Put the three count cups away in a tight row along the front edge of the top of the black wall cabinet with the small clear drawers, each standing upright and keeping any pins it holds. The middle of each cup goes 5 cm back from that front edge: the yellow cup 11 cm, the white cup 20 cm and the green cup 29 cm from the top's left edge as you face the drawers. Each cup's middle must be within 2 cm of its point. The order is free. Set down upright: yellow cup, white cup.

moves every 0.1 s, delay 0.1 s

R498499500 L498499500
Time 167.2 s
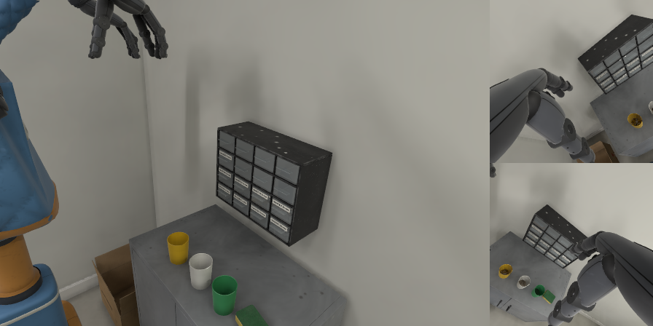C525 R443516407500600500575500567096t517487622i529606624m506607625r482607621e411489316 L411523469500600500425500433096t517513622i529394624m506393625r482393621e337480509

R501502500
R507508501
R513516501501499499500
R519524501
R524531501501498499500
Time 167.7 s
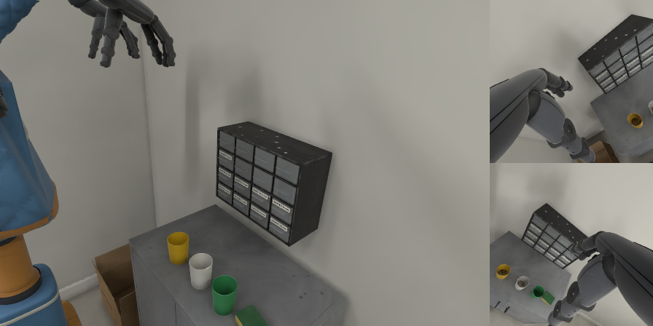C525 R448521407500600501574499567096t517487622i529606623m506607625r482607621e414492316 L411523469500600500425500433096t517513622i529394624m506393625r482393621e337480509

R528538501501497498500
R529542501502497498500
R527543500502497498500e519531496
R525544500502497497500e515531495
R523546500502497497500e511528495
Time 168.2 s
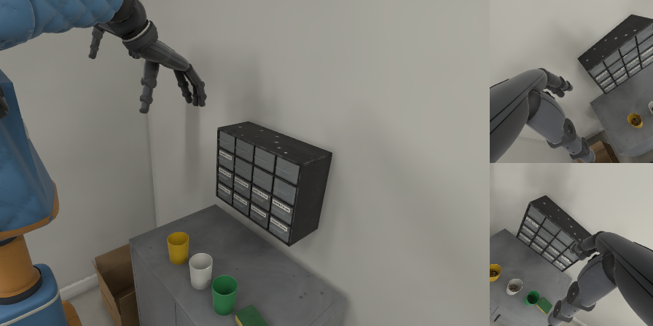C525 R464544408502600504570496571096t517487622i529606623m506607625r482607621e426506314 L411523469500600500425500433096t517513622i529394624m506393625r482393621e337480509

R521547500502496497500e507521496
R519548499503496497500
R518549499503497497500
R516549498502497497500
R514550499502496497500
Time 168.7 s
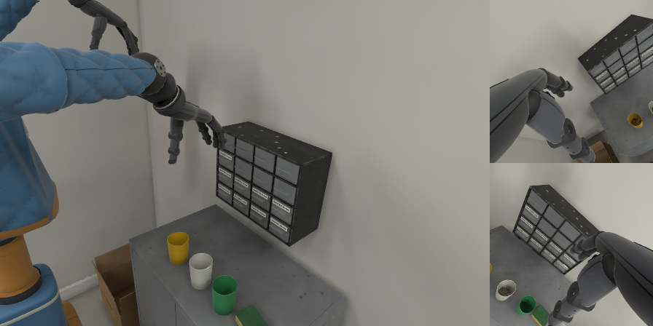C525 R475568409505600508566490575096t517487622i529606623m506607625r482607621e430517313 L411523469500600500425500433096t517513622i529394624m506393625r482393621e337480509

R512551499503496497500
R511551499503496497500
R509551499502497497500
R508552500502497497500
R507552501502497497500
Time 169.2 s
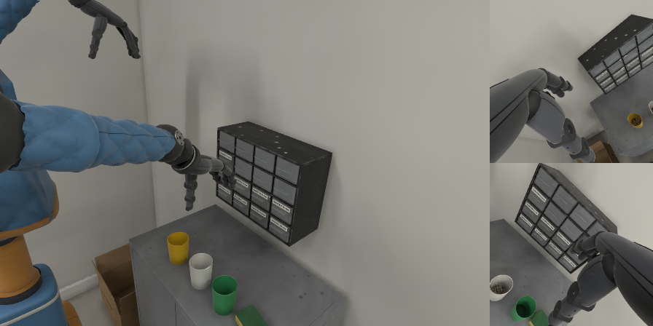C525 R483600409509599514559483579096t517487622i529606623m506607625r482607621e435527315 L411523469500600500425500433096t517513622i529394624m506393625r482393621e337480509

R506552501502497498500
R505552502502497498500
R505551503502497498500
R505552504502497498500
R506552504501498498500
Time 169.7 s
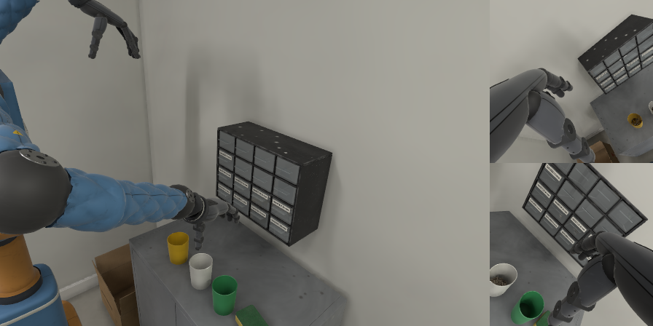C525 R487626410511598518553479582096t517487622i529606623m506607625r482607621e440546320 L411523469500600500425500433096t517513622i529394624m506393625r482393621e337480509

R506551505501499498500
R507551507
R508551508
R508545509500500499500
R507539508
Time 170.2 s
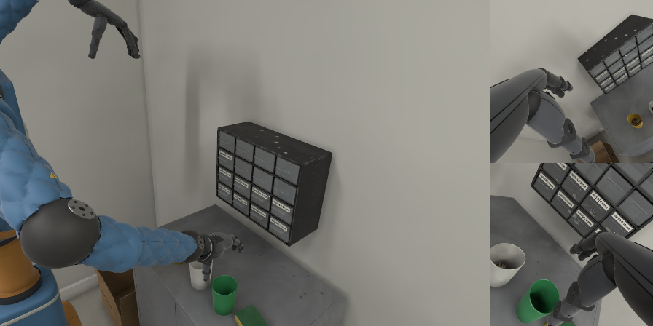C525 R492658414512597520551476583096t517487622i529606623m506607625r482607621e441569331 L411523469500600500425500433096t517513622i529394624m506393625r482393621e337480509

R506530507
R505522506
R503512503
R500504501
hold
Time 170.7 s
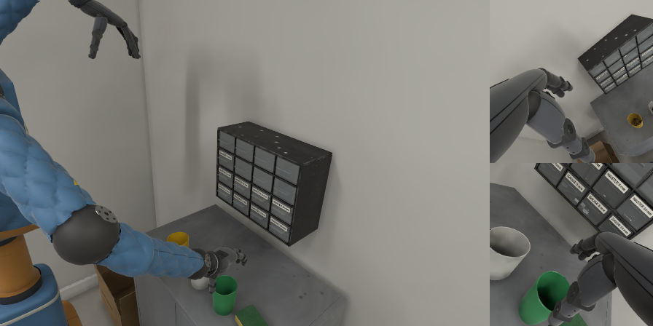C525 R495672417513597521551476583096t517487622i529606623m506607625r482607621e442579343 L411523469500600500425500433096t517513622i529394624m506393625r482393621e337480509

hold
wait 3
R497497500
R496497500
R497497500
hold
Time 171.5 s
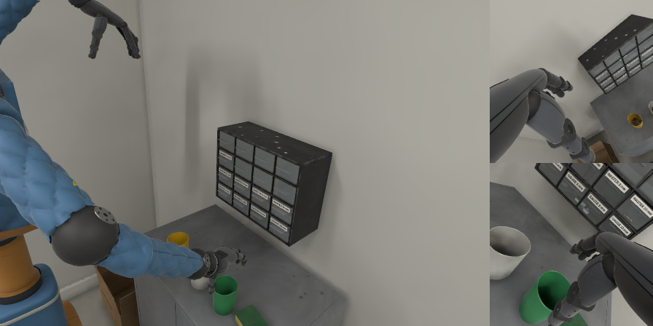C525 R495672417513597520551476583096t517487622i529606623m506607625r482607621e442579342 L411523469500600500425500433096t517513622i529394624m506393625r482393621e337480509

hold
R499510501
R499523501
R499531502
R500533502500500500500t500502501i500498501m500497500r500497500
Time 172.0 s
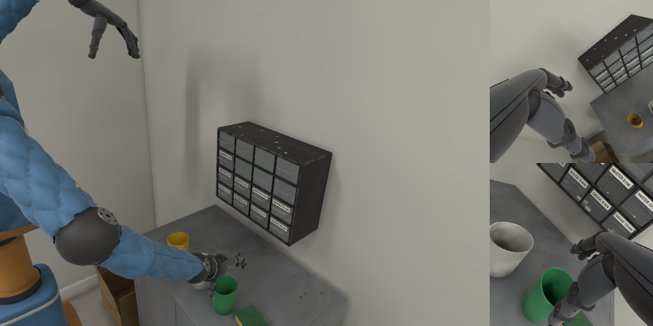C525 R495677417513597520551476583096t517487622i529606623m506607625r482607621e441582346 L411523469500600500425500433096t517513622i529394624m506393625r482393621e337480509

R500527502t500504501i500496501m500495500r500495500
R499518501500500500500t500504501i500496501m500495500r500495500
R499508500t500504501i499494500m500495500r500495500e501505516
R498502500t500508501i499494500m500495500r500495500
Ri500495500m500495500r500495500
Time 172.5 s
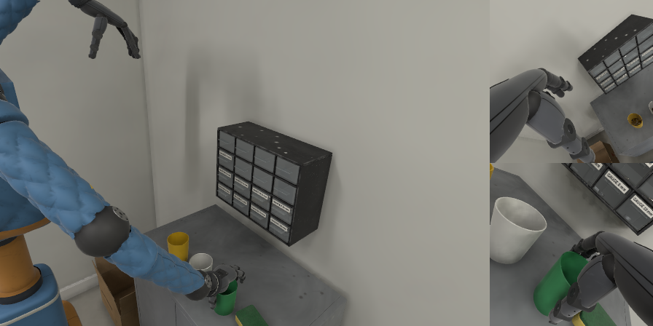C525 R495690418512597521551476583092t517492623i528600625m506601625r483601621e440590359 L411523469500600500425500433096t517513622i529394624m506393625r482393621e337480509

R498498500i499495500m500495500r500495500
Rt500503500i499495500m500495500r500495500
Rt500503500i500495500m500495500r500495500
Rt500499500i500499500m500495500r500495500
Rm500495500r500495500
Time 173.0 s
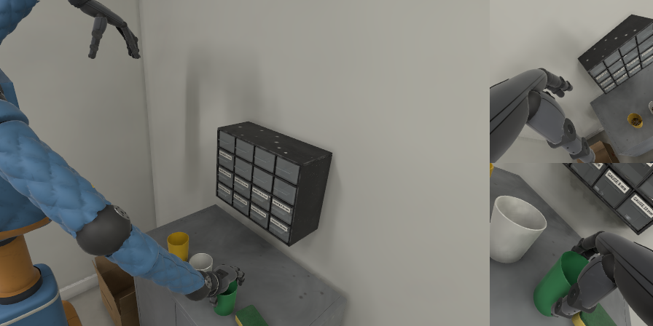C525 R495690418512597521551476583076t517499624i528592625m506593624r483592621e440590360 L411523469500600500425500433096t517513622i529394624m506393625r482393621e337480509

R498498500m500495500r500495500
Rt500499500m500495500r500495500
Rt500504500i500497500m500499500
Rt500514501i499492501m500498500
Rt500523501i499488501m500496500
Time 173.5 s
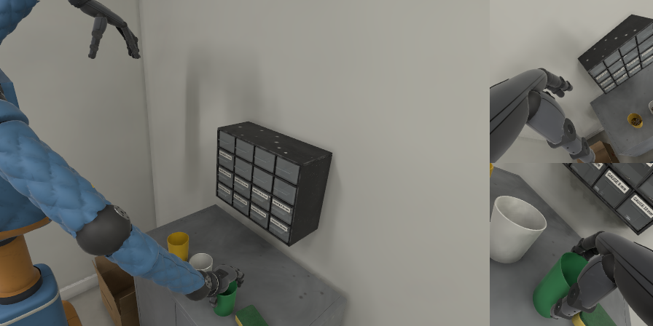C525 R495690418512597521551476583075t517497624i528591625m506588625r484585621e440590360 L411523469500600500425500433096t517513622i529394624m506393625r482393621e337480509

Rt501523500i499488500m500493499
Rt501523500i499488500m500491499r500499500
hold
Rt502523500i499490500
R498497500m500492499
R498493500
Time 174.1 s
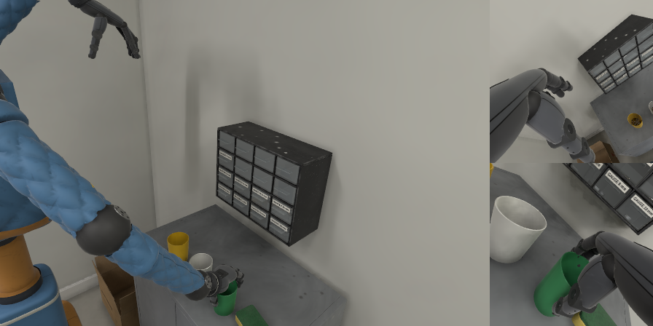C525 R495690418512597520551476583070t516501624i527587625m506588624r484584621e440590360 L411523469500600500425500433096t517513622i529394624m506393625r482393621e337480509

R499487500
R499478500
R498471500
R497470500
R497473500
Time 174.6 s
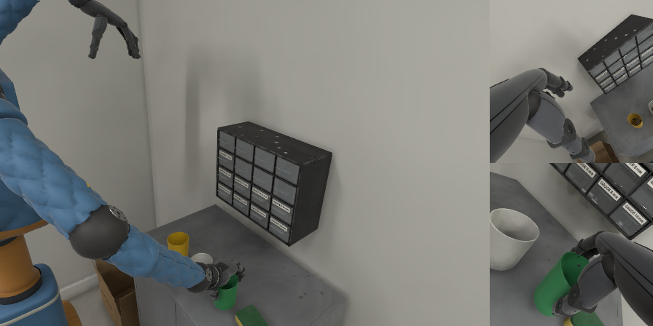C525 R496682418513597520551476583070t516501624i527586625m506588624r484584621e442584351 L411523469500600500425500433096t517513622i529394624m506393625r482393621e337480509

R498482500
hold
R498498501
hold
R498497501
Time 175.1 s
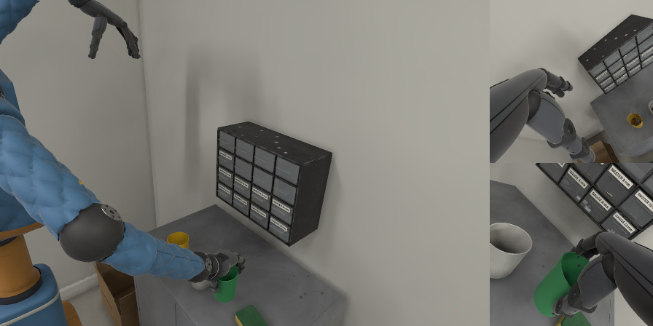C525 R495675417512597520551476583070t516501624i527586625m506588624r484584621e443580346 L411523469500600500425500433096t517513622i529394624m506393625r482393621e337480509

R498488500t503523500
R498476500
R498465500500501500500
R498457502
R499450504500502500500
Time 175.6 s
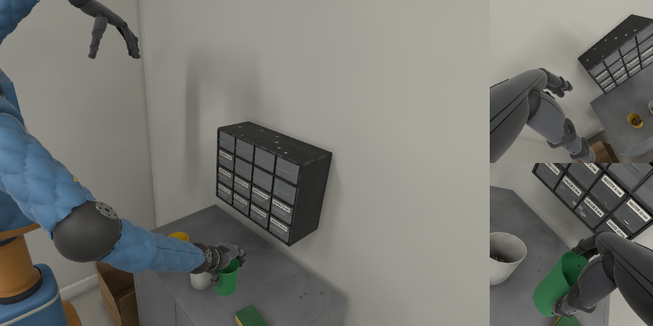C525 R495668418512597521551476583070t517501624i527586625m506588624r484584621e443576341 L411523469500600500425500433096t517513622i529394624m506393625r482393621e337480509

R500444506500504500500
R499443508500505500500e498481483
R500443510500505500500
R501443511500506500500
R503443512501506500500
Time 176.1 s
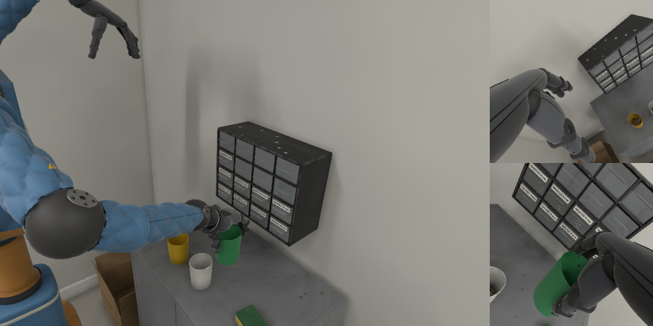C525 R496641421514597519556476579070t517501624i527586625m506588624r484584621e443564331 L411523469500600500425500433096t517513622i529394624m506393625r482393621e337480509

R504444514501506500500
R505444515500507500500
R505445515500507500500
R506446516500507500500
R508446518500507500500
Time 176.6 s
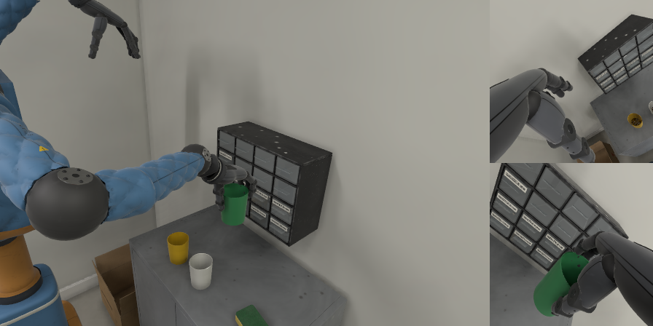C525 R500608429516597518567476570070t517501624i527586625m506588624r484584621e446556331 L411523469500600500425500433096t517513622i529394624m506393625r482393621e337480509

R510446519500507500500
R513447520500507499500
R515449521500506499500
R519452524500506500500
R523456527500506500500
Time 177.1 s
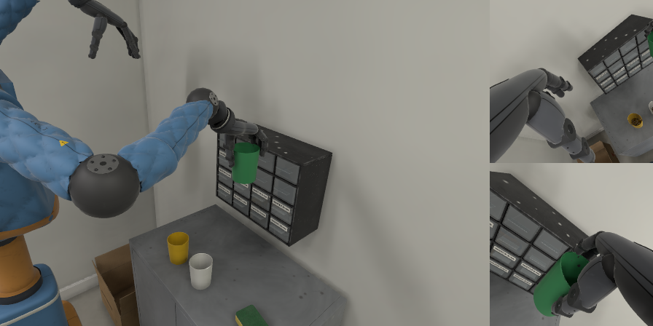C525 R507580439519597515575476561070t517501624i527586625m506588624r484584621e453556345 L411523469500600500425500433096t517513622i529394624m506393625r482393621e337480509

R527463530500505499500
R532470533500505499500
R536481535500504499500
R537490535500503499500
R533499530
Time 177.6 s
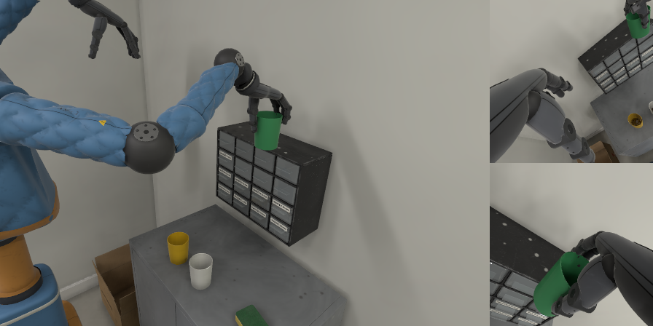C525 R523562456519597513581477554070t517501624i527586625m506588624r484584621e460551373 L411523469500600500425500433096t517513622i529394624m506393625r482393621e337480509

R527504524
R519506517
R512506511
R506503504
hold
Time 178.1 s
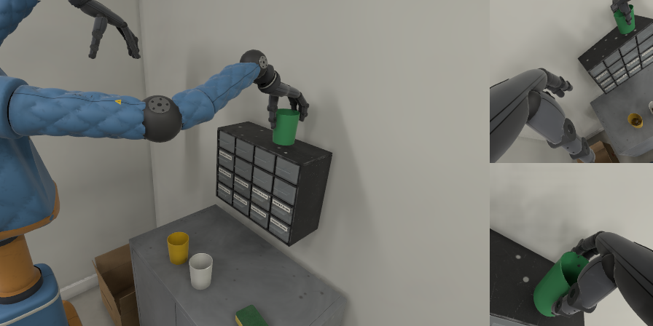C525 R537564469519597513582477553070t517501624i527586625m506588624r484584621e459545392 L411523469500600500425500433096t517513622i529394624m506393625r482393621e337480509

R498499500
hold
L497499501
hold
R497502500
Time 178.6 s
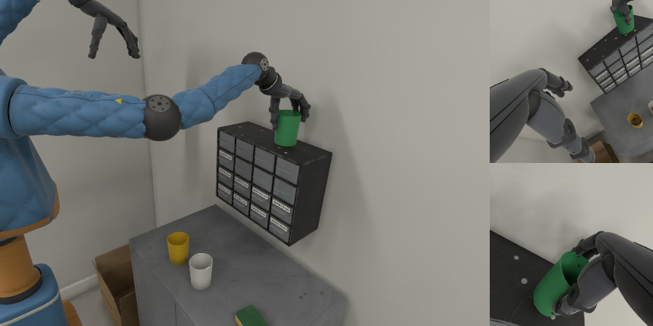C525 R538565469520597513582476553070t517501624i527586625m506588624r484584621e459545393 L411523469500600500425500433096t517513622i529394624m506393625r482393621e337480509

R497508501t501523500i500491500
R498511500
R498509500
R497506500t501511501i500495500m500496500
R497502500t501500500i500500501m500499500
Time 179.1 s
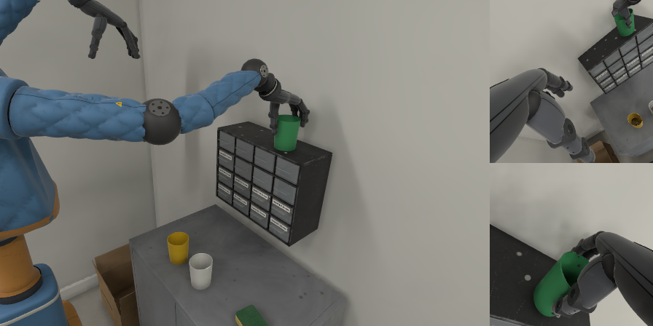C525 R538569470520597513582476553070t517501624i527586625m506588624r484584621e459547393 L411523469500600500425500433096t517513622i529394624m506393625r482393621e337480509

Rt500499500i500501500m500501500r500501500
Rt500499500i500501500m500502500r500502500
R497499500t500499501i500502500m500503500r500503500
Rt500498501i500502500m500503500r500504500
Rt500492499i501513500m500511500r499512500
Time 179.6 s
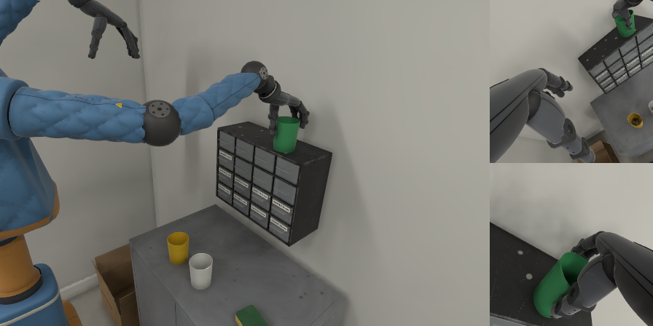C525 R538570470520597513582476553077t517497624i527590625m506591624r484586621e459548392 L411523469500600500425500433096t517513622i529394624m506393625r482393621e337480509

Rt500491497i501515499m500516500r498520500
Rt500491497i501512498
Rt500496499
Rt500499500
hold
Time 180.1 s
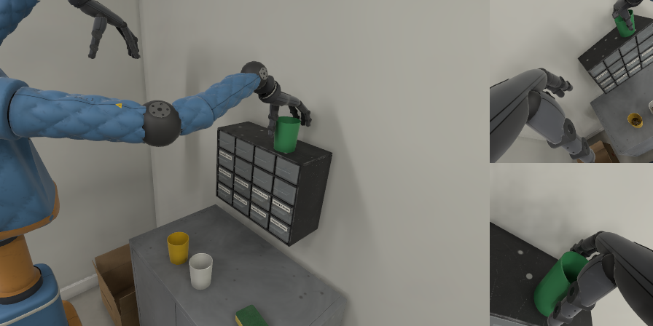C525 R538570470520597513582476553096t517486622i529606623m506607625r482606621e459548392 L411523469500600500425500433096t517513622i529394624m506393625r482393621e337480509

hold
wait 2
R498487500
R497475500
R491466496
R483465489
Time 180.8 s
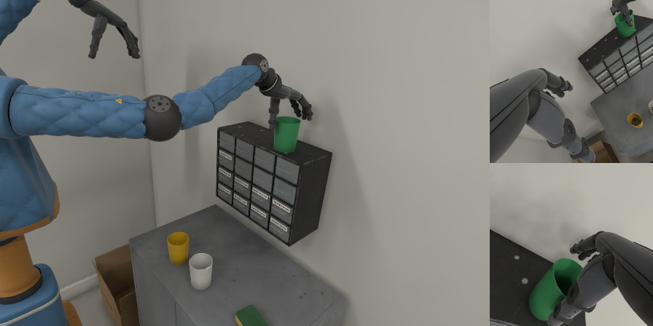C525 R537564470520597513582476553096t517487622i529607623m506607624r482607621e459545393 L411523469500600500425500433096t517513622i529394624m506393625r482393621e337480509

R473474478500499500500
R464486470500497500500
R459497466500496500500
R457504465500495501500
R457512467500494501500
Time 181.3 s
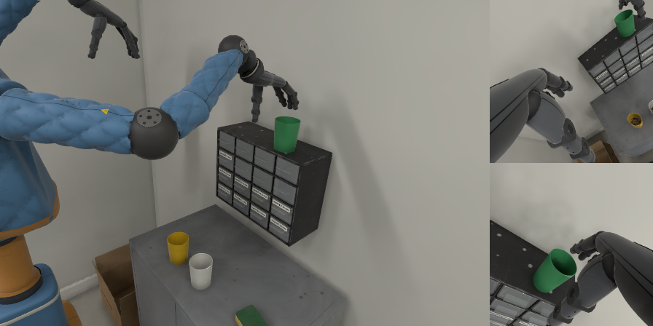C525 R522555455521597514579475556096t517487622i529607623m506607624r482607621e461546373 L411523469500600500425500433096t517513622i529394624m506393625r482393621e337480509

R458518470500493501500
R461527477500492501500
R465536483500492501500
R469543488499492501500
R472545492499492500500
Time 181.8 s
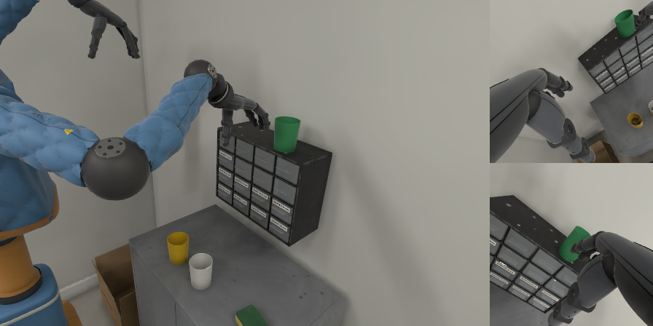C525 R502570442518597517571475566096t517487622i529607623m506607624r482607621e455551347 L411523469500600500425500433096t517513622i529394624m506393625r482393621e337480509

R475547496500492500500
R476548498500492501500
R478549499500491501500
R480549500500491500500
R482550500500492500500
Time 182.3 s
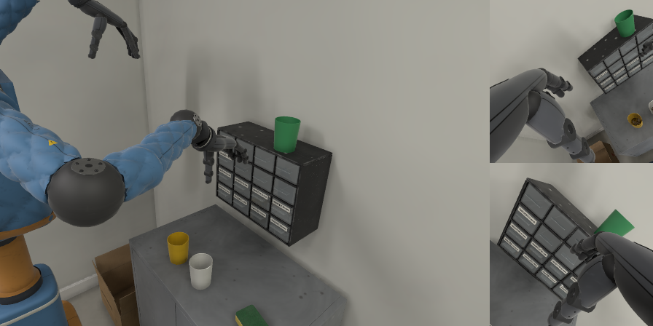C525 R491594439515597519561475575096t517487622i529607623m506607624r482607621e450555336 L411523469500600500425500433096t517513622i529394624m506393625r482393621e337480509

R482550500500492500500
R483550501500491500500
R485551501500492500500
R486551502500492500500
R487551502500492500500
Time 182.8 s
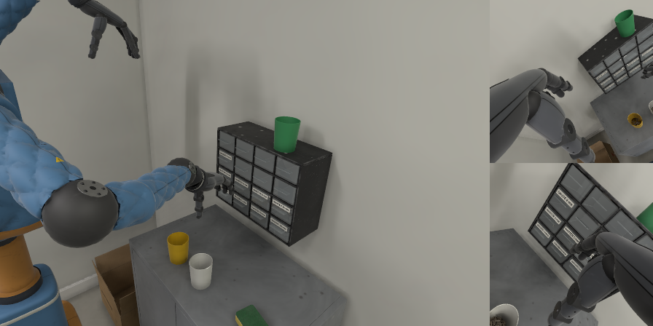C525 R482625439512597521547475585096t517487622i529607623m506607624r482607621e446564335 L411523469500600500425500433096t517513622i529394624m506393625r482393621e337480509

R488551502500493500500
R488551502500494500500
R488551502500494499500
R489550501500494499500
R491545501500496500500
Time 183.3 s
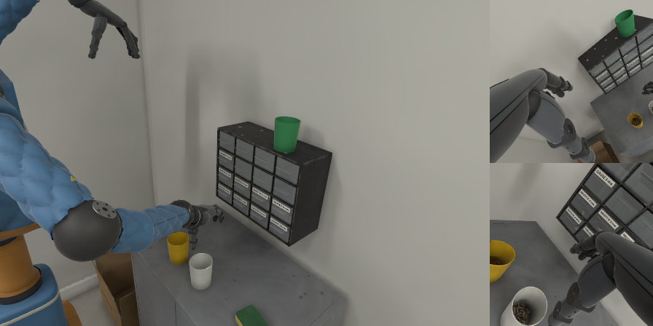C525 R476651440509597523536475590096t517487622i529607623m506607624r482607621e444576342 L411523469500600500425500433096t517513622i529394624m506393625r482393621e337480509

R493538502500497500500
R494529502
R496520501500498499500
R496511500
R498502500500500500500
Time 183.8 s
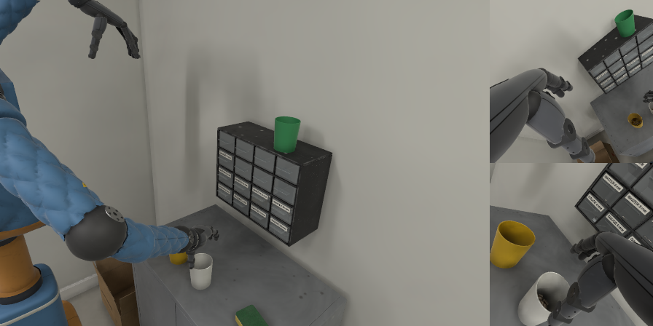C525 R473672441508597524530475592096t517487622i529607623m506607624r482607621e442584350 L411523469500600500425500433096t517513622i529394624m506393625r482393621e337480509

hold
hold
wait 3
R499498501
hold
hold
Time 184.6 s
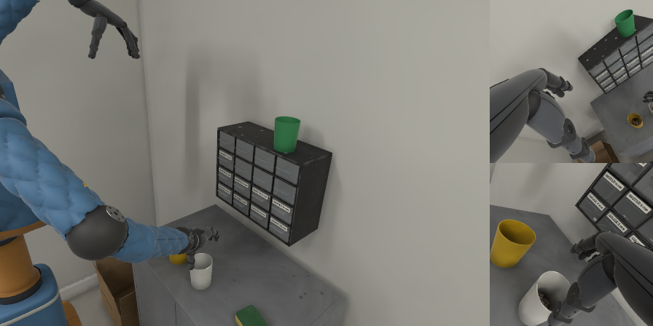C525 R474672441508597524530475592096t517487622i529607623m506607624r482607621e442584351 L411523469500600500425500433096t517513622i529394624m506393625r482393621e337480509

hold
R498510500
R498523500
R498530500
R498531501t500503501i500497501m500497500r500497500
R498526501t500505501i499495501m500495500r500495500
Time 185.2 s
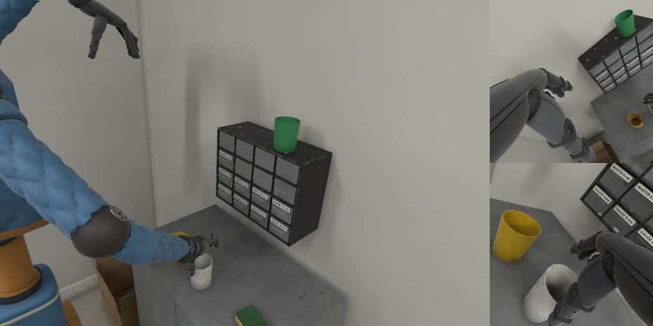C525 R473679441508597524530475592096t517487622i529607623m506607624r482607621e441588357 L411523469500600500425500433096t517513622i529394624m506393625r482393621e337480509

R499518501t500504501m500495500r500495500
R499508500t500505501i499494500m500495500r500495500
Rt500508501i499494500m500495500r500495500
Ri499494500m500495500r500495500
R498499500t500505500i499494500m500495500r500495500
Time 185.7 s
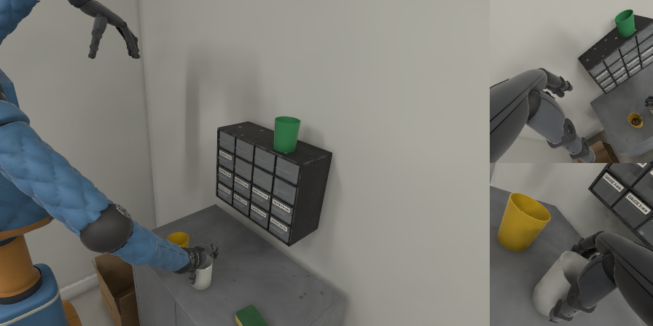C525 R474690442508597524530475592087t517495624i528597624m506599624r483599621e439592364 L411523469500600500425500433096t517513622i529394624m506393625r482393621e337480509

Rt500504500i499494500m500495500r500495500
Rt500499500i500499500m500495500r500495500
Rm500495500r500495500
Rm500495500r500495500
Rm500495500r500495500
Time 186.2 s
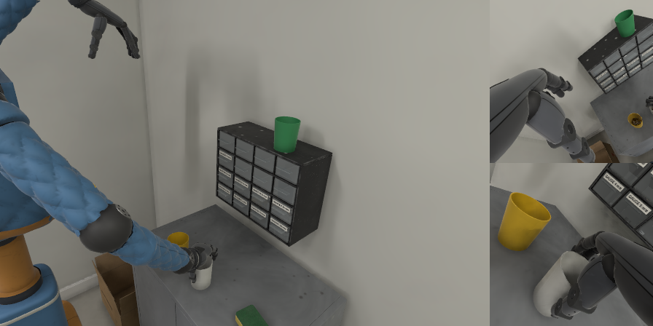C525 R473690442508597524530475592078t517498624i528593624m506591624r483591621e439592364 L411523469500600500425500433096t517513622i529394624m506393625r482393621e337480509

Rt500501500i500497500m500500501
Rt500510501i499493501m500498500r500498500
Rt500519501i499489501m500496500
Rt501524501i499487501m500493499
hold
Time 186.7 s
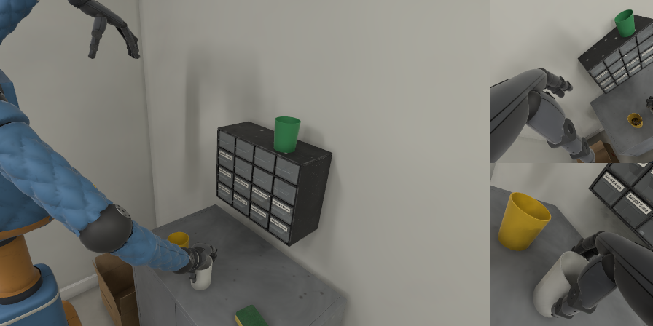C525 R473690441508597524530475592074t517499624i528590625m506589625r484586621e439592364 L411523469500600500425500433096t517513622i529394624m506393625r482393621e337480509

Rt502524500i499488500m500492499r500498500
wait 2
R499498500
R499493500
R498487500
R498478500
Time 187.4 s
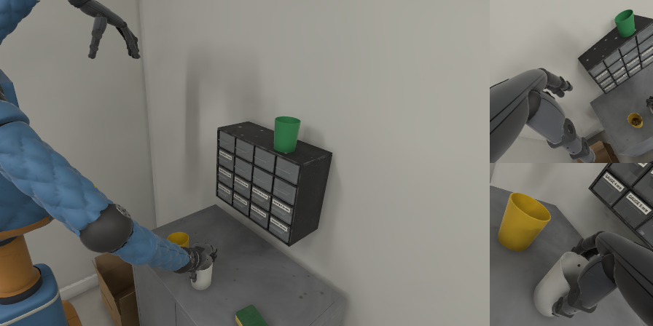C525 R473690441508597523530476592071t516500624i527588625m506589625r484584621e439592363 L411523469500600500425500433096t517513622i529394624m506393625r482393621e337480509

R498471500
R499468500
R498472500
R498483501
R498493501
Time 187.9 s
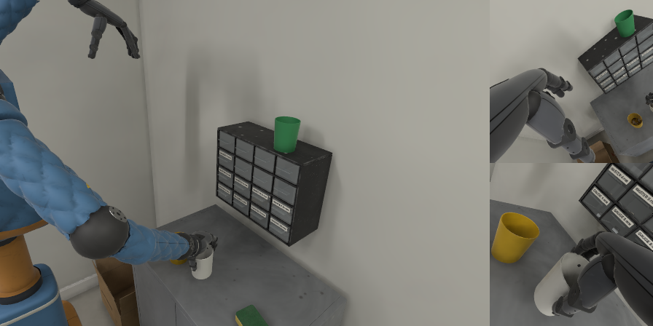C525 R474676441508597523530475592070t516501624i527587625m506589625r484584621e441586353 L411523469500600500425500433096t517513622i529394624m506393625r482393621e337480509

hold
hold
hold
hold
hold
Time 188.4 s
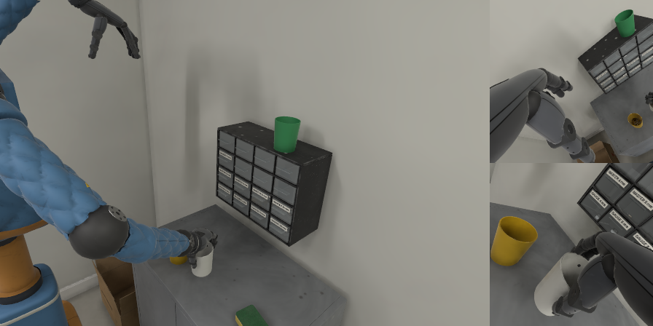C525 R474675442508597524530475592070t516501624i527587625m506589625r484584621e442586353 L411523469500600500425500433096t517513622i529394624m506393625r482393621e337480509

hold
R498487500
R498475500
R499465500500501500500
R499457501500502500500
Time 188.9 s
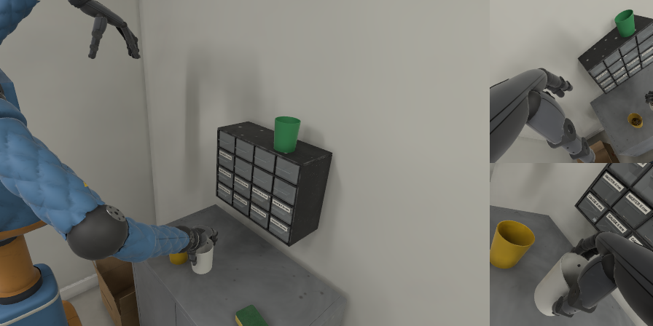C525 R474670441508597524531475592070t516501624i527587625m506589625r484584621e442583350 L411523469500600500425500433096t517513622i529394624m506393625r482393621e337480509

R500449503500503500500
R501444504500504500500
R503442505500505500500
R504442506500506500500
R505443507500507500500
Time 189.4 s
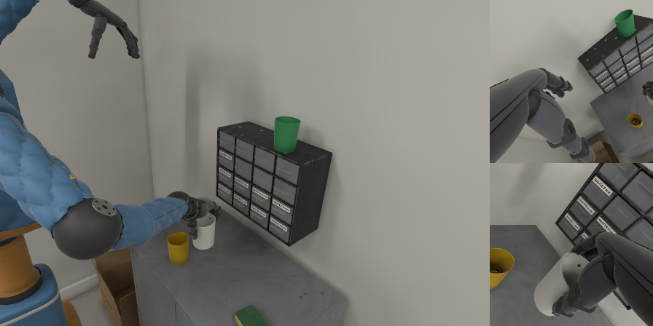C525 R475643443509597523537475590070t516501624i527587625m506589625r484584621e444574341 L411523469500600500425500433096t517513622i529394624m506393625r482393621e337480509

R506443508500508500500
R507443509500508500500
R508443510500508500500
R509444511500508500500
R510444512501508500500
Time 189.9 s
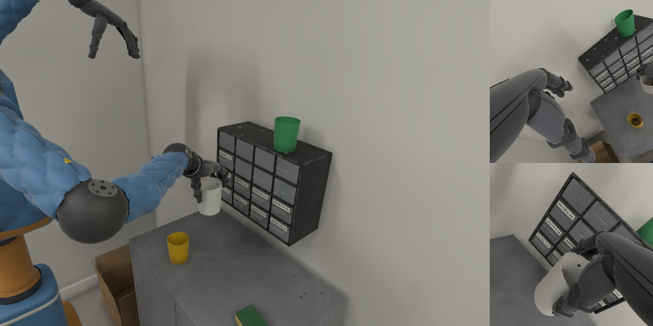C525 R479616447512597521548476584070t516501624i527587625m506589625r484584621e449565340 L411523469500600500425500433096t517513622i529394624m506393625r482393621e337480509

R512445513501508500500t503522500
R514446514500508500500
R516447516500508499500
R518448518500508499500
R521452521500508500500
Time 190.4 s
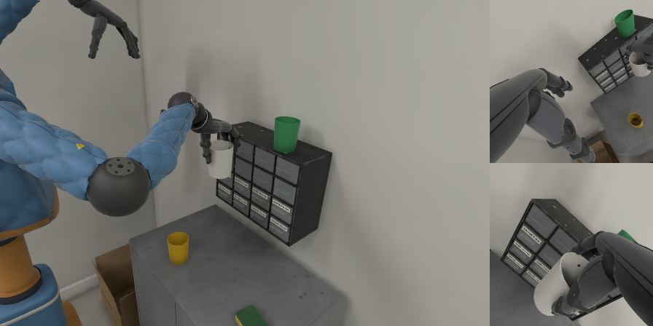C525 R488585455516597519562475574070t517501624i527587625m506589625r484584621e455560351 L411523469500600500425500433096t517513622i529394624m506393625r482393621e337480509

R525456524500507500500
R529462527500506499500
R533470530500506499500
R537480533500505499500
R538489534500503499500
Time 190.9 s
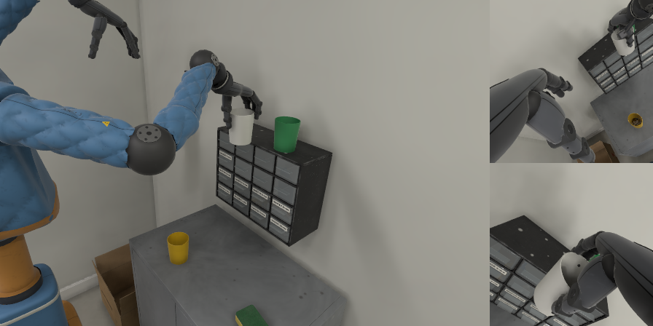C525 R503564469517597517571476566070t517501624i527587625m506589625r484584621e460553375 L411523469500600500425500433096t517513622i529394624m506393625r482393621e337480509

R534499530
R527504524
R519506517
R512505511
R505503505
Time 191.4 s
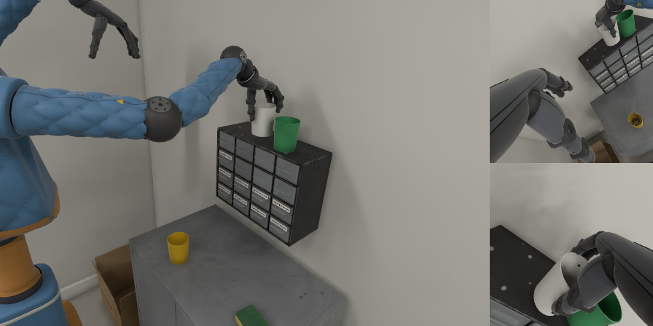C525 R520563485517597516573477564070t517501624i527587625m506589625r484584621e458546396 L411523469500600500425500433096t517513622i529394624m506393625r482393621e337480509

hold
R498499500t501522499i500491500m499492499
hold
R498499500
R499505501498501501500
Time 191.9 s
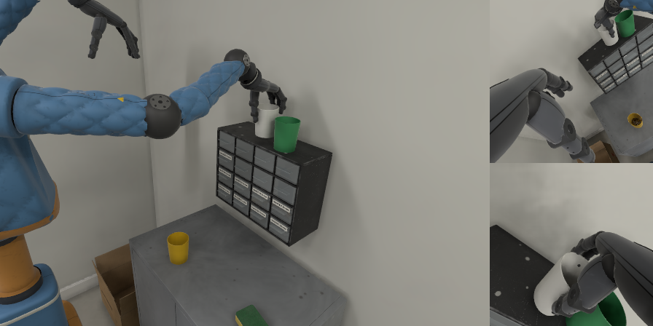C525 R522564486518597516573476564070t517501624i527587625m506589625r484584621e458546398 L411523469500600500425500433096t517513622i529394624m506393625r482393621e337480509

R499511502497501502500
R498511502498500501500
R498508500t501517501i500493501m499494500
R498503499t500506500i500498500m500498500
R497500499t500499500i500501500m500501500r500501500
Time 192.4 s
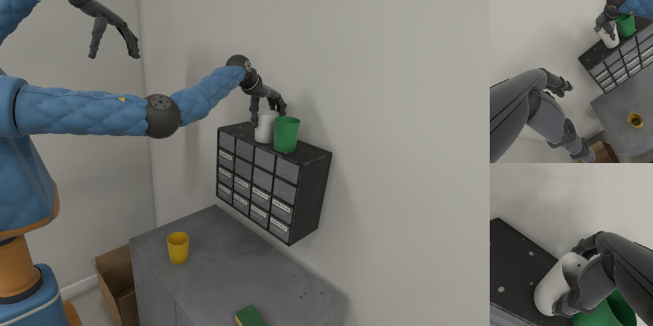C525 R523570487516598513574479564070t517501624i527587625m506589625r484584621e457547400 L411523469500600500425500433096t517513622i529394624m506393625r482393621e337480509

Rt500499500m500501500r500502500
Rt500499500i500501500m500502500r500503500
R498499500t500498500i500502500m500502500r500503500
Rt500495500i501507500m500507500r499507500
Rt501490499i501515500m500512500r499516500
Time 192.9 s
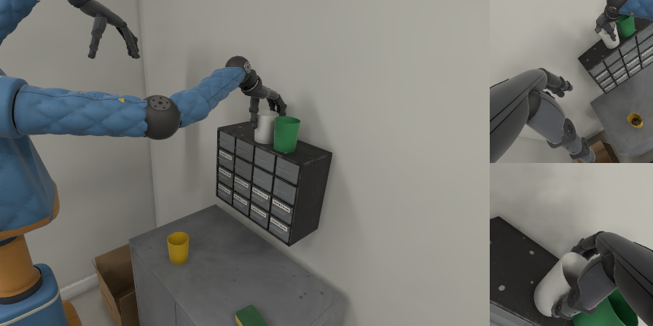C525 R523570487517598513574479564076t516498623i528590624m506591625r484587621e457547400 L411523469500600500425500433096t517513622i529394624m506393625r482393621e337480509

Rt501491498i501514499m500514500r498517500
Ri501507499
Ri500502499r499506500
Ri500501500
Rr500501500
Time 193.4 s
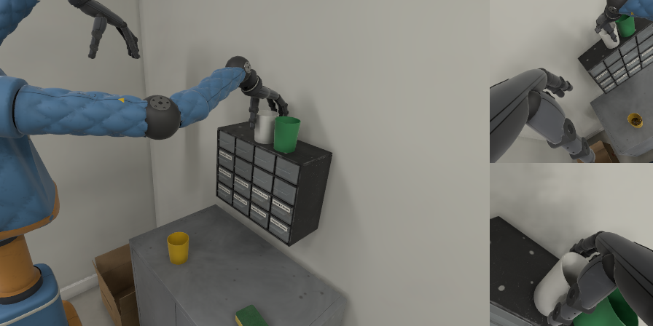C525 R523570487517598513574479564096t517488622i529605624m506607625r482606621e457547400 L411523469500600500425500433096t517513622i529394624m506393625r482393621e337480509

hold
R497498499
hold
hold
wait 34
R498487501e498496509
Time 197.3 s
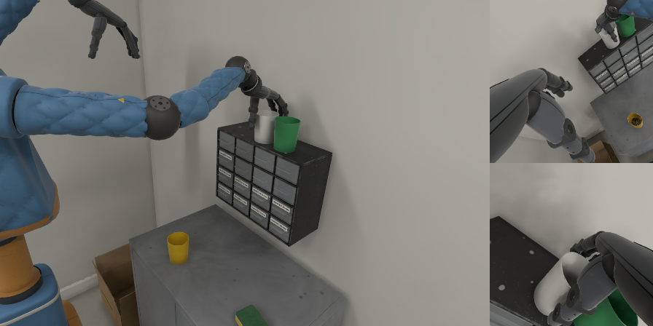C525 R523570486517598513574479564096t517487622i529606623m506607625r482607621e457547399 L411523469500600500425500433096t517513622i529394624m506393625r482393621e337480509

R498475500
R491467496
R483466488
R472474478500498500500
R463486469500497500500
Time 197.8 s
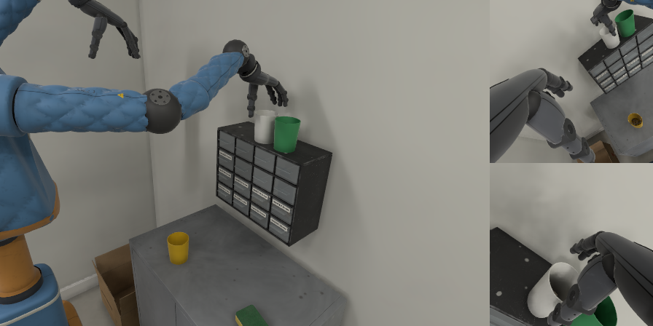C525 R520558485517598513573479564096t517487622i529606623m506607625r482607621e458543398 L411523469500600500425500433096t517513622i529394624m506393625r482393621e337480509

R458498464500496501500
R456505464500494501500
R456513468499493501500e498516458
R457520472499493501500e495517462
R459529480499492501500
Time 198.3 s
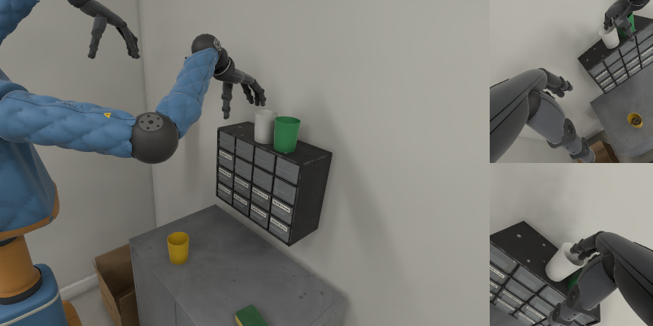C525 R499558466516598515567478571096t517487622i529606623m506607625r482607621e461550373 L411523468500600500425500433096t517513622i529394624m506393625r482393621e337480509

R462537488500491501500
R465543495500491501500
R468546499499491501500
R470547502499491501500
R472547504500491501500
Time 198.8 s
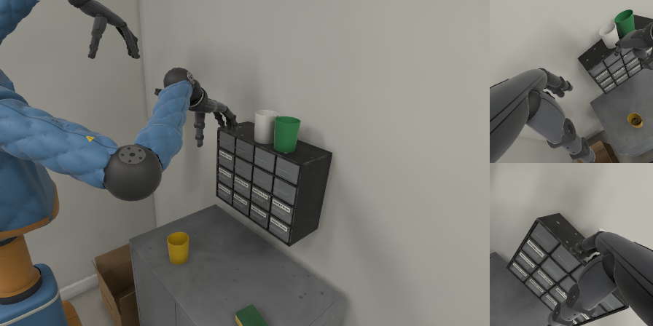C525 R482576459514598517557478579096t517487622i529606623m506607625r482607621e456559357 L411523469500600500425500433096t517513622i529394624m506393625r482393621e337480509

R473548505500490501500
R475548505500490500500
R477549505500491500500
R479549506500491500500
R480550507500491500500
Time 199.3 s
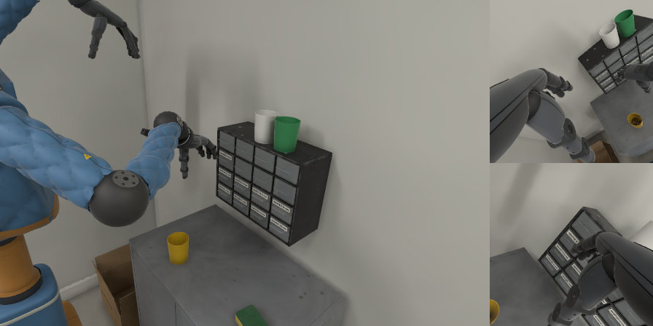C525 R467605461509598518541479589096t517487622i529606623m506607625r482607621e452569353 L411523469500600500425500433096t517513622i529394624m506393625r482393621e337480509

R480550506500491500500
R481551506500491500500
R483551506500491500500
R484551506500492500500
R485551506500493500500
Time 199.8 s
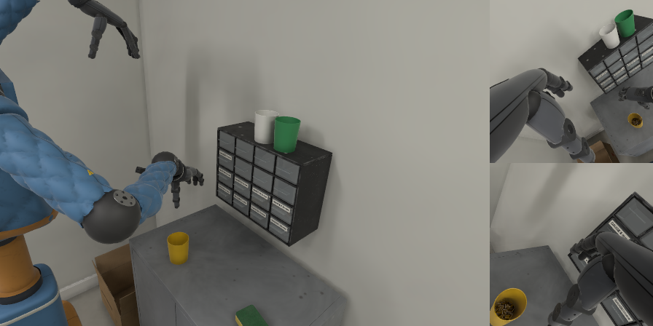C525 R457634465506598519524480595096t517487622i529606623m506607625r482607621e447580355 L411523469500600500425500433096t517513622i529394624m506393625r482393621e337480509

R485551506500493500500
R486550506501494500500e495513519
R488546504501495500500e496510520
R491538504500496500500e498507520
R493529503e499505518
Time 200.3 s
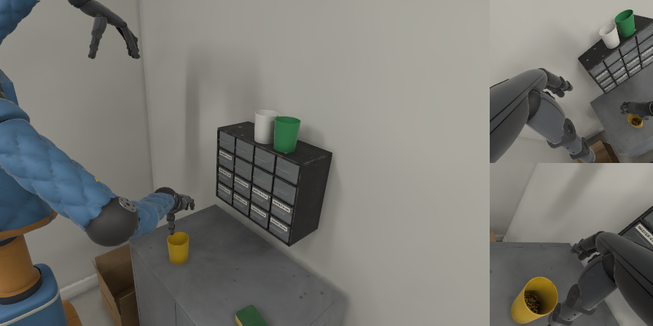C525 R450662467503598521513479597096t517487622i529606623m506607625r482607621e443588364 L411523469500600500425500433096t517513622i529394624m506393625r482393621e337480509

R494521502500499500500e498505513
R496510501500499500500e498503508
hold
hold
hold
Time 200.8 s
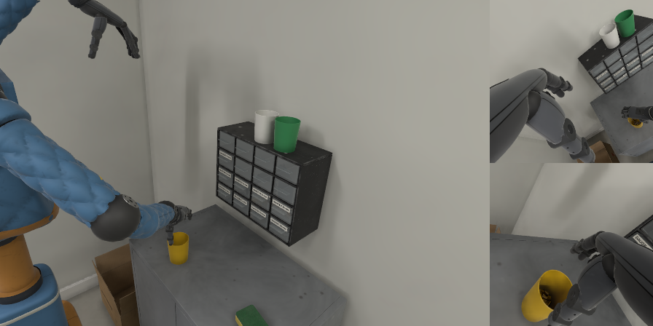C525 R448672468502598520510480597096t517487622i529606623m506607625r482607621e441590369 L411523469500600500425500433096t517513622i529394624m506393625r482393621e337480509

hold
hold
hold
R499499500
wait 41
R499510501
R499522502500500499500
R498530502
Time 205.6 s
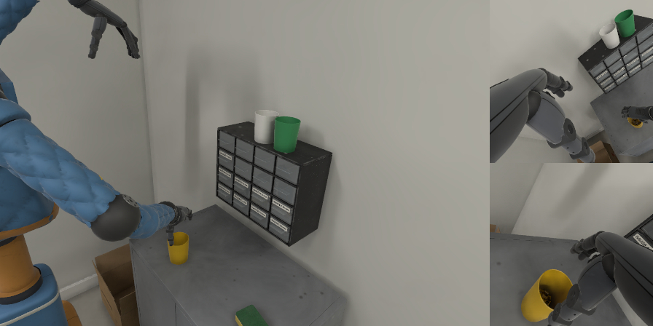C525 R448674468502598520510480597096t517487622i529606623m506607625r482607621e441590371 L411523469500600500425500433096t517513622i529394624m506393625r482393621e337480509

R498531502t500510502i499493502m500497500r500497500
R499526502t500512502i499491502m500495500r500495500
R499518501t499511502i499492501
R499509500t500507501m500496500r500496500
Rt500505500i500497500m500496500r500496500
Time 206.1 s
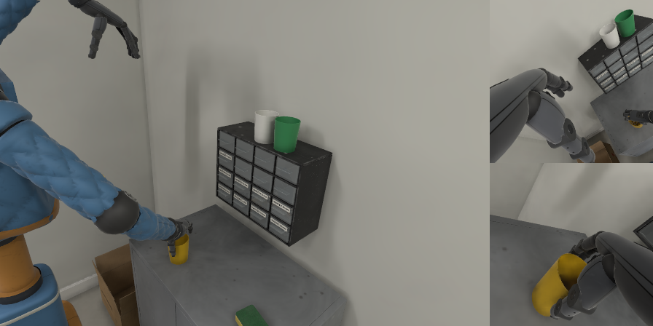C525 R449689470502598520510479597085t517498624i528597625m506603625r482602621e437595381 L411523469500600500425500433096t517513622i529394624m506393625r482393621e337480509

Rt500499500i500496500m500496500r500496500
Rm500495500r500496500
Ri500502500m500495500r500496500
Rm500495500r500496500
Rt500499500m500495500r500496500
Rm500495500r500496500
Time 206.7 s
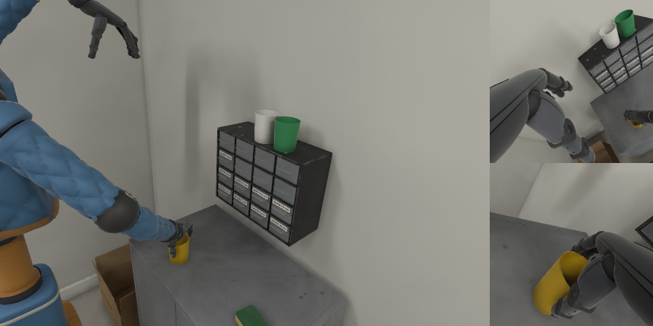C525 R449690470502598520510479597080t517499624i528596625m506594625r483595621e436595382 L411523469500600500425500433096t517513622i529394624m506393625r482393621e337480509

Ri500501500m500495500r500496500
Rm500495500r500495500
Rt500504500i500498500m500499499r500497500
Rt500513501i500493501m500498500
Rt501521501i499489501m500496499
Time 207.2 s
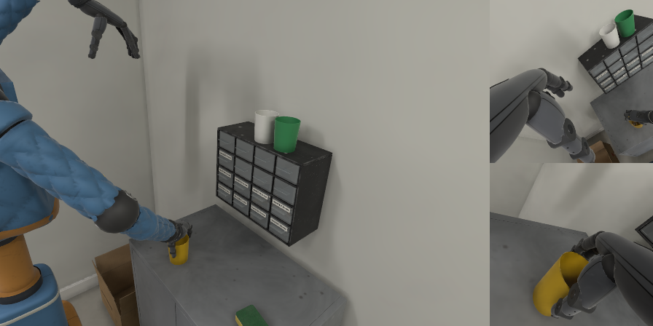C525 R449690470502598520510480597077t517499624i528596625m506589624r484588621e436595382 L411523469500600500425500433096t517513622i529394624m506393625r482393621e337480509

Rt501521500i499489501m500493499
Rt501521500i499489501m500490499r500499500
Rm500489499r500498500
hold
R498497500t501522499i500492500m500490499
R498493500
R498487500
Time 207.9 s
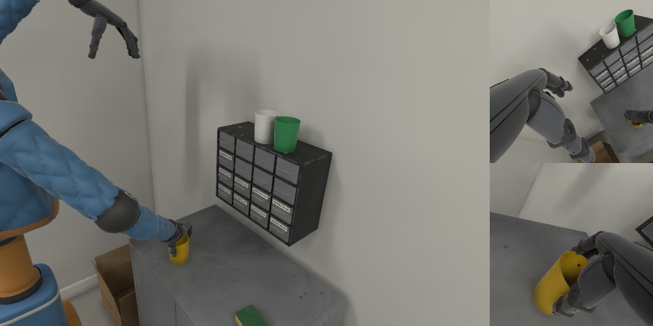C525 R449690470502598520510480597071t516502624i527590626m506589624r484587621e436595382 L411523469500600500425500433096t517513622i529394624m506393625r482393621e337480509

R499478500
R498470499
R498468499
R498472500
R498483501
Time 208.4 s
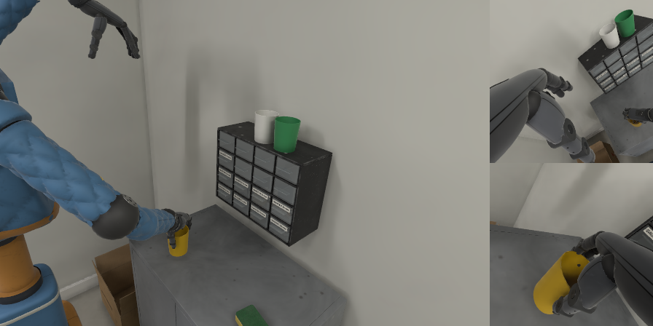C525 R449679469503598520510480597070t516502624i527589625m506589624r484587621e439592373 L411523469500600500425500433096t517513622i529394624m506393625r482393621e337480509

hold
hold
hold
R499487500
R499475499
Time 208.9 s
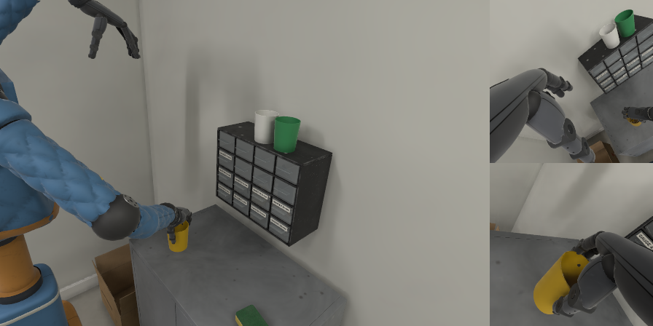C525 R449675470502598520510480597070t516502624i527589625m506589624r484587621e440591372 L411523469500600500425500433096t517513622i529394624m506393625r482393621e337480509

R500463499
R500456499500502500500
R503449500501505500500
R504445500500506500500
R507443500500507500500
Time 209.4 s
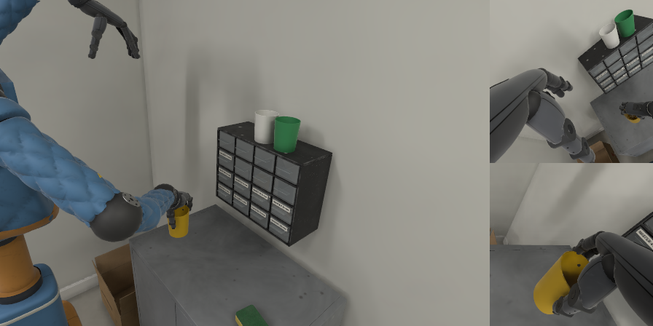C525 R450655469503598521513479597070t516502624i527589625m506589624r484587621e444585364 L411523469500600500425500433096t517513622i529394624m506393625r482393621e337480509

R509443500500508500500
R511443500500509500500
R512443501500509500500
R513444502500510500500
R514444503500511500500
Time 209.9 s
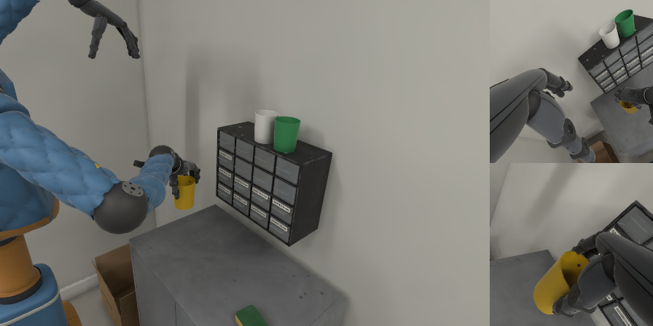C525 R456625470506598520528479594070t516502624i527589625m506589624r484587621e450576360 L411523469500600500425500433096t517513622i529394624m506393625r482393621e337480509

R515445503500511500500
R517445504500510500500
R518445506500510500500
R519446507500511500500
R520448509500511500500
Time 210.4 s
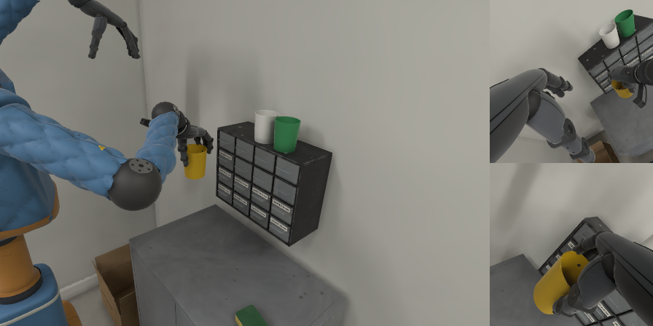C525 R465599471510598519545479587070t516502624i527589625m506589624r484587621e455566365 L411523469500600500425500433096t517513622i529394624m506393625r482393621e337480509

R522449512500510500500
R526451515500509499500
R529455518500508499500
R533462523501508500500
R536469528501508500500i500494501e499484542
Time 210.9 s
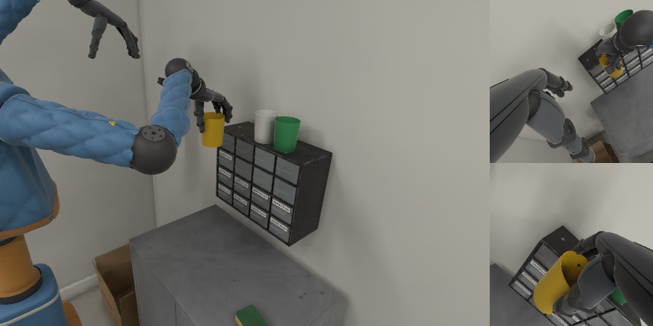C525 R480570479513598516562479576070t516502624i527589625m506589624r484587621e459555379 L411523469500600500425500433096t517513622i529394624m506393625r482393621e337480509

R539480531500506499500
R539490533500504499500
R534499530
R526503524
R518505516
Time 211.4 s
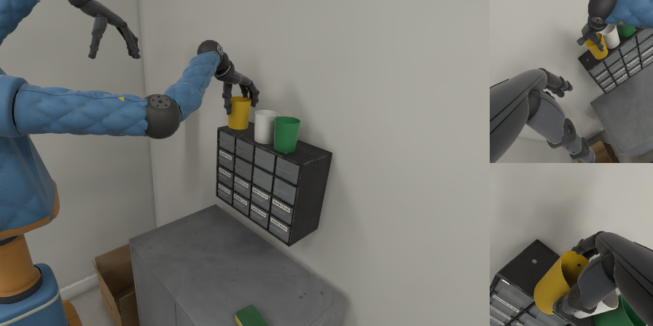C525 R501562497513598515569480570071t516502624i528590625m506589624r484587621e456546401 L411523469500600500425500433096t517513622i529394624m506393625r482393621e337479509

R512504511
R505503505
R500500501
hold
hold
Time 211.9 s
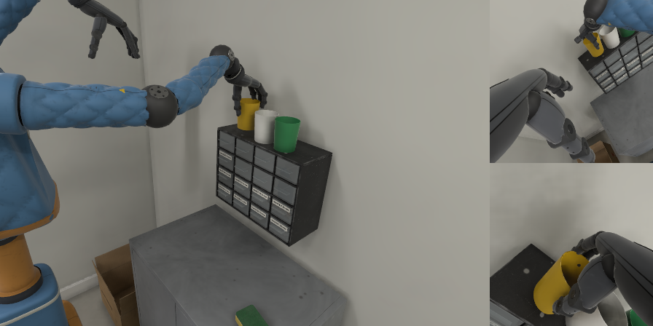C525 R507565502514598515569480570071t516502624i528590625m506589624r484587621e454543409 L411523469500600500425500433096t517513622i529394624m506393625r482393621e337479509

hold
hold
hold
hold
R498505499
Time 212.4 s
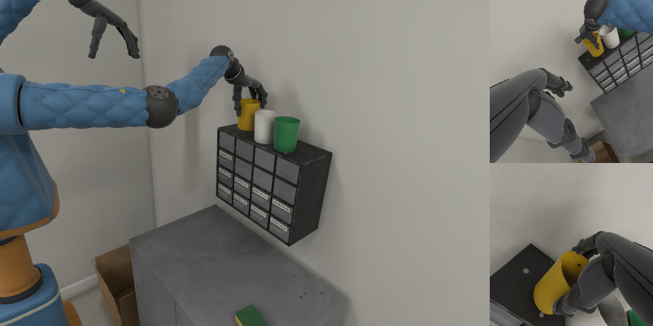C525 R508565502514598515569479570071t516502624i528590625m506589624r484587621e454544409 L411523469500600500425500433096t517513622i529394624m506393625r482393621e337479509

R498511500
R498511500
R498507500t501516501i500495501m500493500
R498503499t500505500i500498500m500498500
R497500499t500499500i500501500m500501500r500501500
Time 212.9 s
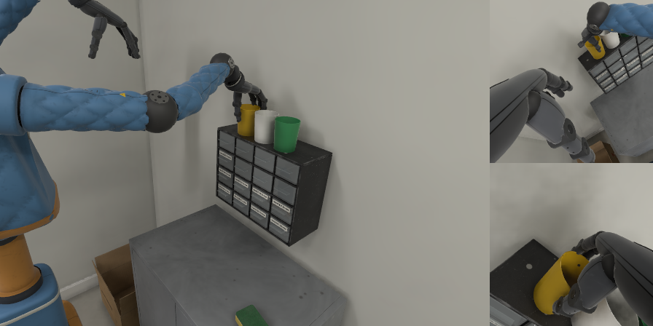C525 R508570503514598515569479570071t516502624i528591625m506589625r484587621e454546408 L411523469500600500425500433096t517513622i529394624m506393625r482393621e337479509

Rt500499500m500501500r500502500
Rt500499500i500502500m500502500r500503500
Rt500499500i500502500m500502500r500503500
R498499500t500495500i501506500m500507500r499507500
Rt501489498i501512498m500514500r499515500
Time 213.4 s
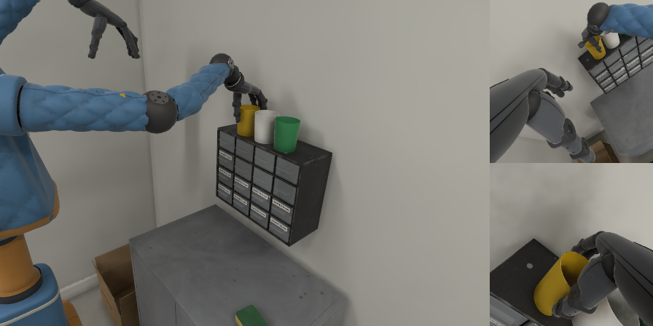C525 R508570502514598515569479570078t516499624i528594625m506592625r484590621e454546408 L411523469500600500425500433096t517513622i529394624m506393625r482393621e337479509

Rt501490498m500514500r499512500
Rr499508500
Ri500502500r500505500
Ri500501500
hold
R498497499
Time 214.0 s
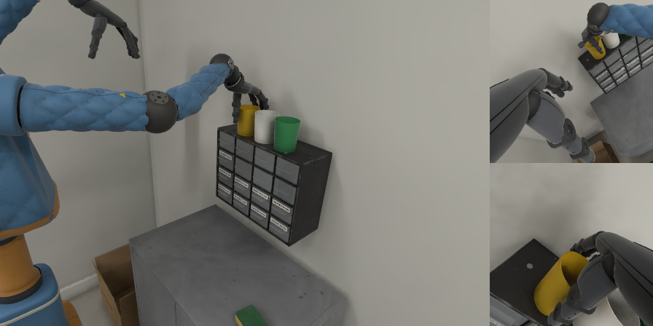C525 R508570502514598515569479570096t517488622i529606623m506607625r482606621e454546408 L411523469500600500425500433096t517513622i529394624m506393625r482393621e337479509

R499489500
R499479500
R494470497
R487466491
R476470482e507499484
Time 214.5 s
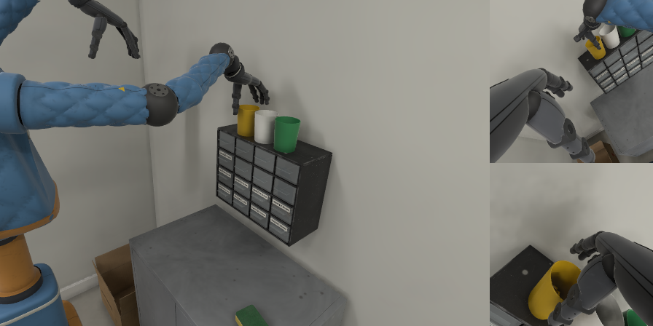C525 R508563502514598515569479570096t517488622i529606623m506607625r482607621e454542409 L411523469500600500425500433096t517513622i529394624m506393625r482393621e337479509

R467479473
R462488468
R460493467
R460497468
R460498469
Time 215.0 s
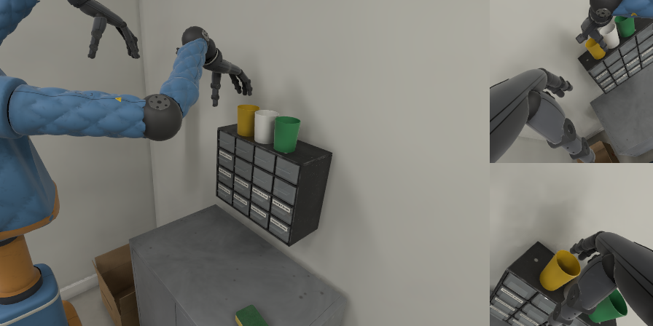C525 R490553486515598516569478569096t517488622i529606623m506607625r482607621e459545393 L411523469500600500425500433096t517513622i529394624m506393625r482393621e337480509

R463499471
R467499475e501505480
R474499480e500505487
R481500486
R488500493
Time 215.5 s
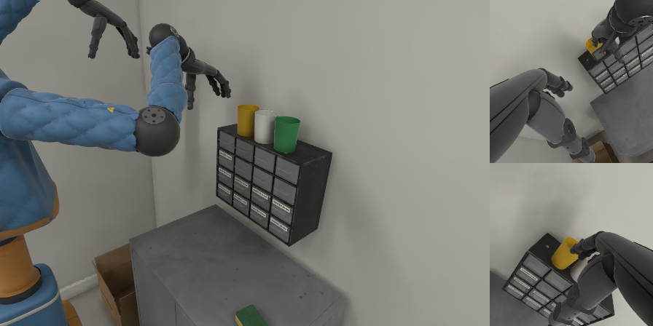C525 R474553472515598516569478569096t517488622i529606623m506607625r482607621e461548379 L411523469500600500425500433096t517513622i529394624m506393625r482393621e337480509

hold
hold
R498498500
hold
hold
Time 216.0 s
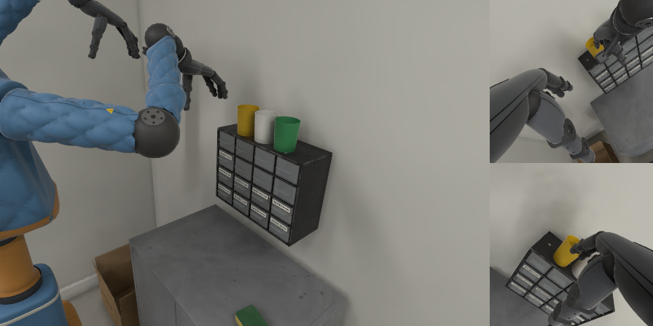C525 R472553471514598515569479570096t517488622i529606623m506607625r482607621e461548378 L411523469500600500425500433096t517513622i529394624m506393625r482393621e337480509

hold
hold
hold
hold
hold
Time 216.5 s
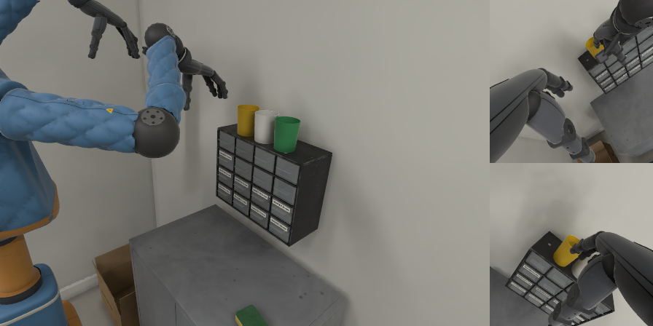C525 R472553471514598515569479570096t517488622i529606623m506607625r482607621e461548378 L411523469500600500425500433096t517513622i529394624m506393625r482393621e337480509

hold
hold
hold
hold
hold
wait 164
done
